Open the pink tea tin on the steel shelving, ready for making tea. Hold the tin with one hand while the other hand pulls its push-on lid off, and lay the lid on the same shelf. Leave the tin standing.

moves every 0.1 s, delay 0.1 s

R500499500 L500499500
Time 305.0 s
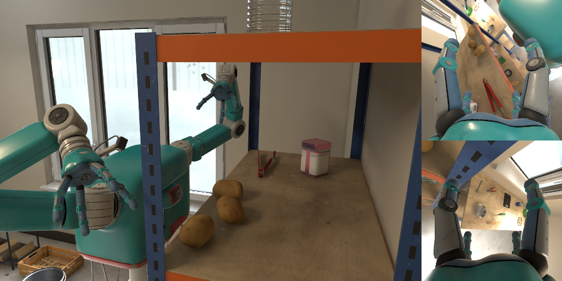C514 R449569384547562437430483431126t500427623i572500623m500572623r428500623e366575398 L507544549477554419405507531126t500573623i573500623m500427623r427500623e527579626

R500502500 L499502500e505505495
R500509500e493505511 L499509500e512515488
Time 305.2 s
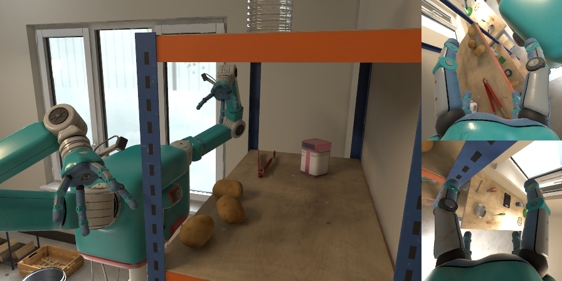C514 R449569384547562437430483431126t500427623i572500623m500572623r428500623e366575398 L507544549478554419405507531126t500573623i573500623m500427623r427500623e527579626

R500517500e489510517 L500517500e515524484
R499522501e490515516 L500522500e514528484
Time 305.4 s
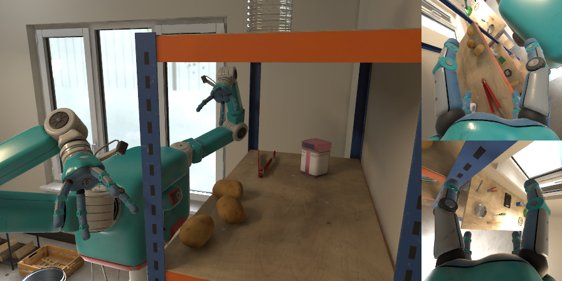C514 R449572384547562437430483431126t500427623i572500623m500572623r428500623e365576400 L507548548477554419405507531126t500573623i573500623m500427623r427500623e530582623

R499523501e492518513 L500524500e512529486
R499522500e494518510 L500522500e510527487
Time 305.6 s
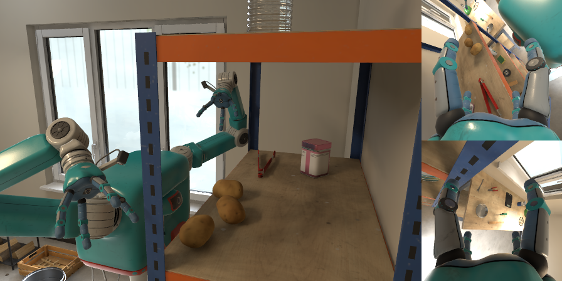C514 R449576384547562437430483431126t500427623i572500623m500572623r428500623e363579403 L507552549477554419405507531126t500573623i573500623m500427623r427500623e533588620

R500517500e497516507 L500517500e508521487
R500509500e500512505 L499509500e507513487
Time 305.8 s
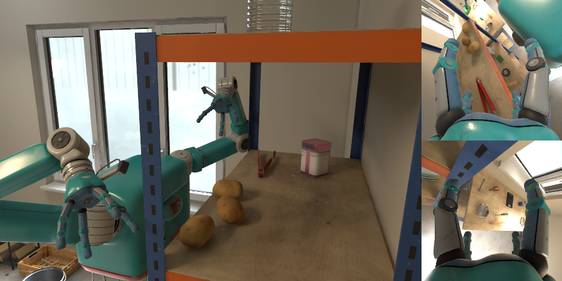C514 R449583384547562437430483431126t500427623i572500623m500572623r428500623e361583406 L507558549477554419405507531126t500573623i573500623m500427623r427500623e535594617

Re500505503 L499501501e505505492
hold
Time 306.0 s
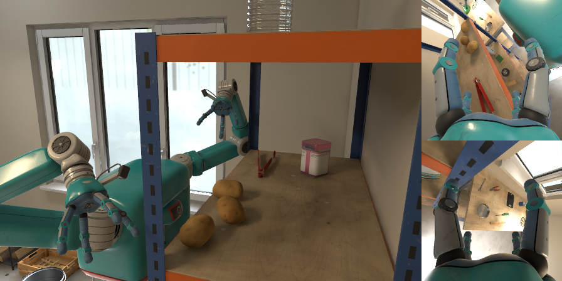C514 R449584384547562437430483431126t500427623i572500623m500572623r428500623e361586407 L507560549477554419405507531126t500573623i573500623m500427623r427500623e536597614

hold
hold
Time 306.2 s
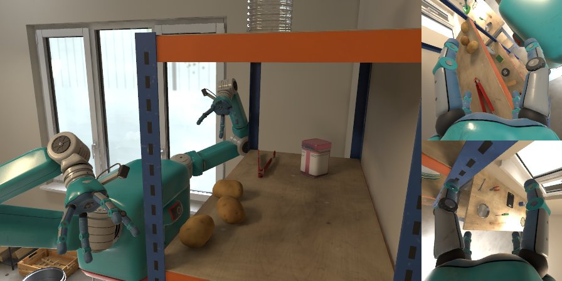C514 R449584384547562437430483431126t500427623i572500623m500572623r428500623e361586407 L507559549477554419405507531126t500573623i573500623m500427623r427500623e537597613

hold
Lt500503499i503500499m500497499r497500499
Lt500512494i512500494m500488494r488500494
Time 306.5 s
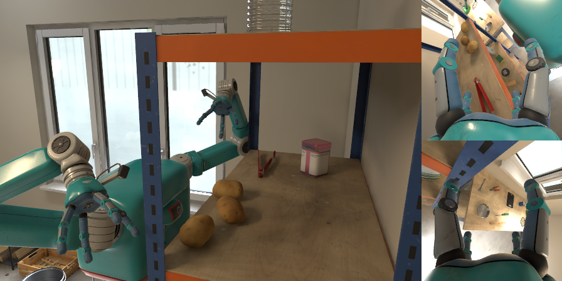C514 R449584384547562437430483431126t500427623i572500623m500572623r428500623e361586407 L507559549477554419405507531126t500573623i573500623m500427623r427500623e537597613

Lt500523485i523500485m500477485r477500485
Lt500527480i528500479m500472479r472500479
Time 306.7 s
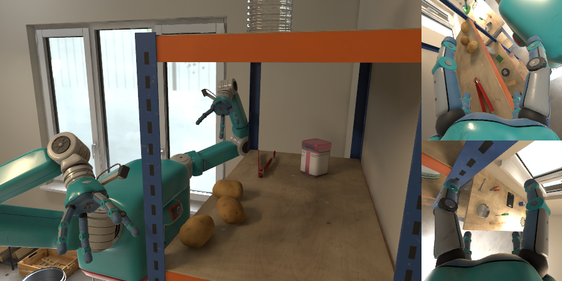C514 R449584384547562437430483431126t500427623i572500623m500572623r428500623e361586407 L507559549477554419405507531126t500576622i576500622m500424622r424500622e537597613

Lt500520482i522500480m500478480r478500480
Lt500511489
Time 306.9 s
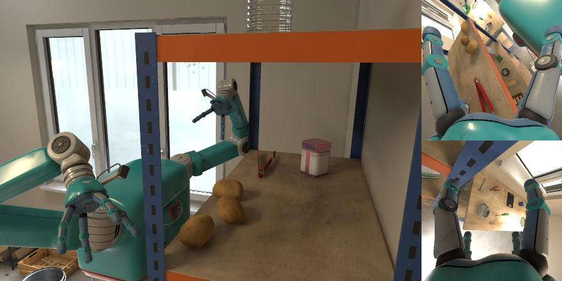C514 R449584384547562437430483431126t500427623i572500623m500572623r428500623e361586407 L507559549477554419405507531126t500598607i596500608m500404608r404500608e537597613

Lt500505494
hold
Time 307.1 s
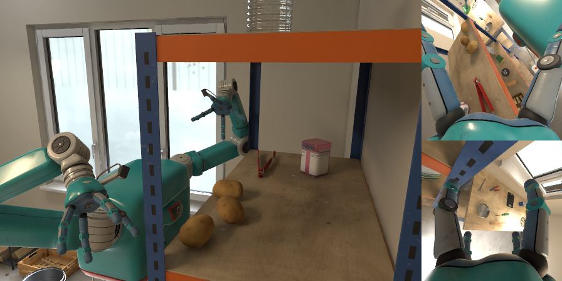C514 R449584384547562437430483431126t500427623i572500623m500572623r428500623e361586407 L507559549477554419405507531126t500603601i603500602m500397602r397500602e537597613

hold
Le494499510
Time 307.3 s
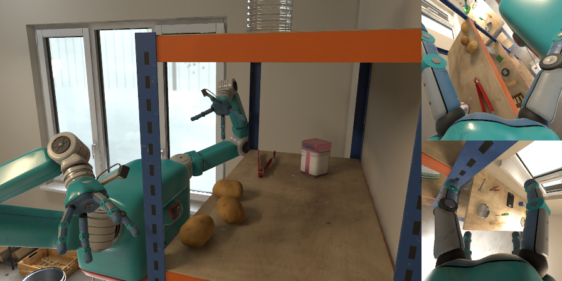C514 R449584384547562437430483431126t500427623i572500623m500572623r428500623e361586407 L507559549477554419405507531126t500605599i602500602m500398602r398500602e537597613

Le484496524
Le477493531
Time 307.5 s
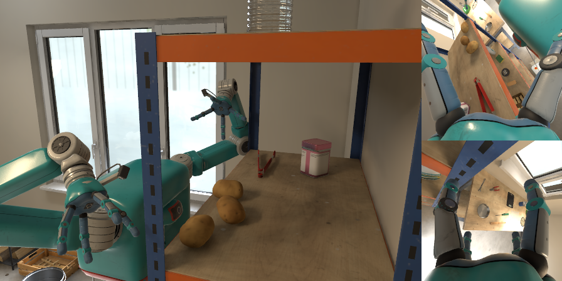C514 R449584384547562437430483431126t500427623i572500623m500572623r428500623e361586407 L507559548477554419405507531126t500605599i602500602m500398602r398500602e536597615

Le473490531
L499499500e471490530
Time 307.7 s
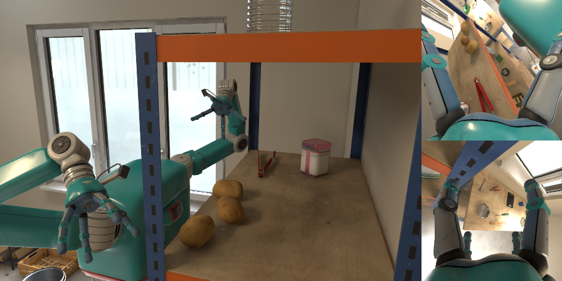C514 R449584384547562437430483431126t500427623i572500623m500572623r428500623e361586407 L507559549477554419405507531126t500605599i602500602m500398602r398500602e531595622

Le471489526
Le471487522
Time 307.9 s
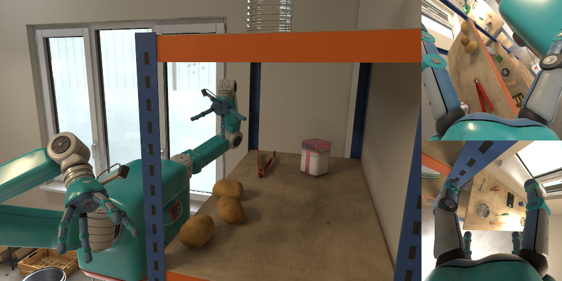C514 R449584384547562437430483431126t500427623i572500623m500572623r428500623e361586407 L507559549477554419405507531126t500605599i602500602m500398602r398500602e525593628

L499499500e471487519
Le473487515
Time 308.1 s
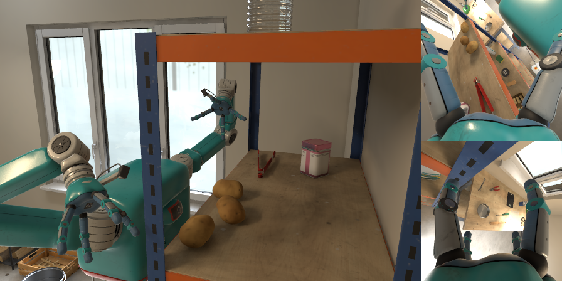C514 R449584384547562437430483431126t500427623i572500623m500572623r428500623e361586407 L507559549477554419405507531126t500605599i602500602m500398602r398500602e519590633

Le476488512
L500499500e478488509
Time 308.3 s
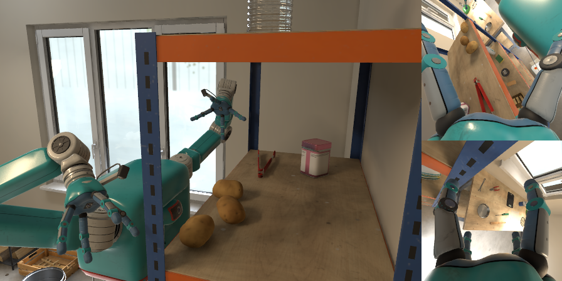C514 R448584384547562437430483431126t500427623i572500623m500572623r428500623e361586407 L507559549478554419405507531126t500605599i602500602m500398602r398500602e513587637

Le481490507
Le485492505
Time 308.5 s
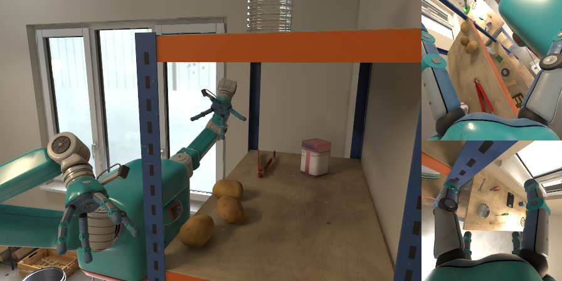C514 R449584384547562437430483431126t500427623i572500623m500572623r428500623e361586407 L507559549478554419405507531126t500605599i602500602m500398602r398500602e508584639

Le488493503
Le489494503
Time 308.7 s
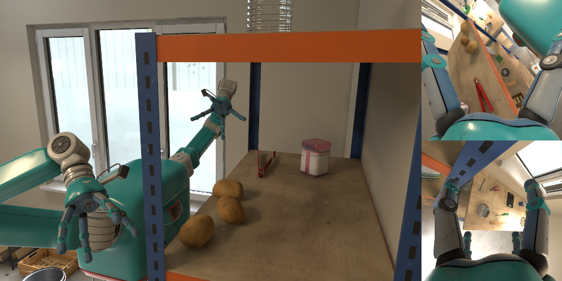C514 R449584384547562437430483431126t500427623i572500623m500572623r428500623e361586407 L507559549478554419405507531126t500605599i602500602m500398602r398500602e505583640

Le491495502
Le492495502
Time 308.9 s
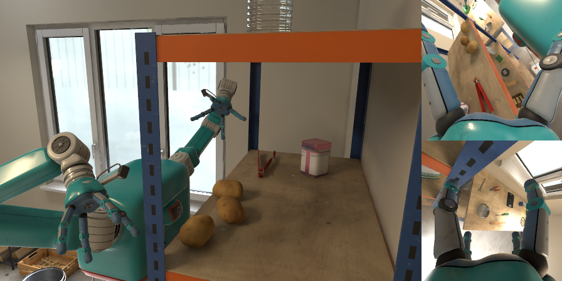C514 R449584384547562437430483431126t500427623i572500623m500572623r428500623e361586407 L507559549478554419405507531126t500605599i602500602m500398602r398500602e502581641

hold
Le494496501
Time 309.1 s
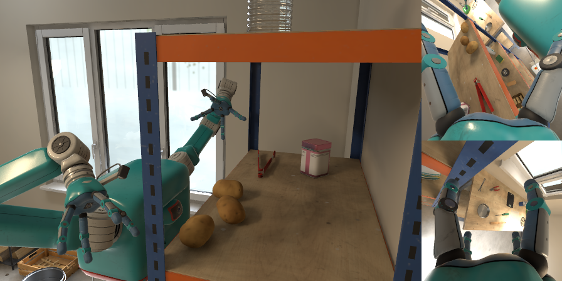C514 R449584384547562437430483431126t500427623i572500623m500572623r428500623e361586407 L507559549478554419405507531126t500605599i602500602m500398602r398500602e501580641

hold
Le494496501
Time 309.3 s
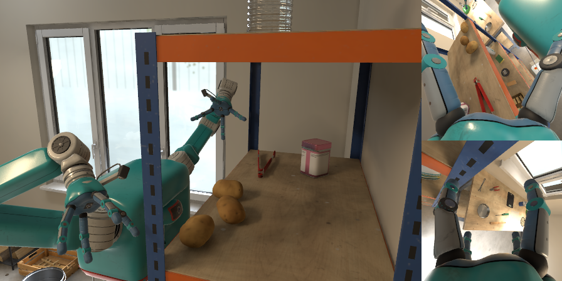C514 R449584384547562437430483431126t500427623i572500623m500572623r428500623e361586407 L507559549478554419405507531126t500605599i602500602m500398602r398500602e500580641

hold
hold
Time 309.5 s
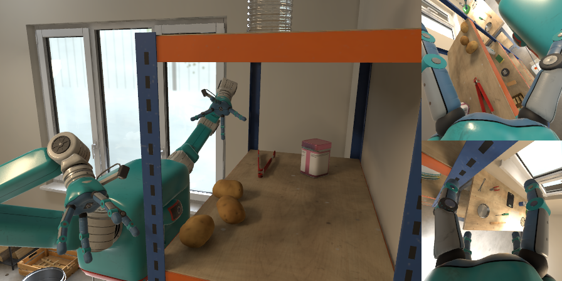C514 R449584384547562437430483431126t500427623i572500623m500572623r428500623e361586407 L507559549478554419405507531126t500605599i602500602m500398602r398500602e499579642

hold
hold
R499494507500496498500e501508493 L500500492499500501500t500499501i502500497m500498497r498500497
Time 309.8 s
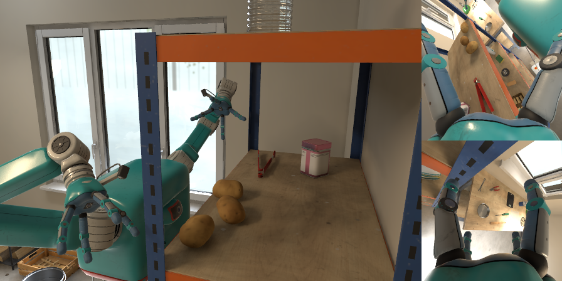C514 R449584384547562437430483431126t500427623i572500623m500572623r428500623e361586407 L507559549478554419405507531126t500605599i602500602m500398602r398500602e498579642

R498488514500491497500e505514485 L500502484498500502500t500498503i501500499m500499499r499500499
R499484519499487496500e510517477 L501504477498500504500t500497503i498500502m500502502r502500502
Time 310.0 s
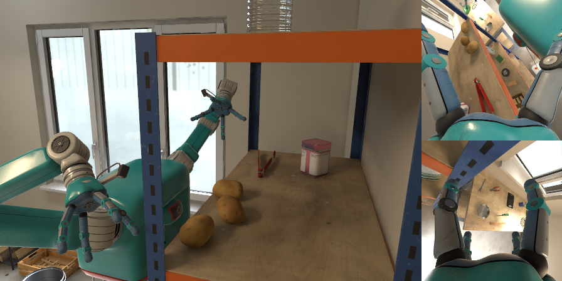C514 R449584384548562437431483430126t500427623i572500623m500572623r428500623e361587406 L507559548478554419405507531126t500605599i602500602m500398602r398500602e499578641

R501482522499485496500e514514475 L503506472497500505500t500499501i501500499m500499499r499500499
R503482523499483495500e513511480 L504507469496499505500t500499501i498500502m500502502r502500502
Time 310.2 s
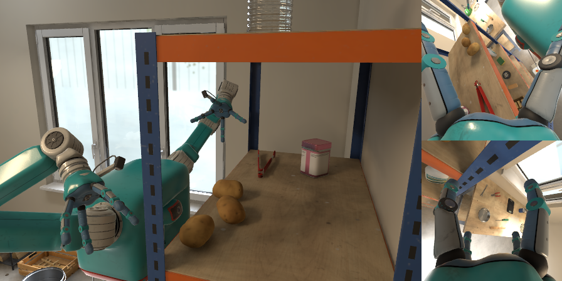C514 R448580389557559443438485423126t500427623i572500623m500572623r428500623e363591401 L507560543476551418405505530126t500603602i602500603m500398603r398500603e500577640

R505483523499482495500e510507487 L504507469496499505500t500494506i490500509m500510509r510500509
R505483522499482496500 L504506469497499505500t500497503i499500501m500501501r501500501
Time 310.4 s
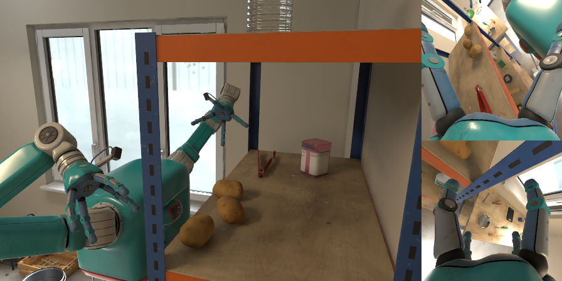C514 R450576395566557450448486416126t500427623i572500623m500572623r428500623e366593396 L508562536475548416405502530126t500601603i601500603m500399603r399500603e503576638

R506484520499482496500 L504506468497498506500t500494505i494500506m500506506r506500506
R507485518499481495500 L505506468497497506500t500500499i500500499m500500499r500500499
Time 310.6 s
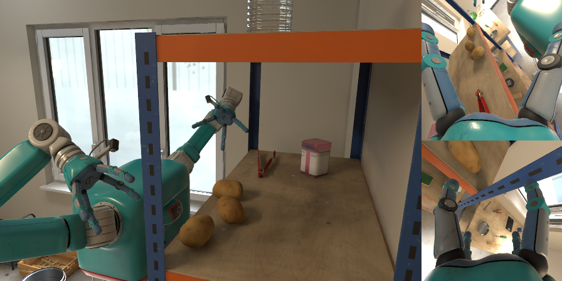C514 R451573400573554459459487410126t500427623i572500623m500572623r428500623e368594394 L508564529473545415404499529126t500598607i596500608m500404608r404500608e506574635

R507487517499481495500 L506506468497497505500t500498500i498500501m500502501r502500501
R506489517499482496500 L506505469498496505500t500498501i501500499m500499499r499500499
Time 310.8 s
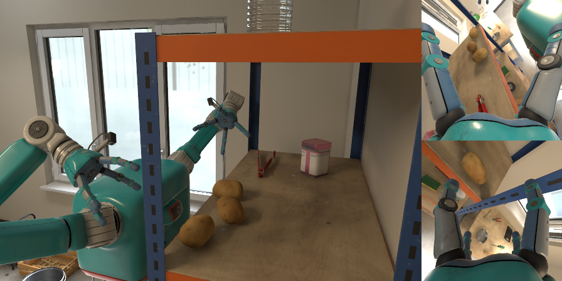C514 R452570403579552467469487406126t500427623i572500623m500572623r428500623e370595392 L509565523473543414404495528126t500596608i597500608m500403608r403500608e510573632

R506489516499482496500 L507505469498495505500t500496502i498500500m500502500r502500500
R506491515498482496500 L508504469498493505500t500497502i499500499m500501499r501500499e510489482
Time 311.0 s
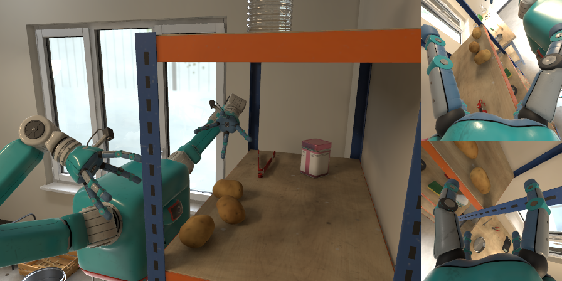C514 R454567408586548481485487402126t500427623i572500623m500572623r428500623e371596391 L511566514474540412404491525126t500596607i594500611m500406611r406500611e513571628

R506493514498482496500 L509503469498492506500t500497503i498500500m500502500r502500500e508487481
R505494513498482495500 L509502471499491506500t500495504i501500498m500499498r499500498e506487481
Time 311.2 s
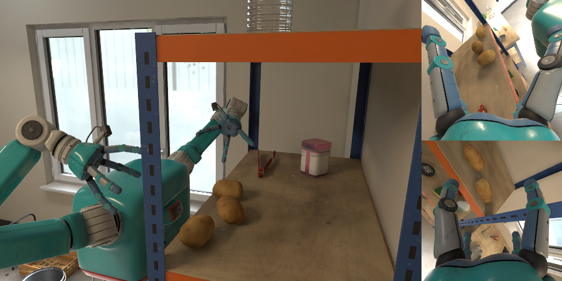C514 R456565411589545492498486401126t500427623i572500623m500572623r428500623e372597390 L513568507476538411403487520126t500593609i592500612m500408612r408500612e516569624

R505495512498481495500 L511501473499490505500i503500496m500497496r497500496e504486481
R506497511498482496500 L512500476499490504500t500497502i504500496m500496496r496500496
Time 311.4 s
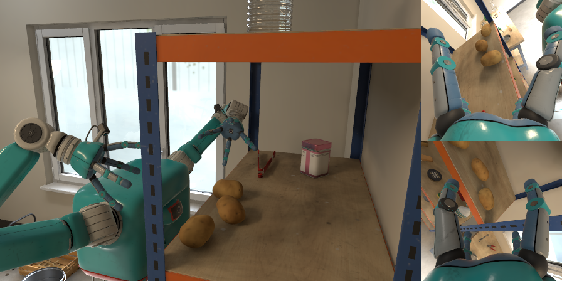C514 R457564414590543501508485402126t500427623i572500623m500572623r428500623e372598389 L514568502479537409403484516126t500592610i590500614m500410614r410500614e517566619

R506499510498482496500 L513499479500489504500i504500496m500496496r496500496
R507500509497482495500 L514498483500489504500i506500494m500494494r494500494
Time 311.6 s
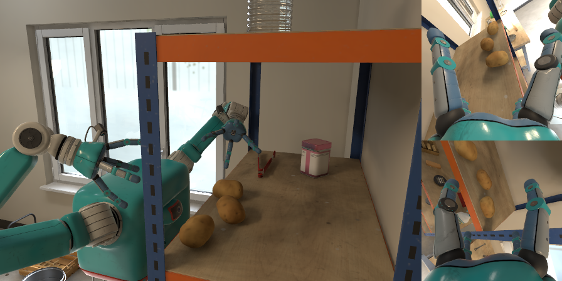C514 R459563417591540513521482404126t500427623i572500623m500572623r428500623e373600388 L517569496485536408402480509126t500589612i590500614m500410614r410500614e518563615

R508501508497482495500 L515497485500489504500t500494504i507500494m500493494r493500494
R508502507497482495500 L517496488501489504500t500500501i512500488m500487488r487500488
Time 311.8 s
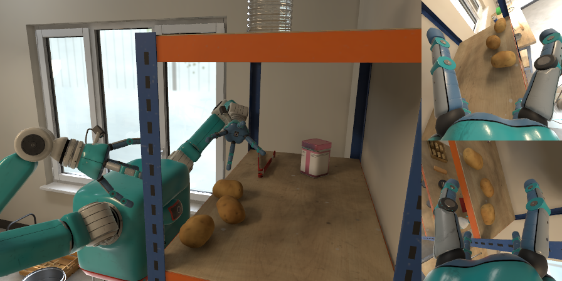C514 R461563419589536527537479409126t500427623i572500623m500572623r428500623e374601387 L521569491493535407403476499126t500588613i590500614m500410614r410500614e517560612

R509503507497482495500 L518495491501489504500t500501499i502500497m500498497r498500497
R510504508497482495500 L518494493501489504500t500503498i498500500m500503501r502500501
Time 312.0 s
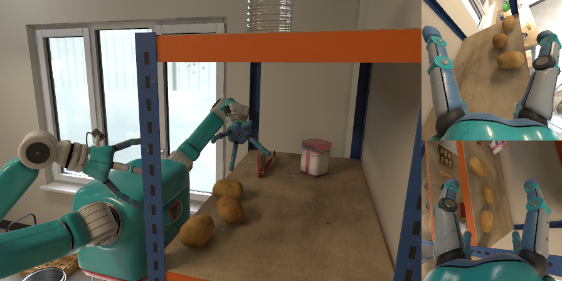C514 R462564421587535536545476414126t500427623i572500623m500572623r428500623e375602386 L524568489497535407404474493126t500586614i593500612m500407612r407500612e515556609

R511505510497482495500 L518493495501489504500i498500501m500505503r505500503
R511505512497483494500 L519491498501488503500m500501499r501500499
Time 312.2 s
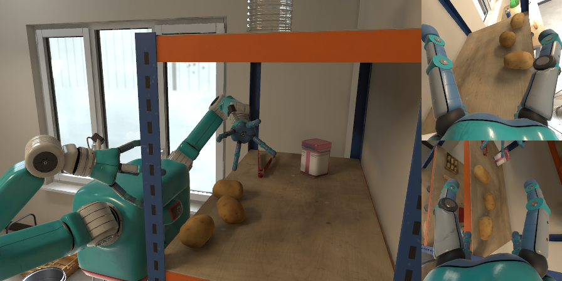C514 R465565423581532549558471424126t500427623i572500623m500572623r428500623e376603385 L529567486505537407406470483126t500588613i593500611m500406611r406500610e513553607

R512504514497483494500 L520491500501488503500m500497497r498500497e484485492
R515503519496483494500 L520490502501489503500i503500496m500496496r496500496e485487493
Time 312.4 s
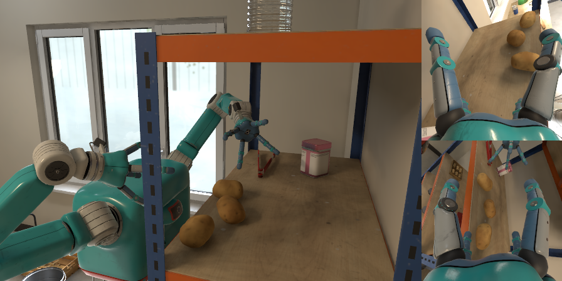C514 R467566426575530559566467432126t500427623i572500623m500572623r428500623e378602384 L534565486513538408409468474126t500588613i590500614m500410614r410500614e511550605

R519500525496483494500 L521490504501489504500i506500495m500496496r496500496
R524498533496483494500 L522489506501489504500t500497502i511500489m500489490r491500492
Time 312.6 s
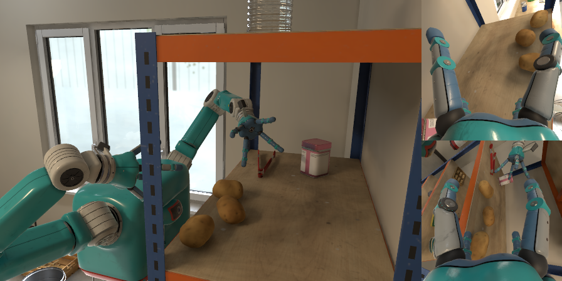C514 R470567430568528567572462443126t500427623i572500623m500572623r428500623e382600381 L538564486519539410412466467126t500589613i590500614m500410614r410500614e507547604

R528495540495485494500 L523489508501489503500t500487507i498500501m500501501r501500501
R529493541495489496500 L521489508500490503500t500501500i507500493m500489489r488500489
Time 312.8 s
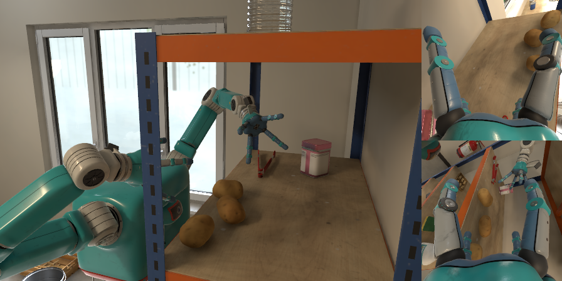C514 R475567437560528575577457454126t500427623i572500623m500572623r428500623e388594379 L543561487525540412416463459126t500588613i594500611m500409613r409500613e506546602

R529492539496492497500 L517490508500492503500t500504498i498500500m500500499r499500498
R526492531497494498500 L512492507501494502500i501500498m500502500r502500500
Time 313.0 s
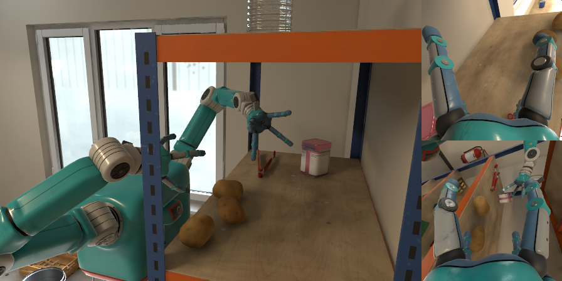C514 R482566446554529579580453463126t500427623i572500623m500572623r428500623e397586378 L548559489531541414420462453126t500581617i592500612m500407611r407500612e504544601

R520493522497496499500 L510494505501495502500i499500500m500502501r504500502e502501500
R510496512 L505496503i501500498m500499498r500500499
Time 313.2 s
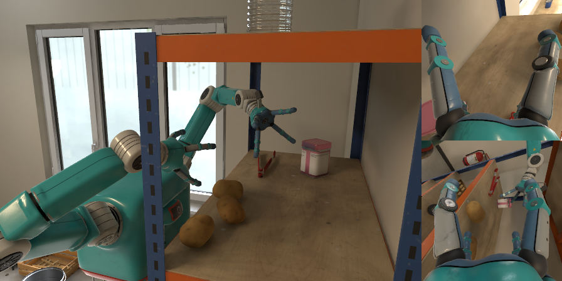C514 R488564453551530581581451468126t500427623i572500623m500572623r428500623e405580377 L551558491534542416424460449126t500588614i592500612m500407612r407500611e503544601

R503498504 Li503500496m500497496r497500496
Li515500486
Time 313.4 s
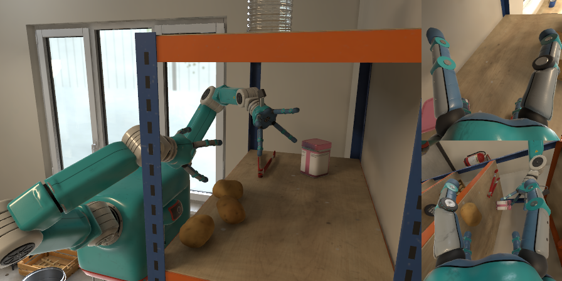C514 R491564456550532581581450470126t500427623i572500623m500572623r428500623e409577378 L553557491536543417425460447126t500589613i590500614m500410614r411500614e504544601

Lm500488488r494500493
Lt500490505i501500499m500497498r497500498
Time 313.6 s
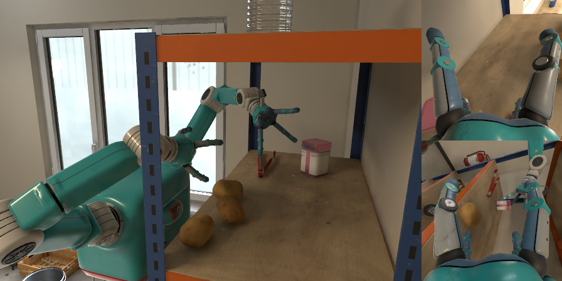C514 R491564456550532581581450470126t500427623i572500623m500572623r428500623e410577378 L553557491536543417425460447126t500589613i592500612m500410614r410500614e504544601

Lt500500499i501500499m500489489r487500488
R499498501 Li492500506m500500499r497500496
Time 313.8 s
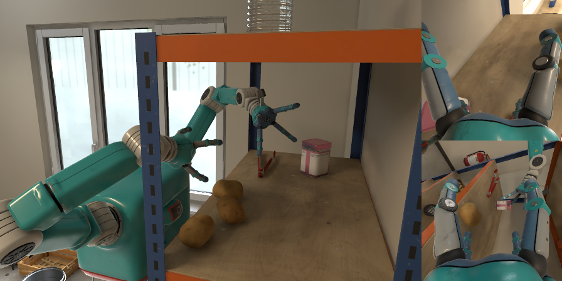C514 R491564456550531581581450470126t500427623i572500623m500572623r428500623e409577378 L553557491536543417425460447126t500587614i600500604m500406610r409500613e504544601

L499498500t500505497m500502500r503500500
R498498500 Li492500504m500502501r506500503
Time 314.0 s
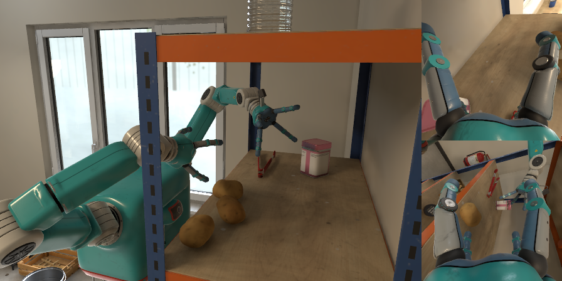C514 R491563456550531581581450470126t500427623i572500623m500572623r428500623e409577378 L553557491536543417425460447126t500586614i597500608m500404609r403500608e504544601

Li497500501m500503501r505500502
Li497500502m500500499
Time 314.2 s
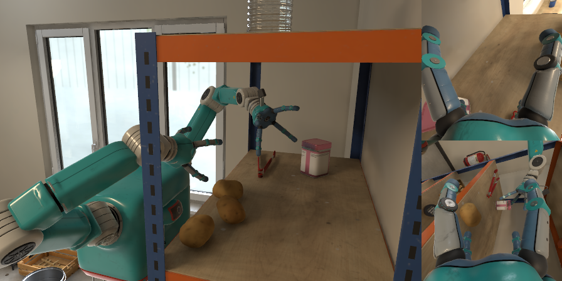C514 R491563456550531581581450470126t500427623i572500623m500572623r428500623e409577378 L553557491536543417425460447126t500588613i592500611m500408612r409500612e504544601

Lm500502501r502500501
R505496504499500500500 L503497498499498500500t500501499i500500501r501500500
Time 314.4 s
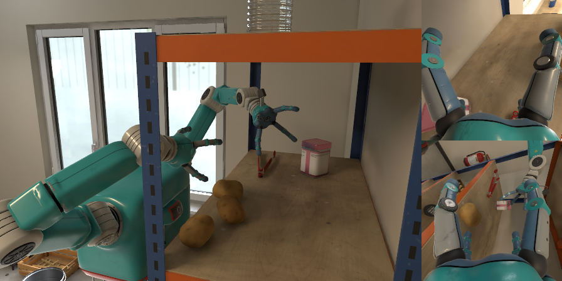C514 R491563456550531581581450470126t500427623i572500623m500572623r428500623e409577378 L553557491536543417425460447126t500589613i590500612m500409612r410500612e504544601

R514492509497501500500e514484506 L511495495497495499500m500502501e502499493
R525489515495502501500 L520494493495492499500e502497489
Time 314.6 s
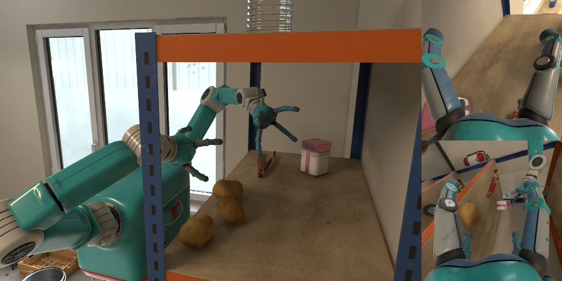C514 R492563456550532581581450470126t500427623i572500623m500572623r428500623e410576378 L553557491537542417426460447126t500589613i589500613m500409612r411500612e504544600

R535488521493503502500 L527495493494488500500r499500500e500494484
R541489524492504503500 L529493496494486501500e497493482
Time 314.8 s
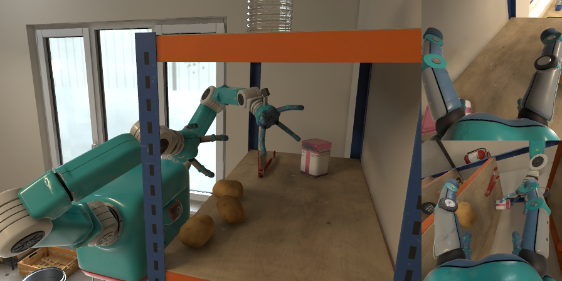C514 R497561459551535579581449471126t500427623i572500623m500572623r428500623e416570380 L558555489542539418429458444126t500589612i590500613m500410612r412500613e505544598

R542489525491505503500 L528491500495485501500e496493483
R542491526491506502500 L526489508497484502500e497495488
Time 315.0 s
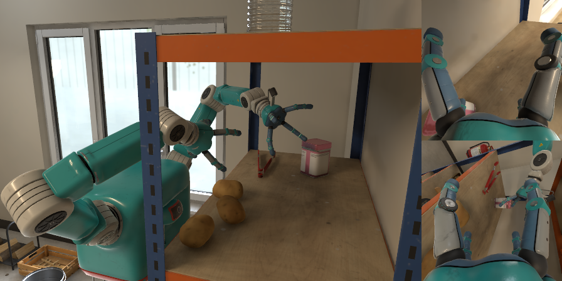C514 R506559464552541575582449472126t500427623i572500623m500572623r428500623e425563385 L565554488550536421435455439126t500590612i590500613m500411613r411500612e505542594

R543493527491507502500 L525489518499484504500e501499494
R544496526491507502500 L525491527501485506500e507505503
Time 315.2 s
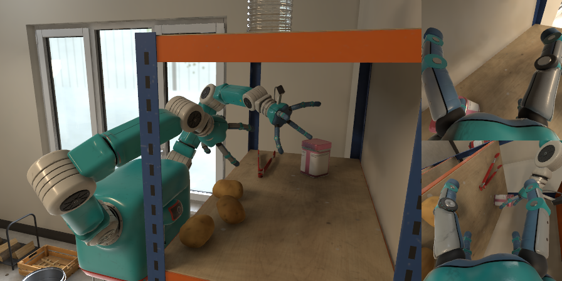C514 R516557469554548570581449472126t500427623i572500623m500572623r428500623e433556392 L571552489558535426443452433126t500590612i590500613m500411613r410500612e504541591

R545500524491507502500 L524494535502486508500e510508509
R546506522492506502500 L521496540502488510500
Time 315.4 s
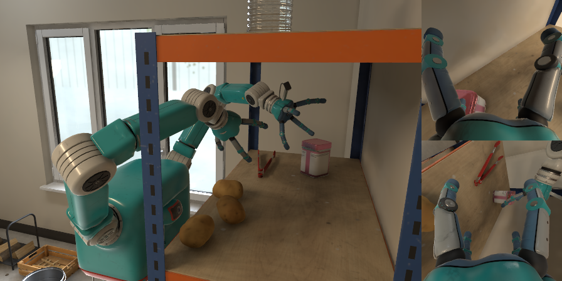C514 R523556473555552565581449471126t500427623i572500623m500572623r428500623e441550400 L575551493563537432451451428126t500590612i590500613m500411613r410500612e505542592

R545511520493505502500 L517498543502492512500
R543516518493504502500 L513499538502495512500
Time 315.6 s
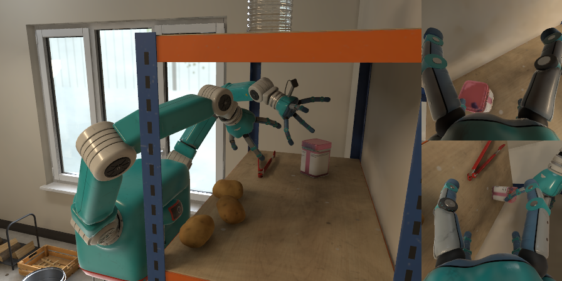C514 R537558479558558557581449471126t500427623i572500623m500572623r428500623e449547409 L582550504567544440465448422126t500590612i590500613m500411613r410500612e507544594

R542519519494503501500 L512501530501498512500
R540523519496502501500 L509501519500500510500
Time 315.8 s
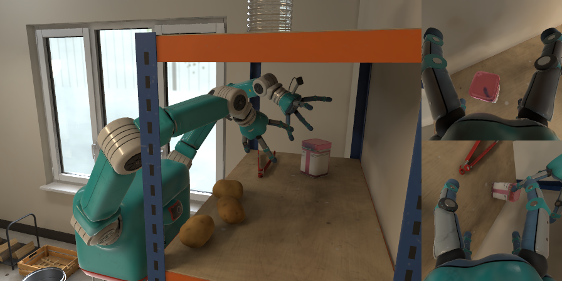C514 R546561483558563552581449471126t500427623i572500623m500572623r428500623e458547416 L585550512565551444473447420126t500590612i590500613m500411613r410500612e509546597

R537527520496502501500 L507501510499501508500
R531527520497502501500 L503499503499501505500
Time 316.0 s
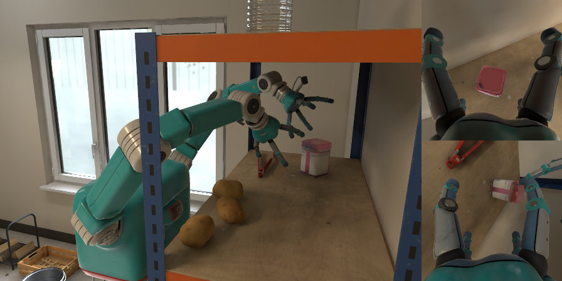C514 R556567487558565549581449472126t500427623i572500623m500572623r428500623e465549423 L587551517561556444477445420126t500590612i590500613m500411613r410500612e511548598

R524524519498501500500e520509526
R518519516498501500500e515508521 L498498500500500501500
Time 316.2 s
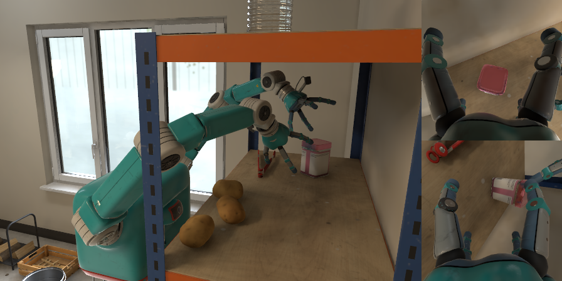C514 R563573491558567546581449472126t500427623i572500623m500572623r428500623e472552429 L589552518558558443479443421126t500590612i590500613m500411613r410500612e513549598

R512515514
R507510509
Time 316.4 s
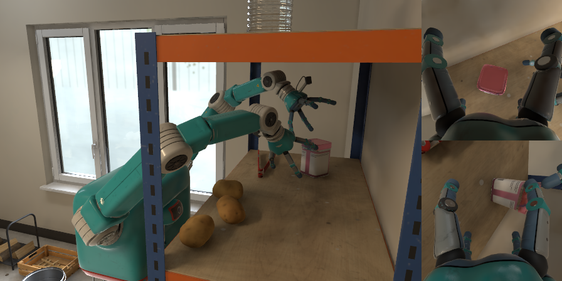C514 R567577494558568545581449473126t500427623i572500623m500572623r428500623e476553434 L589551518557559443479443421126t500590612i590500613m500411613r410500612e513549597

R502504504
hold
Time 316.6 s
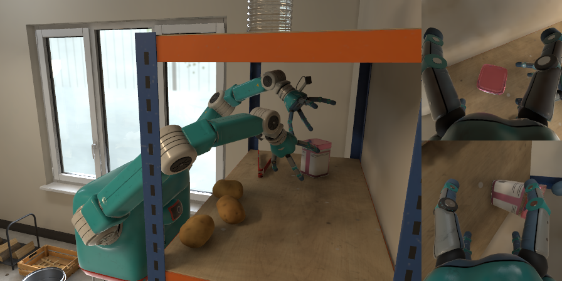C514 R569580496558568545581449473126t500427623i572500623m500572623r428500623e478555436 L588551518557559443479443421126t500590612i590500613m500411613r410500612e513549597

R498498500499500500500
hold
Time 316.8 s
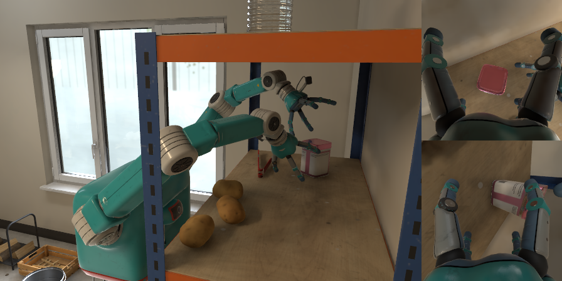C514 R570581497558568545581449473126t500427623i572500623m500572623r428500623e478555436 L589552518557559443480443421126t500590612i590500613m500411613r410500612e513549597

hold
hold
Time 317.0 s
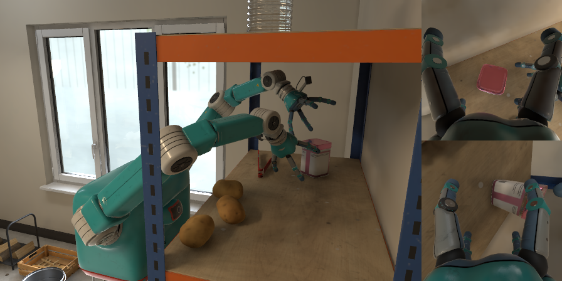C514 R570581497558569544581449473126t500427623i572500623m500572623r428500623e478555436 L588551518557559443479443421126t500590612i590500613m500411613r410500612e513549597

R499499500
L498498500
hold
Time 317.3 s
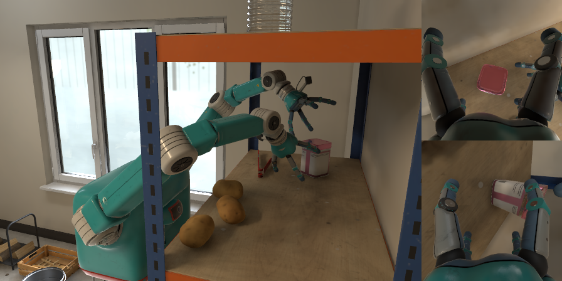C514 R570581497558569544581449473126t500427623i572500623m500572623r428500623e478555436 L589551518557559443480443421126t500590612i590500613m500411613r410500612e513549597

hold
hold
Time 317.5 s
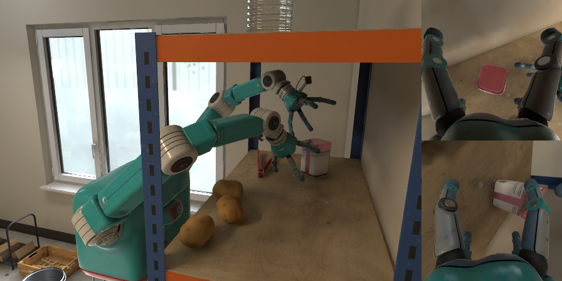C514 R570581497558569544581449473126t500427623i572500623m500572623r428500623e478555436 L588551518557559443480443421126t500590612i590500613m500411613r410500612e513549597

Le496497499
Le492493497
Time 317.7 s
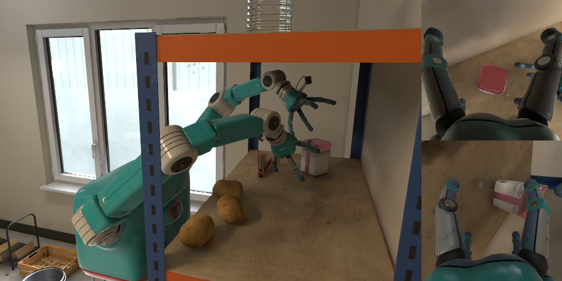C514 R570581497558569544581449473126t500427623i572500623m500572623r428500623e478555436 L588551518557559443480443421126t500590612i590500613m500411613r410500612e513549597

Le489491495
L498498500e489491494
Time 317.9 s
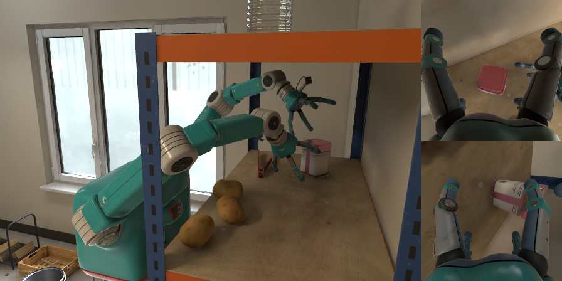C514 R570581497558569544581449473126t500427623i572500623m500572623r428500623e478555436 L588551518557559443479443421126t500590612i590500613m500411613r410500612e511547597

Le489491493
Le491493494
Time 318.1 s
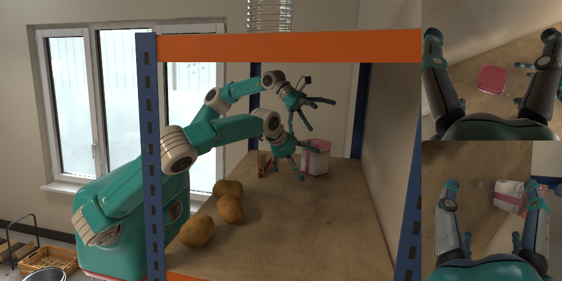C514 R570581497558569544581449473126t500427623i572500623m500572623r428500623e478555436 L588551518557559443479443421126t500590612i590500613m500411613r410500612e509545595

hold
hold
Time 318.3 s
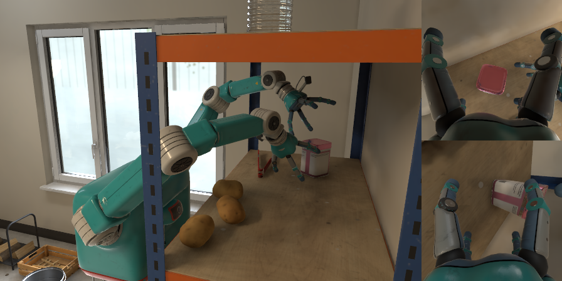C514 R570581497558569544581449473126t500427623i572500623m500572623r428500623e478555436 L588551518557559443479443421126t500590612i590500613m500411613r410500612e507543594

hold
R504503504 L504500495500501500500t500499501i499500500m500501500r501500500
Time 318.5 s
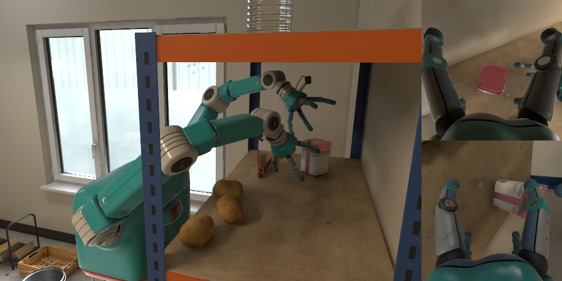C514 R570581497558569544581449473126t500427623i572500623m500572623r428500623e478555436 L588551518557559443479443421126t500590612i590500613m500411613r410500612e507543594

R509507507 L509501489t500497502m500505503r505500503e514507491
R512509509 L512504487500501500500t500499500i500500499m500501500r501500500e518509490
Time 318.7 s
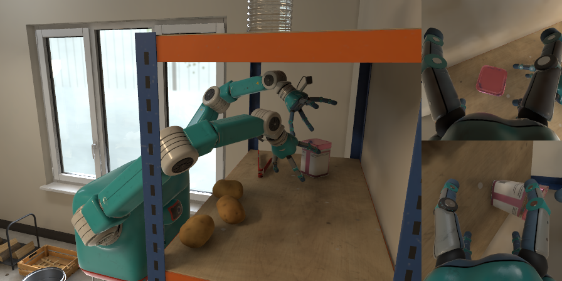C514 R571582498558569544581449473126t500427623i572500623m500572623r428500623e478556437 L589551516557559442479443421126t500589612i589500613m500411613r411500613e507544593

R513508510 L513506487i499500500m500499500e516509490
R510505509 L511506488t500501500m500498499r498500499
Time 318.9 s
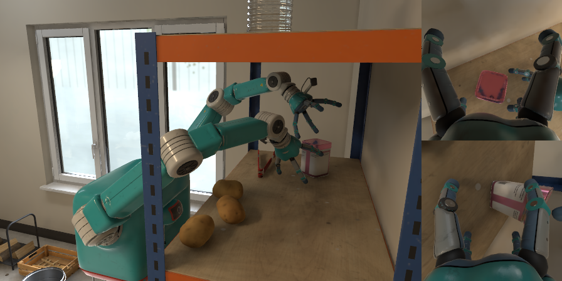C514 R573584499558569544581449473126t500427623i572500623m500572623r428500623e481558440 L592552514556559442478443421126t500588613i589500613m500413614r413500614e511546590

R507503508 L509507490
R505501506 L506507491
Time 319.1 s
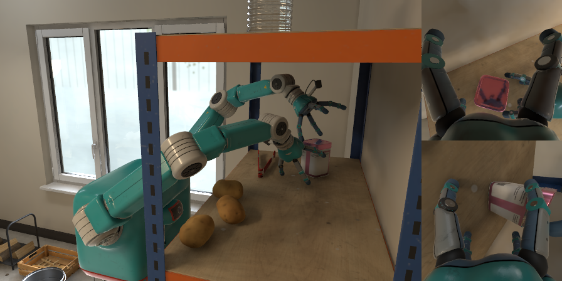C514 R577585501558569544581449473126t500427623i572500623m500572623r428500623e483560442 L595555510556559442478443421126t500589613i588500613m500411613r412500613e514547588

R504500504t500504500i496500500m500496500r504500500 L505507493
R504500504t500504501i494500502m500494502r506500502 L504507495i501500500
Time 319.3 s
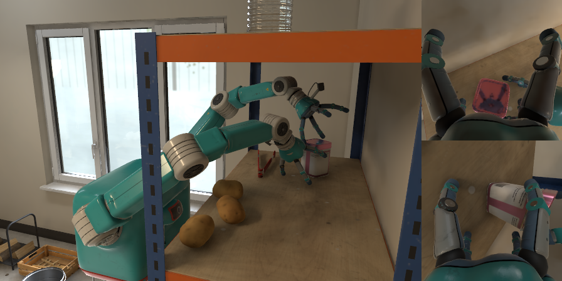C514 R578586502558569544581449473126t500428623i572500623m500572623r428500623e484562444 L597556509556559442478443421126t500589613i588500613m500411613r411500613e516548586

R504501504t500513504i481500505m500481505r519500505 L502506498t500494504i496500503m500504503r504500503
R504502505t500504499i497500499m500497499r503500499 L497506502t500486509i488500508m500512508r512500508
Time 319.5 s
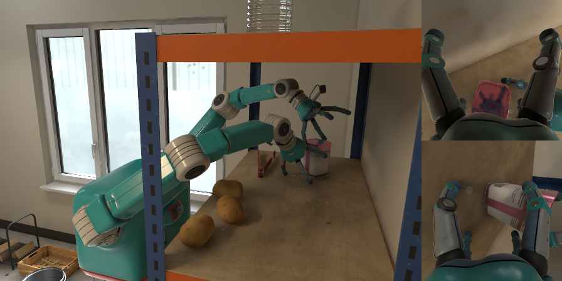C514 R579586503558569544581448473125t500430624i569500624m500569624r431500624e485563446 L598558508556559442478443421126t500589613i588500613m500411613r411500613e517549585

R504501505t500506499i496500498m500496498r504500498 L493505506t500486509i488500508m500512508r512500508
R503501504t500505498i510500497m500498497r502500497 L493504506t500488506i488500507m500512507r512500507
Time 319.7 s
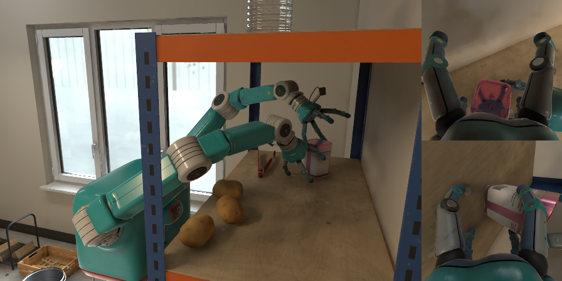C514 R580587504558569544581449473110t500437626i561500626m500560626r440500626e486564447 L598560508556559442478443421126t500583617i585500615m500415615r415500615e517549586

R502501503t500505501i493500501m500493501r507500501 L495502505t500490503i489500505m500512505r512500505
R502500502t500518501i470500500m500472500r528500500 L496501503t500492501i489500503m500512503r512500503
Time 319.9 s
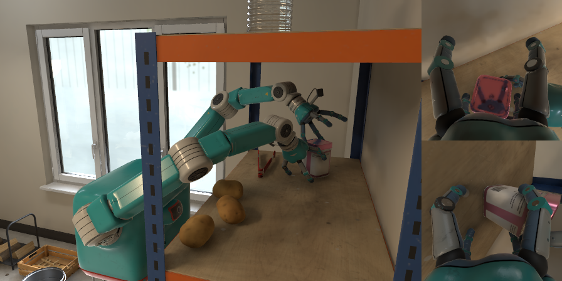C514 R581588505558569544581448473106t500440624i566500624m500560624r440500624e487565449 L596561509556559442478443421126t500573623i576500621m500424621r424500621e516549588

R501498501t500530498i449500494m500456494r544500494 L497501502t500496500i490500501m500510501
R500498501t500529496i452500491m500456491r542500491 Lt500498500i487500501m500507501r513500501
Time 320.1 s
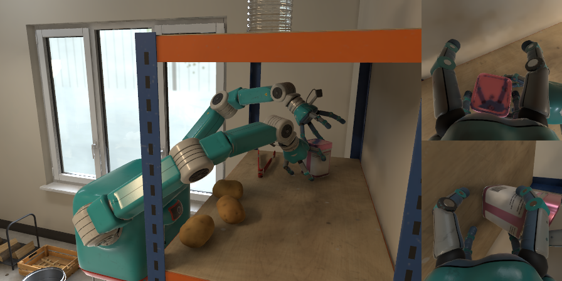C514 R582588505558568544581448473093t500449625i558500625m500555625r454500625e488566449 L596562510556559442478443421123t500568623i569500623m500431623r431500623e515548590

R499500501t500517497r526500493 Lt500498500i488500500m500498500r499500500
Rt500505499r507500498 Lt500493500i490500500r498500500
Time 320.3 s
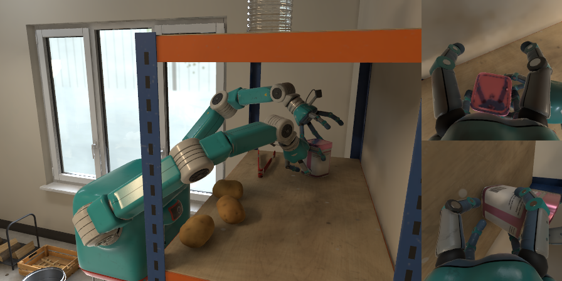C514 R582587505558568544581448473072t500469622i556500625m500555625r481500619e488566450 L595562510556559442478443421120t500567623i562500623m500433623r434500623e515548590

Rt500475502i486500498m500488498r473500505 Lt500491500i496500500
Rt500484501i485500497m500487497r470500505 Lt500491500i498500500
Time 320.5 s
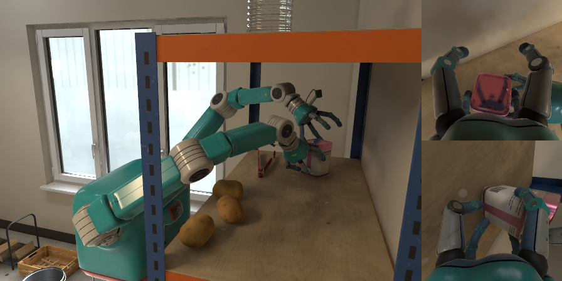C514 R582588505558568544581448473070t500471622i556500625m500555625r485500618e488566450 L595562510556559442478443421119t500562624i556500623m500430623r432500623e515548590

Ri483500497m500485497r474500503 Lt500499501i496500500m500507502r507500502
Ri480500497m500482498 L498499500t500494502i481500500m500522504r522500504
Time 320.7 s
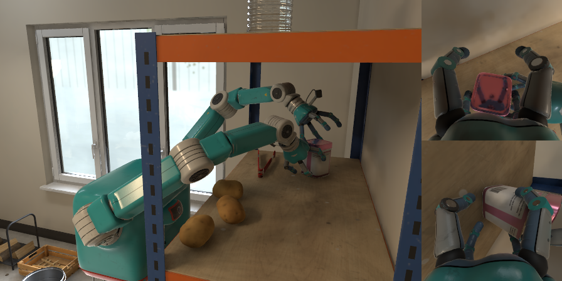C514 R582588505558568544581449473088t500455624i557500623m500556623r463500623e488566450 L596562510556559442478443421114t500557624i555500623m500430623r431500623e515548590

R499498500i477500498m500480499 Lt500482501i465500495m500540502r540500501
Ri475500498m500478498 Lt500473498i458500489m500550497r551500496
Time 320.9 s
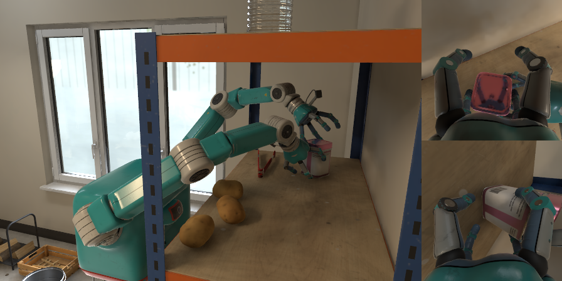C514 R582588505558569544581449473087t500455623i557500622m500556622r457500623e488566450 L595562510556559442478443421107t500555625i546500624m500435624r435500624e515548590

Ri474500498m500475498 Lt500478498i469500490m500548497
Ri472500498m500473498 Li486500495
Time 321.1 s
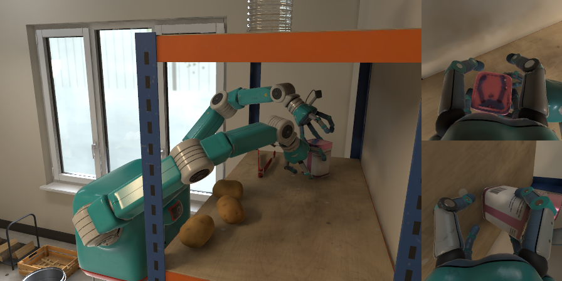C514 R582588505558569544581449473087t500456623i556500621m500556622r456500623e488566450 L595562510556559442478443421091t500542625i526500620m500438624r436500624e515548590

Rt500502500i483500501m500485501r503500500 Lt500502501i505500504m500540499r543500498
Rt500505499i484500501r508500499 Lt500525500i542500509m500508499r511500499
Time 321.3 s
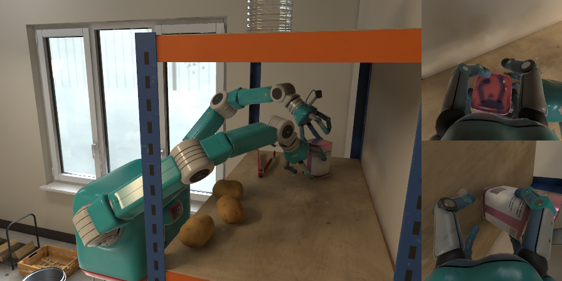C514 R582588505558569544581449473087t500456623i556500621m500556622r455500623e488566450 L595562510556559442478443421079t500531623i512500615m500438624r436500624e515548590

Rt500516498i472500499m500472499r523500496 Lt500523499m500510498r513500498
Rt500525493i457500492m500456492r535500488 Lm500512498r516500498
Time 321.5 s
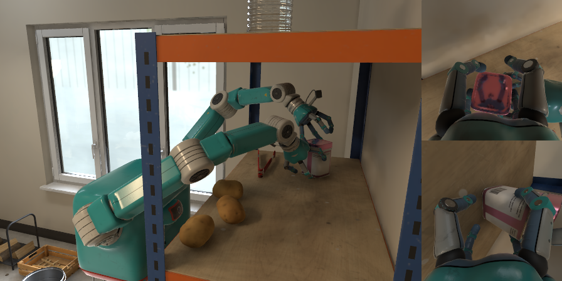C514 R582588505558569544581449473085t500459622i556500622m500557622r460500623e488566450 L595562510556559442478443421094t500544625i531500623m500437623r435500623e515548590

Rt500524492i452500489m500451489r534500486 Lt500505499m500515499r518500499
Rt500488503i487500501m500486501r484500504 Li506500499m500517500r520500500
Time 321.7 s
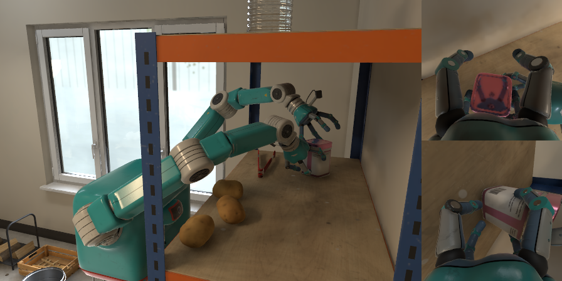C514 R582588505558568544581448473068t500475619i555500622m500556622r481500617e488566450 L596562510556559442478443421104t500554623i551500624m500436621r435500621e515548590

Rt500479506i484500501m500482501 L498497501m500519501r521500500
Ri481500500m500479500 Lm500521501r523500500
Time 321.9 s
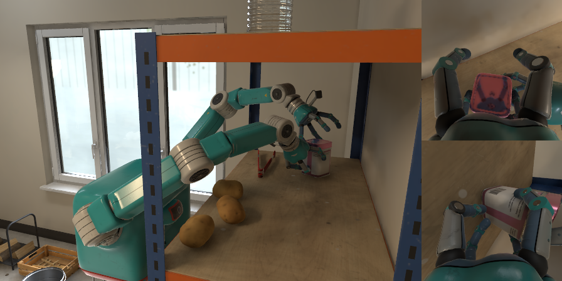C514 R582588505558568544581448473071t500472621i555500623m500557623r480500618e488566450 L596562510556559442478443421105t500554623i554500624m500436620r436500620e515548590

Ri478500500m500475500 Lm500522502r525500501
Ri475500499m500472499 Lm500524502r527500501
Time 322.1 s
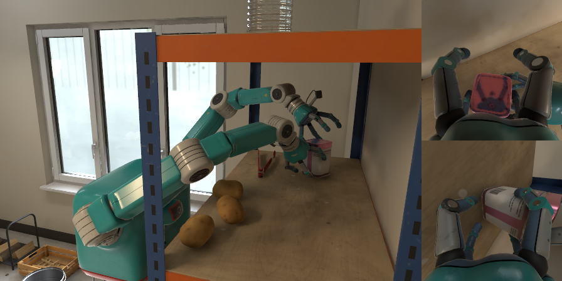C514 R582588505558568544581448473084t500459623i555500623m500557623r462500623e488566450 L596562510556559442478443421105t500554623i554500623m500436620r436500620e515548590

Ri473500499m500469498 Lm500526502r528500501
Ri470500498m500467497 Lm500528502r530500501
Ri468500497m500465496 Lm500530502r532500501
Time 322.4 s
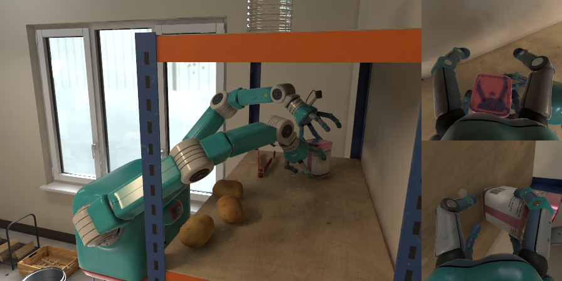C514 R582588505558568544581448473085t500458623i555500623m500557623r459500624e488566450 L596562510556559442478443421104t500554623i555500623m500437621r436500620e515548590

Ri466500496m500462495 Lm500531501r534500501
Ri464500495m500460494 Lm500533501r536500500
Ri461500494m500458492 L498496501m500534500r537500499
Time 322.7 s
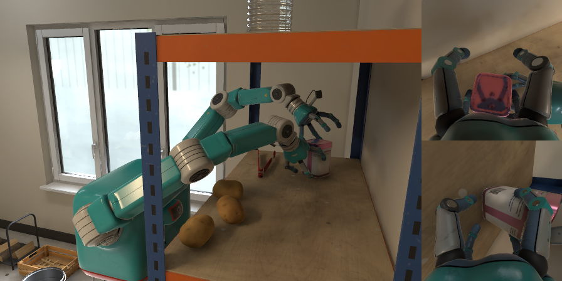C514 R582588505558568544581448473084t500458623i555500623m500556623r459500624e488566450 L596562510556559442478443421104t500554623i555500623m500437621r436500621e515548590

Ri459500493m500456491 L498494501m500536500r539500499
R498501501i457500491m500454489 L498492501m500537499r541500498
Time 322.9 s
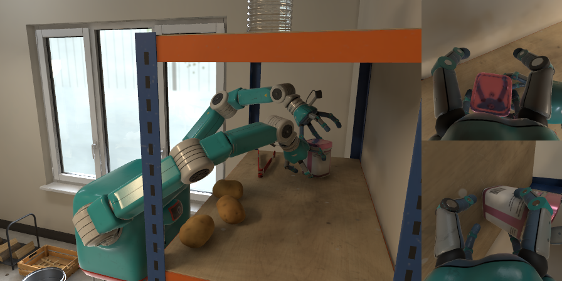C514 R582588505558568544581448473084t500458623i555500623m500556623r459500624e488566450 L596562510556559442478443421103t500554623i555500623m500437622r436500621e515548590

Ri455500490m500452488 L498492501m500538499r542500498
R499500501500500500500i453500489m500451488 L499494500m500540498r544500497
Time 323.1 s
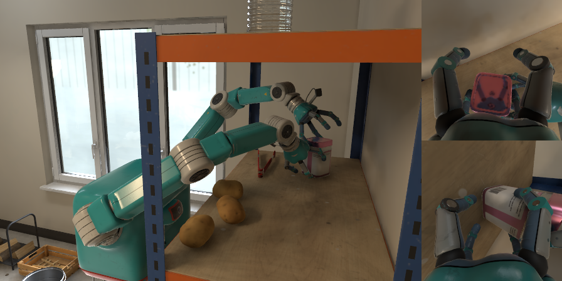C514 R582588505558568544581448473084t500458623i555500623m500555623r459500624e488566449 L596561510557558442478442421104t500554623i555500623m500437622r437500622e515548590

Ri451500488m500450488 L499493500m500542498r545500496
R499499501i450500487m500450487 L499491501m500543497r546500495
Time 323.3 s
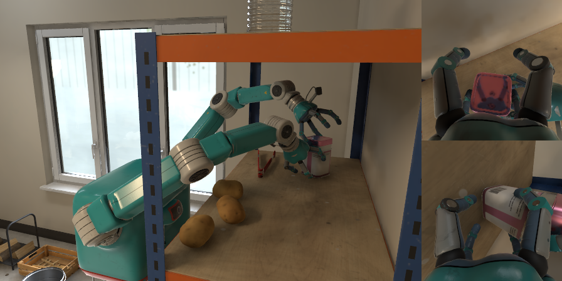C514 R582588505558568544581448473083t500458623i555500623m500555623r459500624e488566449 L595559510556559442478443421104t500554623i555500623m500437621r437500622e515548589

L499489501m500545497r547500495
Rm500451487 L499489501m500547496
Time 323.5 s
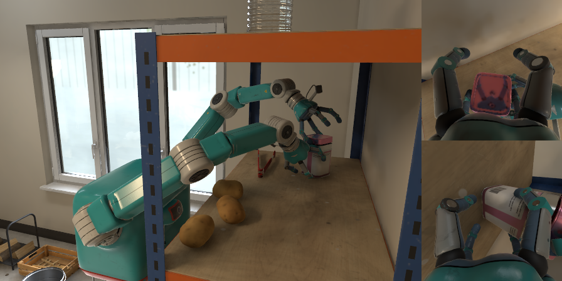C514 R582588505558568545581448472083t500458623i555500623m500555623r459500624e488566449 L595557510556559442478443421104t500554623i555500623m500437621r438500622e515548589

L498490500m500548495
L498493500r547500494
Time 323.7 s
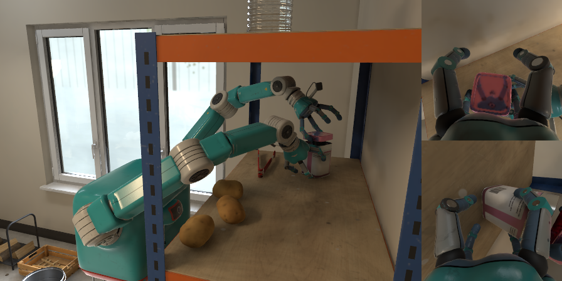C514 R582588505558568545581448473083t500458623i555500623m500555623r459500624e488566449 L595555510556559442478443421104t500554623i555500623m500437621r438500622e515548588

hold
hold
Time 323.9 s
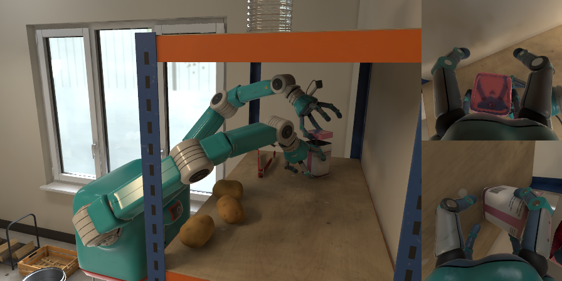C514 R582588505558568545581448473083t500458623i555500623m500555623r459500624e488566449 L595554510556559442478443421104t500554623i555500623m500437622r438500622e515548587

L499499501
hold
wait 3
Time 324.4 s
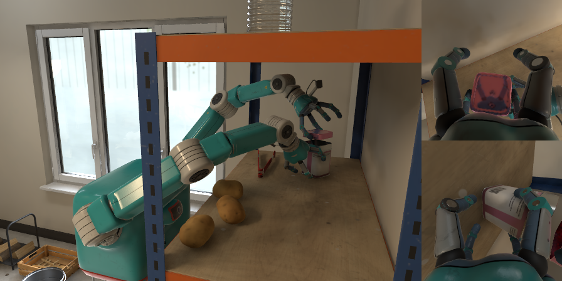C514 R582588505558568545581448473083t500458623i555500623m500555623r459500624e488566449 L595554510556559442478443421104t500554623i555500623m500437622r438500622e515548587

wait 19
R499497501t500492499i457500491m500457491r491500499
Rt500483500i464500496m500464496r483500500
Rt500479500i471500502m500472502r476500500
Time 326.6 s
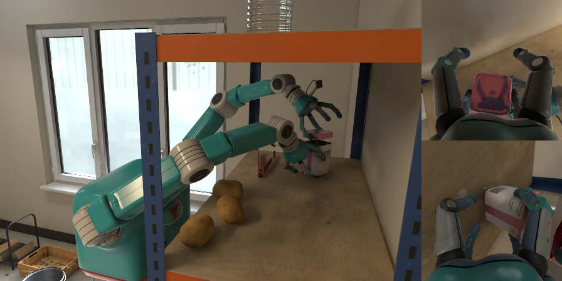C514 R582588505558568544581449473084t500457623i555500623m500555623r458500623e488566450 L595554510556559442478443421104t500554623i555500623m500437621r438500622e515548587

R499497500i473500502m500474502
Rt500490500i475500503m500475503r489500499
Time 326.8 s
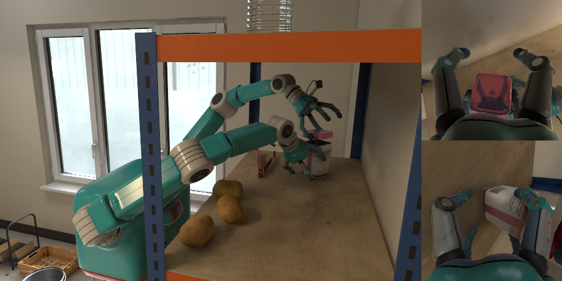C514 R582588505558568544581449473095t500447623i555500623m500555623r449500624e488566450 L595554510556559442478443421104t500554623i555500623m500437622r438500622e515548587

Ri477500502m500477502r493500499
Ri479500501m500480501r493500498
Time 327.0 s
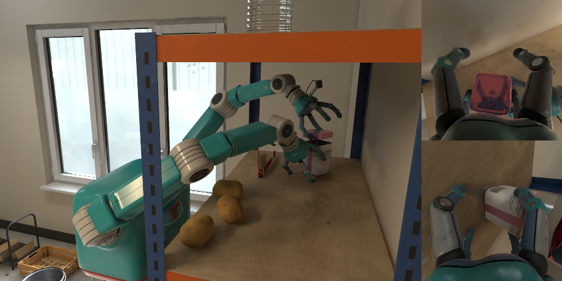C514 R582587505558568544581448473106t500436623i556500626m500556626r438500624e488566450 L595554510556559442478443421104t500554623i555500623m500437621r438500622e515548587

Rt500497499i481500501m500482501r493500498
Rt500497499i483500501m500484501r493500498
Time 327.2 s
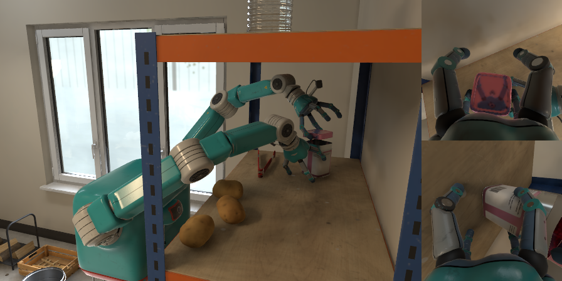C514 R582587505558568544581448473107t500435624i556500626m500556627r436500624e488566450 L595554510556559442478443421104t500554623i555500623m500437622r438500622e515548587

Rt500497498i485500501m500486500r493500498
Rt500497498i487500500m500488500r492500498
Ri489500501m500490500
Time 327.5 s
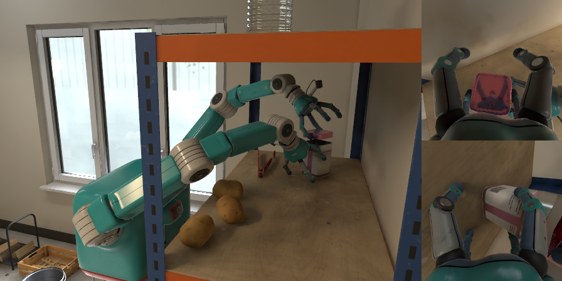C514 R582587505558568544581448473109t500434623i556500626m500556627r436500624e488566450 L595554510556559442478443421104t500554623i555500623m500437622r438500622e515548587

Rt500497499i491500500m500492500r492500498
Ri494500500m500494500r492500498
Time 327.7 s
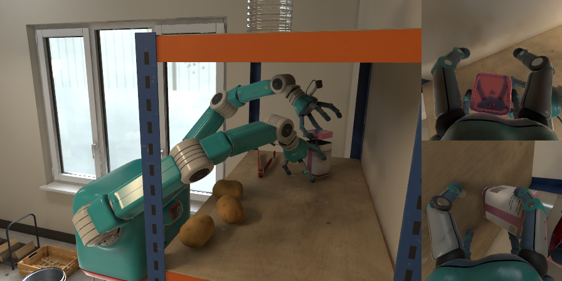C514 R582587506558568544581448473111t500433622i556500626m500557626r435500624e488566450 L595554510556559442478443421104t500554623i555500623m500437622r438500622e515548587

Ri496500499m500496499r491500497
R499500499t500498500i497500499m500498499
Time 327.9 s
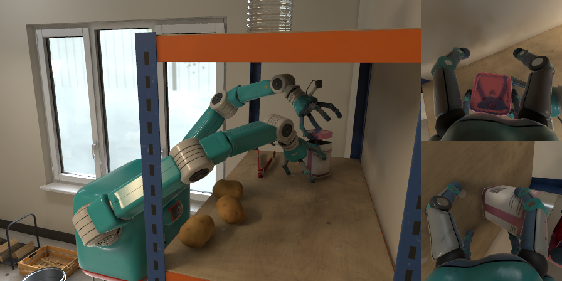C514 R582587506558568544581448473111t500432622i557500626m500557626r435500624e488566450 L595554510556559442478443421104t500554623i555500623m500437622r438500622e515548587

Ri499500499m500500499
Rt500499501i501500500m500501500
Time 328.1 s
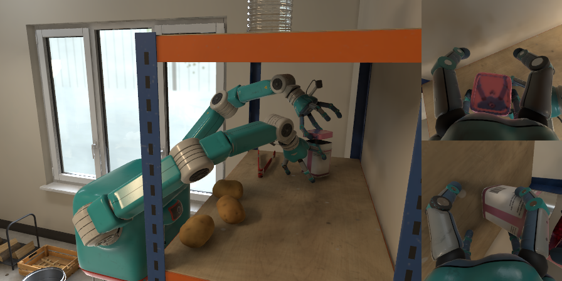C514 R582587506558568544581448473113t500432622i557500625m500558625r434500623e488566450 L595554510556559442478443421104t500554623i555500623m500437622r438500622e515548587

Ri502500500m500502500
Rt500500501i504500500m500504500r493500498
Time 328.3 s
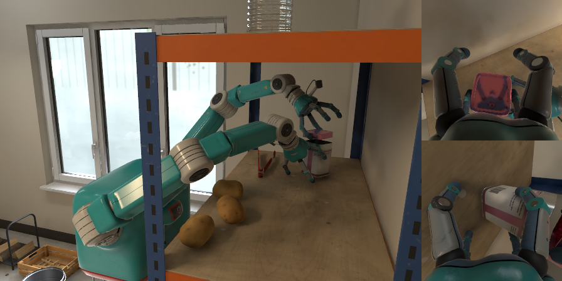C514 R582587506558568544581448473113t500432622i558500625m500558625r433500623e488566450 L595554510556559442478443421104t500554623i555500623m500437622r438500622e515548587

R499499500i505500499m500504499
Ri506500499m500505499
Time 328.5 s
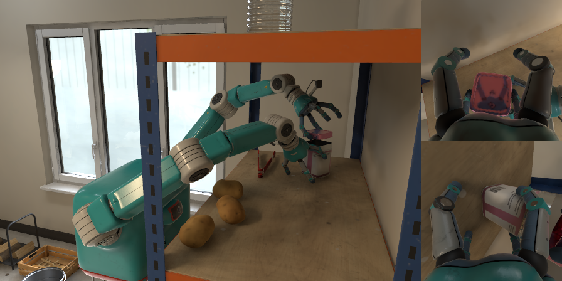C514 R582587505558568544581448473116t500432623i560500625m500561625r432500623e488566450 L595554510556559442478443421104t500554623i555500623m500437622r438500622e515548587

Rt500501500i505500499m500505499
Ri504500499m500504499r496500499
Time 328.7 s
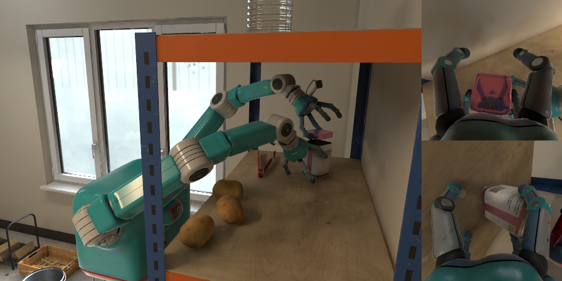C514 R582587506558568544581448473118t500431623i563500624m500563624r430500623e488566450 L595554510556559442478443421104t500554623i555500623m500437622r438500622e515548587

R499499500t500502500r497500499
Rt500501500r498500499
hold
Rr499500499
Rr500500499
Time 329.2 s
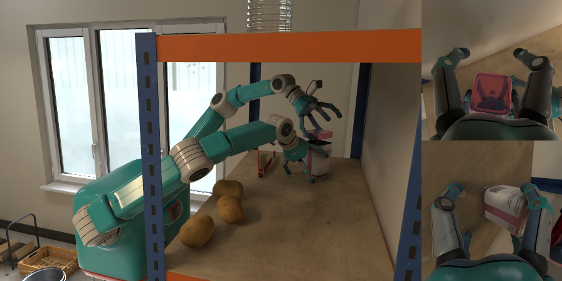C514 R582587505558568544581448473120t500433623i566500623m500566623r430500622e488566450 L595554510556559442478443421104t500554623i555500623m500437622r438500622e515548587

Rt500498500i502500500m500502500r498500500
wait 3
Rr499500500
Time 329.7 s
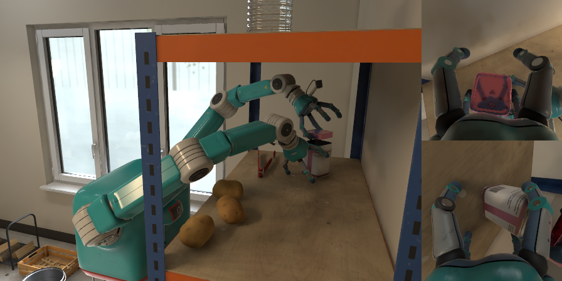C514 R581586505558568544581448473124t500431623i569500623m500569623r431500623e488566450 L595554510556559442478443421104t500554623i555500623m500437622r438500622e515548587

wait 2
R497499498t500501500m500499500r501500500
R493498495t500505501i493500502m500492502r507500502
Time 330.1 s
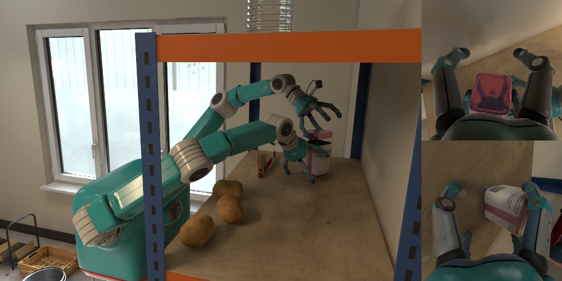C514 R581587505558568544581448473124t500431623i569500623m500569623r431500623e487566450 L595554510556559442478443421104t500554623i555500623m500437622r438500622e515548587

R489495492t500511502i483500503m500483503r516500503
R486491490t500517502i474500503m500475503r525500503
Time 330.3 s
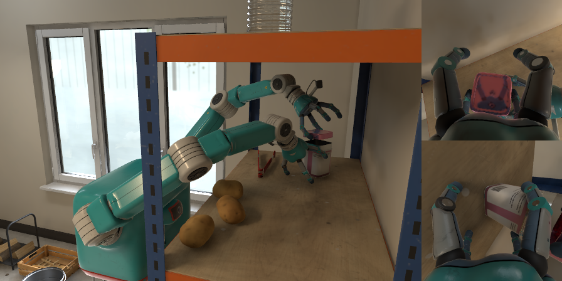C514 R580587504558568544581448473121t500433624i568500624m500567623r433500624e487564448 L595554510556559442478443421104t500554623i555500623m500437622r438500622e515548587

R482487487t500513502i481500502m500481502r519500502
R478483484t500492498i512500497m500512497r489500497 L498498500
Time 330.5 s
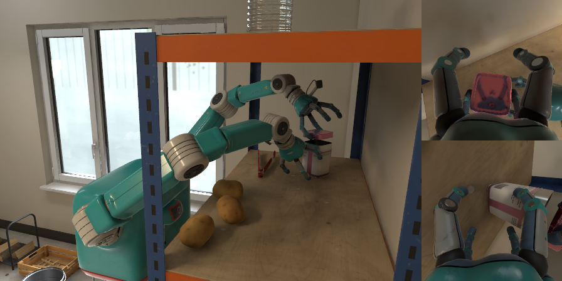C514 R577585502558568544581448473092t500445625i550500626m500550626r449500626e484562444 L595554510556559442478443421104t500554623i555500623m500437622r438500622e515548587

R473476479501500500500 L494497494
R468470475502499500500 L489495487500501500500
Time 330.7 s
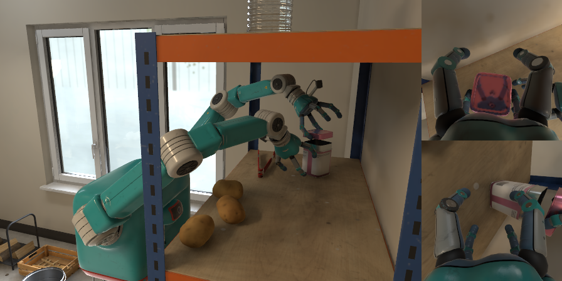C514 R572581498558568544581448473098t500441625i554500626m500553626r446500626e481558439 L595554510556559442478443421104t500554623i555500623m500437622r438500622e515548587

R465467474503499499500 L483493481
R463467475503499499500e468483469 L478492476500502500500
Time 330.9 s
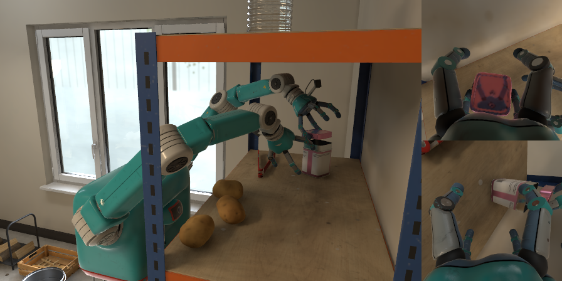C514 R565574492558567546581449472117t500434623i565500624m500564623r436500624e475553432 L592553507556559441478443421104t500554623i555500623m500437622r438500622e514547586

R460469478504498499500t500499500e466485470 L472494470500502500500
R458471481504497499500m500501500 L468500464500502500500
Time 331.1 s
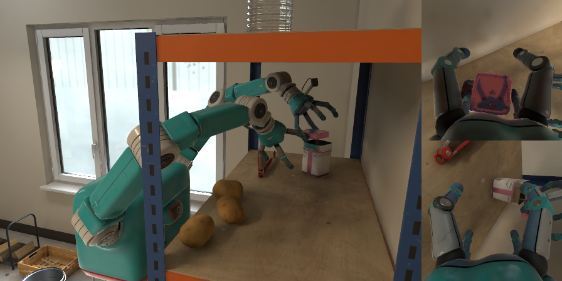C514 R557567487559565548581448471119t500434623i566500623m500566623r434500623e468550425 L587552501555559441477443421104t500554623i555500623m500437621r438500622e513546584

R455475481505497498500 L469512461500503500500
R454480480506497498500 L474525463500503500500
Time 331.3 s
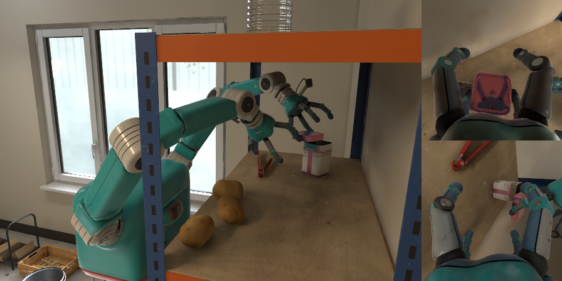C514 R547562483558562552581448471120t500433623i566500623m500566623r434500623e460547418 L580553492554559440475443422104t500554623i555500623m500437622r438500622e510543580

R452485480507496498500 L482537470500503500500
R453490480508494498500 L489543477500503500500e498499491
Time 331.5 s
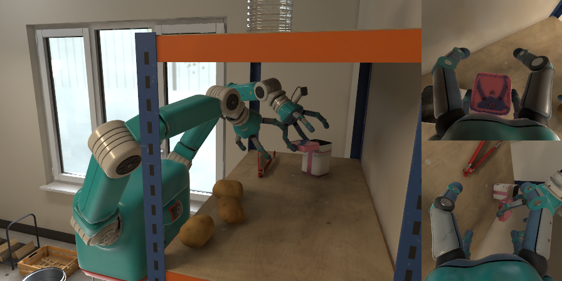C514 R537558479559558556580448470120t500433623i566500623m500567623r434500623e452547410 L575560485553559439474443422104t500554623i555500623m500437622r438500622e509542578

R457495480508494498500 L494543483500503500500
R462499480507494498500e469517469 L497539488
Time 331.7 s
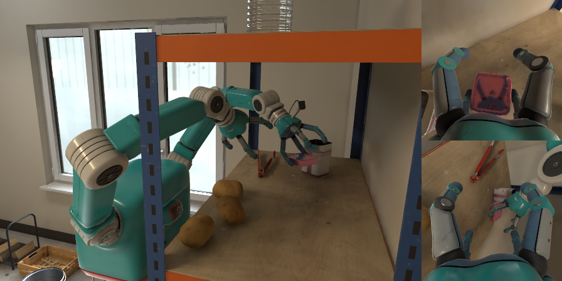C514 R527556475557553562580448471120t500433623i566500623m500567623r434500623e444550402 L573570480551559438472443423104t500554623i555500623m500437622r438500622e508542576

R469501484506495499500 L499533493500501500500
R477501489505497499500 L499524497t500508500i507500500m500542499r541500499
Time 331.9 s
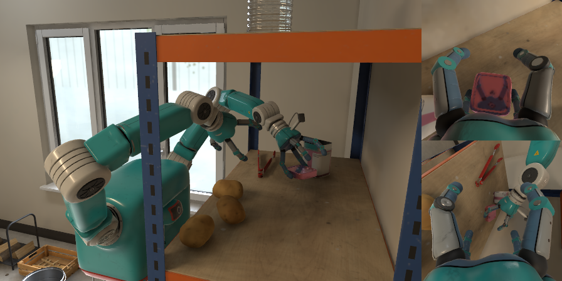C514 R519556471555549567581448471120t500433623i566500623m500567623r434500623e437553395 L573578477551559437471443423104t500554623i555500623m500437622r438500622e509543574

R488500495 L499516500t500513500i513500500m500536504r536500503
R496500498501499500500 L499510500m500535504r534500504
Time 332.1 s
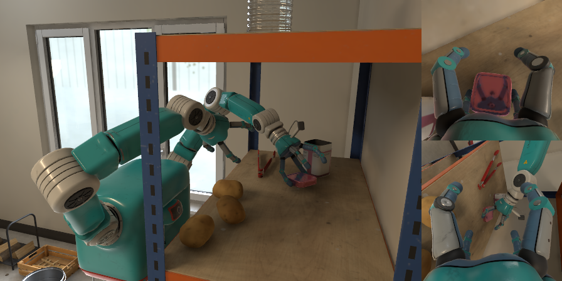C514 R515557469555546570581449471120t500433623i566500623m500567623r434500623e433557391 L573583477551559437471443423107t500558623i558500624m500437622r437500622e509543573

L499506500m500533504r534500504
L500504501m500532503r534500503
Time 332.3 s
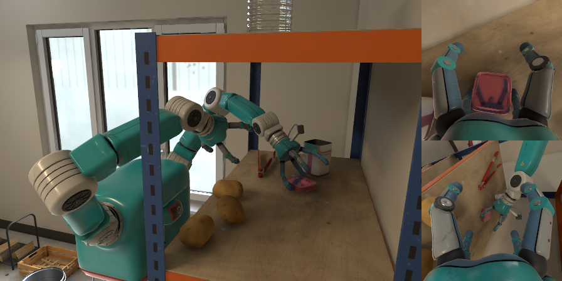C514 R514557469554546570581449471120t500433623i566500623m500567623r434500623e432557390 L573585477551559437471443423115t500566623i566500624m500438624r436500624e509543572

R499498501 L499503501m500530503r534500502
L499503501500500500500m500530503r533500502
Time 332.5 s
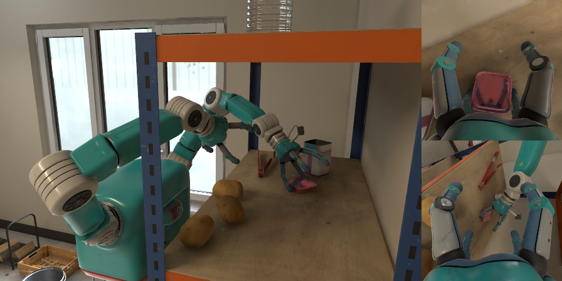C514 R514557468554546570581449471120t500433623i566500623m500567623r434500623e432558390 L573586477550559437471443423117t500567623i567500623m500437625r436500625e509543572

Lm500530503r531500501
L501503500m500529503
Lm500528503r530500501
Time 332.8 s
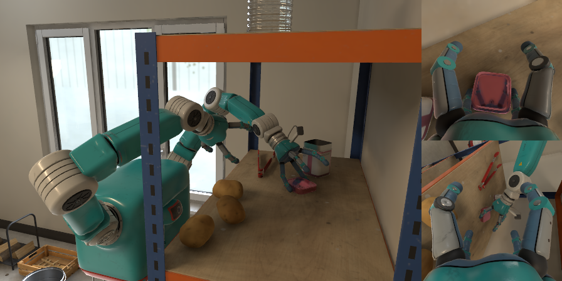C514 R514557469554546570581449471120t500433623i566500623m500567623r434500623e432557390 L573586477550558436471442424117t500567623i567500623m500436625r437500625e509543572

Lm500527503r529500501
Lt500504500i504500500m500523505r524500503
L501502500t500511497i511500497m500513504r514500503
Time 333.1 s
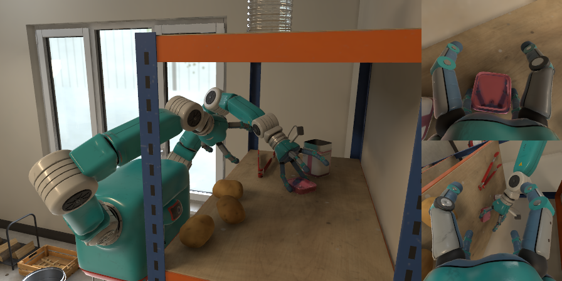C514 R514557469554546570581449471120t500433623i566500623m500567623r434500623e432557390 L573586477550559437471443424118t500567623i567500623m500436625r437500625e509543572

L501501500m500510504r511500503
L500501501i507500497m500507503r509500502
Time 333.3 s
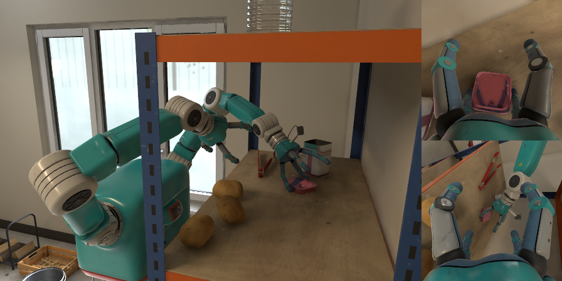C514 R514557469554546570581449471120t500433623i566500623m500567623r434500623e432557390 L573586477551559437471443423125t500574622i574500622m500436625r435500625e509543572

L500501501m500504502r507500502
Li501500499m500502501r504500501
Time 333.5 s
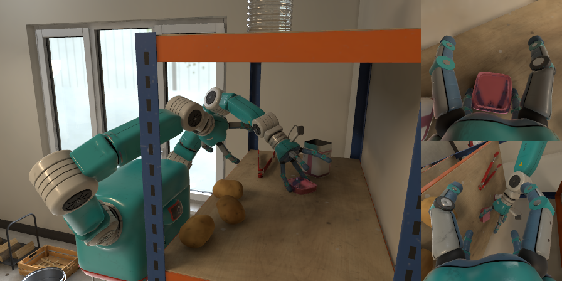C514 R514557469554546570581449471120t500433623i566500623m500567623r434500623e432557390 L573586477550559437471443424126t500578620i578500621m500435626r434500625e509543572

L500501501m500499500r502500501
Lm500497499r500500499
L500501501m500495498r498500499
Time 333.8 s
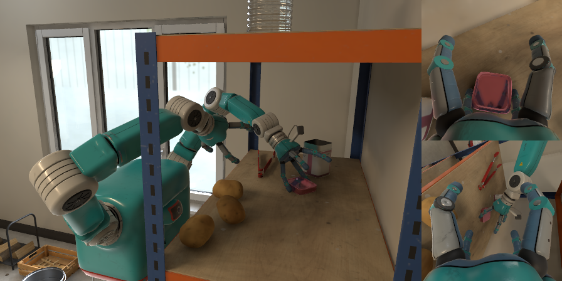C514 R514557469554546570581449471120t500433623i566500623m500567623r434500623e432557390 L573585477551559437471443424126t500578620i578500620m500434625r433500625e509543572

Lm500493497r496500498
L500500501m500491496r495500498
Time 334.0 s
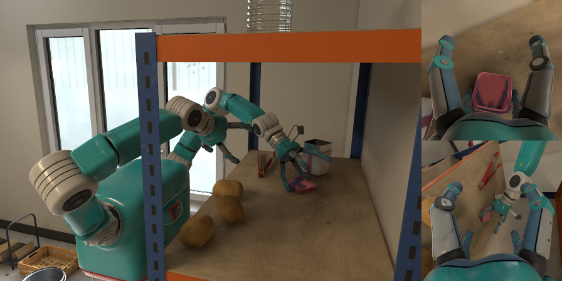C514 R514557469554546570581449471120t500433623i566500623m500567623r434500623e432557390 L573585477551559437470443424126t500578620i578500620m500433625r432500624e509543572

Lm500489495r493500497
Lm500489495r492500497
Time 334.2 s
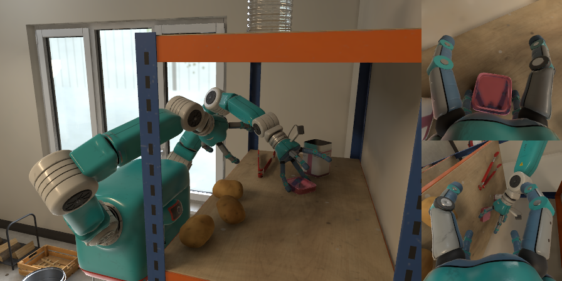C514 R514557469554546570581449471120t500433623i566500623m500567623r434500623e432557390 L573585477551559437470443423126t500578620i578500620m500431624r430500623e509543572

Lm500488495r492500497
Lm500488494r491500496
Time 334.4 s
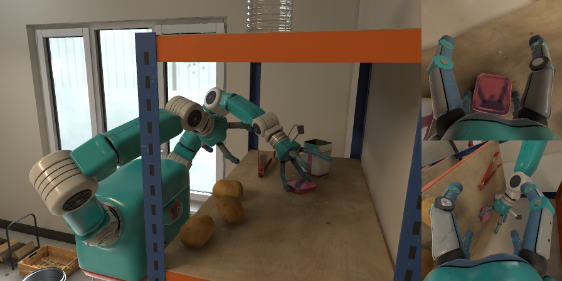C514 R514557469554546570581449471120t500433623i566500623m500567623r434500623e432557390 L573585477551559437470443424126t500578620i578500620m500429623r428500623e509543572

Lm500489494r491500496
Lm500489494r492500496
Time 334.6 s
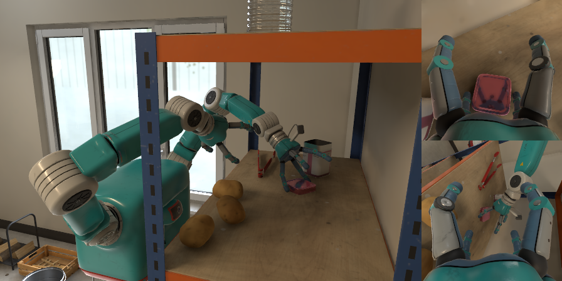C514 R514557469554546570581449471120t500433623i566500623m500567623r434500623e432557390 L573585477551558437470443424126t500578620i578500620m500426622r426500622e509543572

Lm500490495r492500496
L500501501r492500496
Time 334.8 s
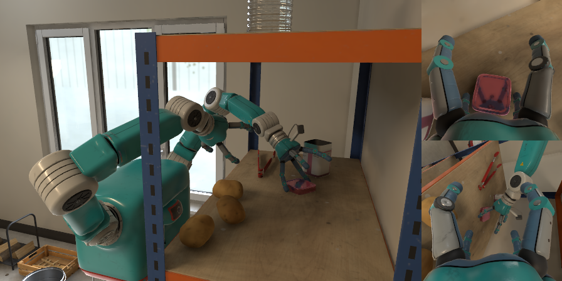C514 R514557469554546570581449471120t500433623i566500623m500567623r434500623e432557390 L573585477551558437470443424126t500578620i578500620m500423620r424500621e509543572

L500497502m500491495
L499491502m500493496
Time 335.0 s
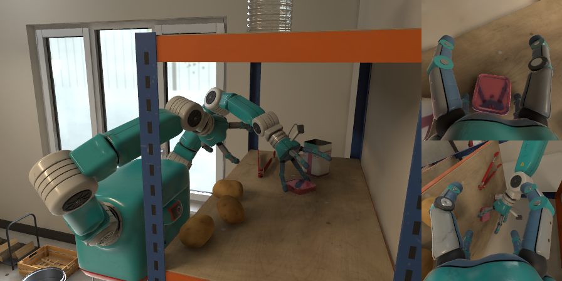C514 R514557469554546570581449471120t500433623i566500623m500567623r434500623e432557390 L573584477551559437470443424126t500578620i578500620m500421619r422500620e509543572

L497483501r499500499
L493476500m500504503r503500502
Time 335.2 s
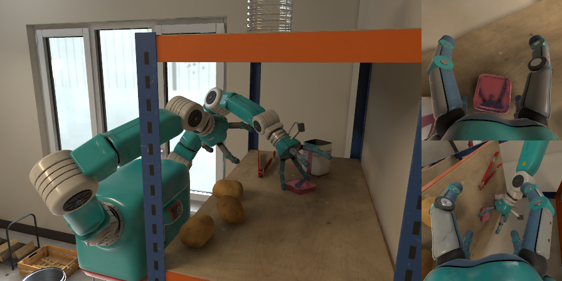C514 R515557469554546570581449471120t500433623i566500623m500567623r434500623e432557390 L573582477550559437471443423126t500578620i578500620m500415616r417500618e509543573

L489470501m500507504r504500502
L486466502
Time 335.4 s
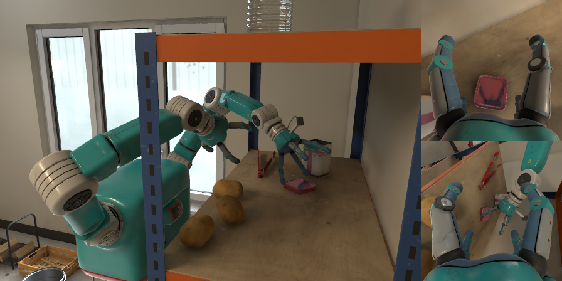C514 R514557469554546570581449471120t500433623i566500623m500567623r434500623e432557390 L571577477550559437471443423126t500578620i578500620m500416617r419500618e509543573

L482464502
L479465502r501500501e491495506
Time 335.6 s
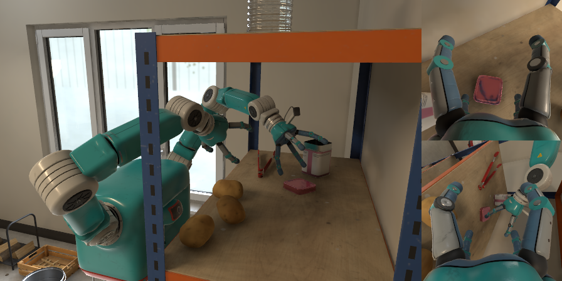C514 R514557469554546570581449471120t500433623i566500623m500567623r434500623e432557390 L569572477550559437471443423126t500578620i578500620m500420619r420500619e507541574

L479472502
L483481502
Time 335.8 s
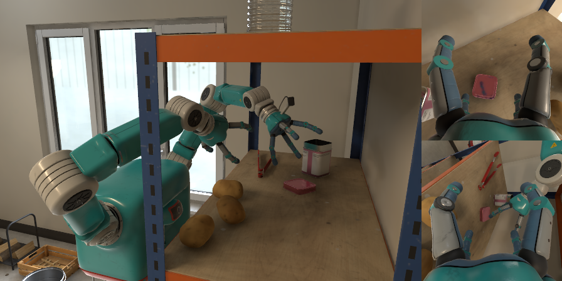C514 R514557469554546570581449471120t500433623i566500623m500567623r434500623e432557390 L565564478550559437471443423126t500578620i578500620m500421620r421500620e505540576

L490490501r501500500
hold
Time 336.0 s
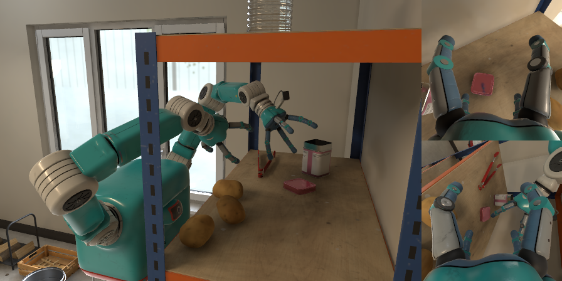C514 R514557469554546570581449471120t500433623i566500623m500567623r434500623e432557390 L560560478550559437471443423126t500578620i578500620m500421620r421500620e503539577

hold
hold
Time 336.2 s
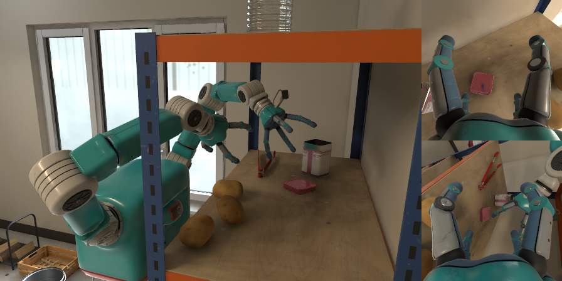C514 R514557469554546570581449471120t500433623i566500623m500567623r434500623e432557390 L560559478550559437471443423126t500578620i578500620m500421620r422500620e502539577

hold
hold
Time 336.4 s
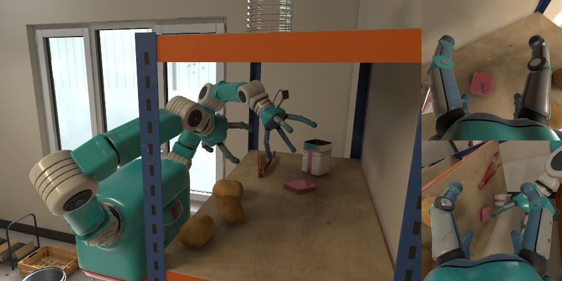C514 R514557469554546570581449471120t500433623i566500623m500567623r434500623e432557390 L560559478550559437471443423126t500578620i578500620m500421620r422500620e502539577

hold
hold
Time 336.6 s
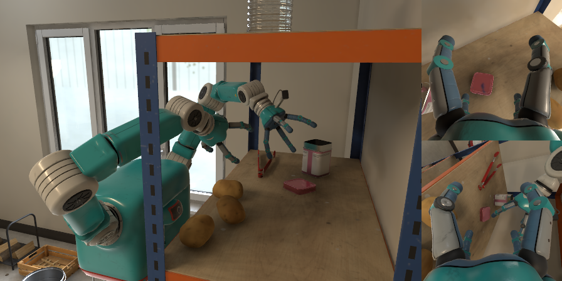C514 R514557469554546570581449471120t500433623i566500623m500567623r434500623e432557390 L560559478550559437471443423126t500578620i578500620m500421620r422500620e503539577

hold
hold
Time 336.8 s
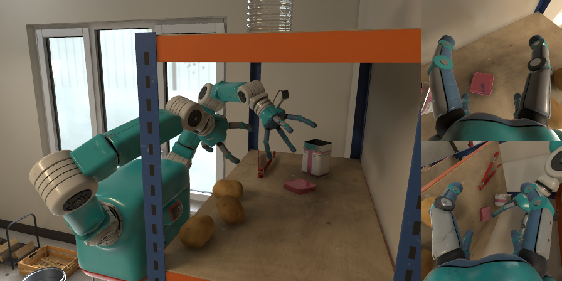C514 R514557469554546570581449471120t500433623i566500623m500567623r434500623e432557390 L560559478550559437471443423126t500578620i578500620m500421620r422500620e503539577

hold
hold
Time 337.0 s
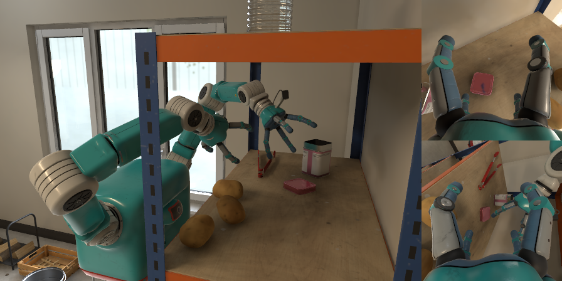C514 R514557469554546570581449471120t500433623i566500623m500567623r434500623e432557390 L560559478550559437471443423126t500578620i578500620m500421620r422500620e503539577

done
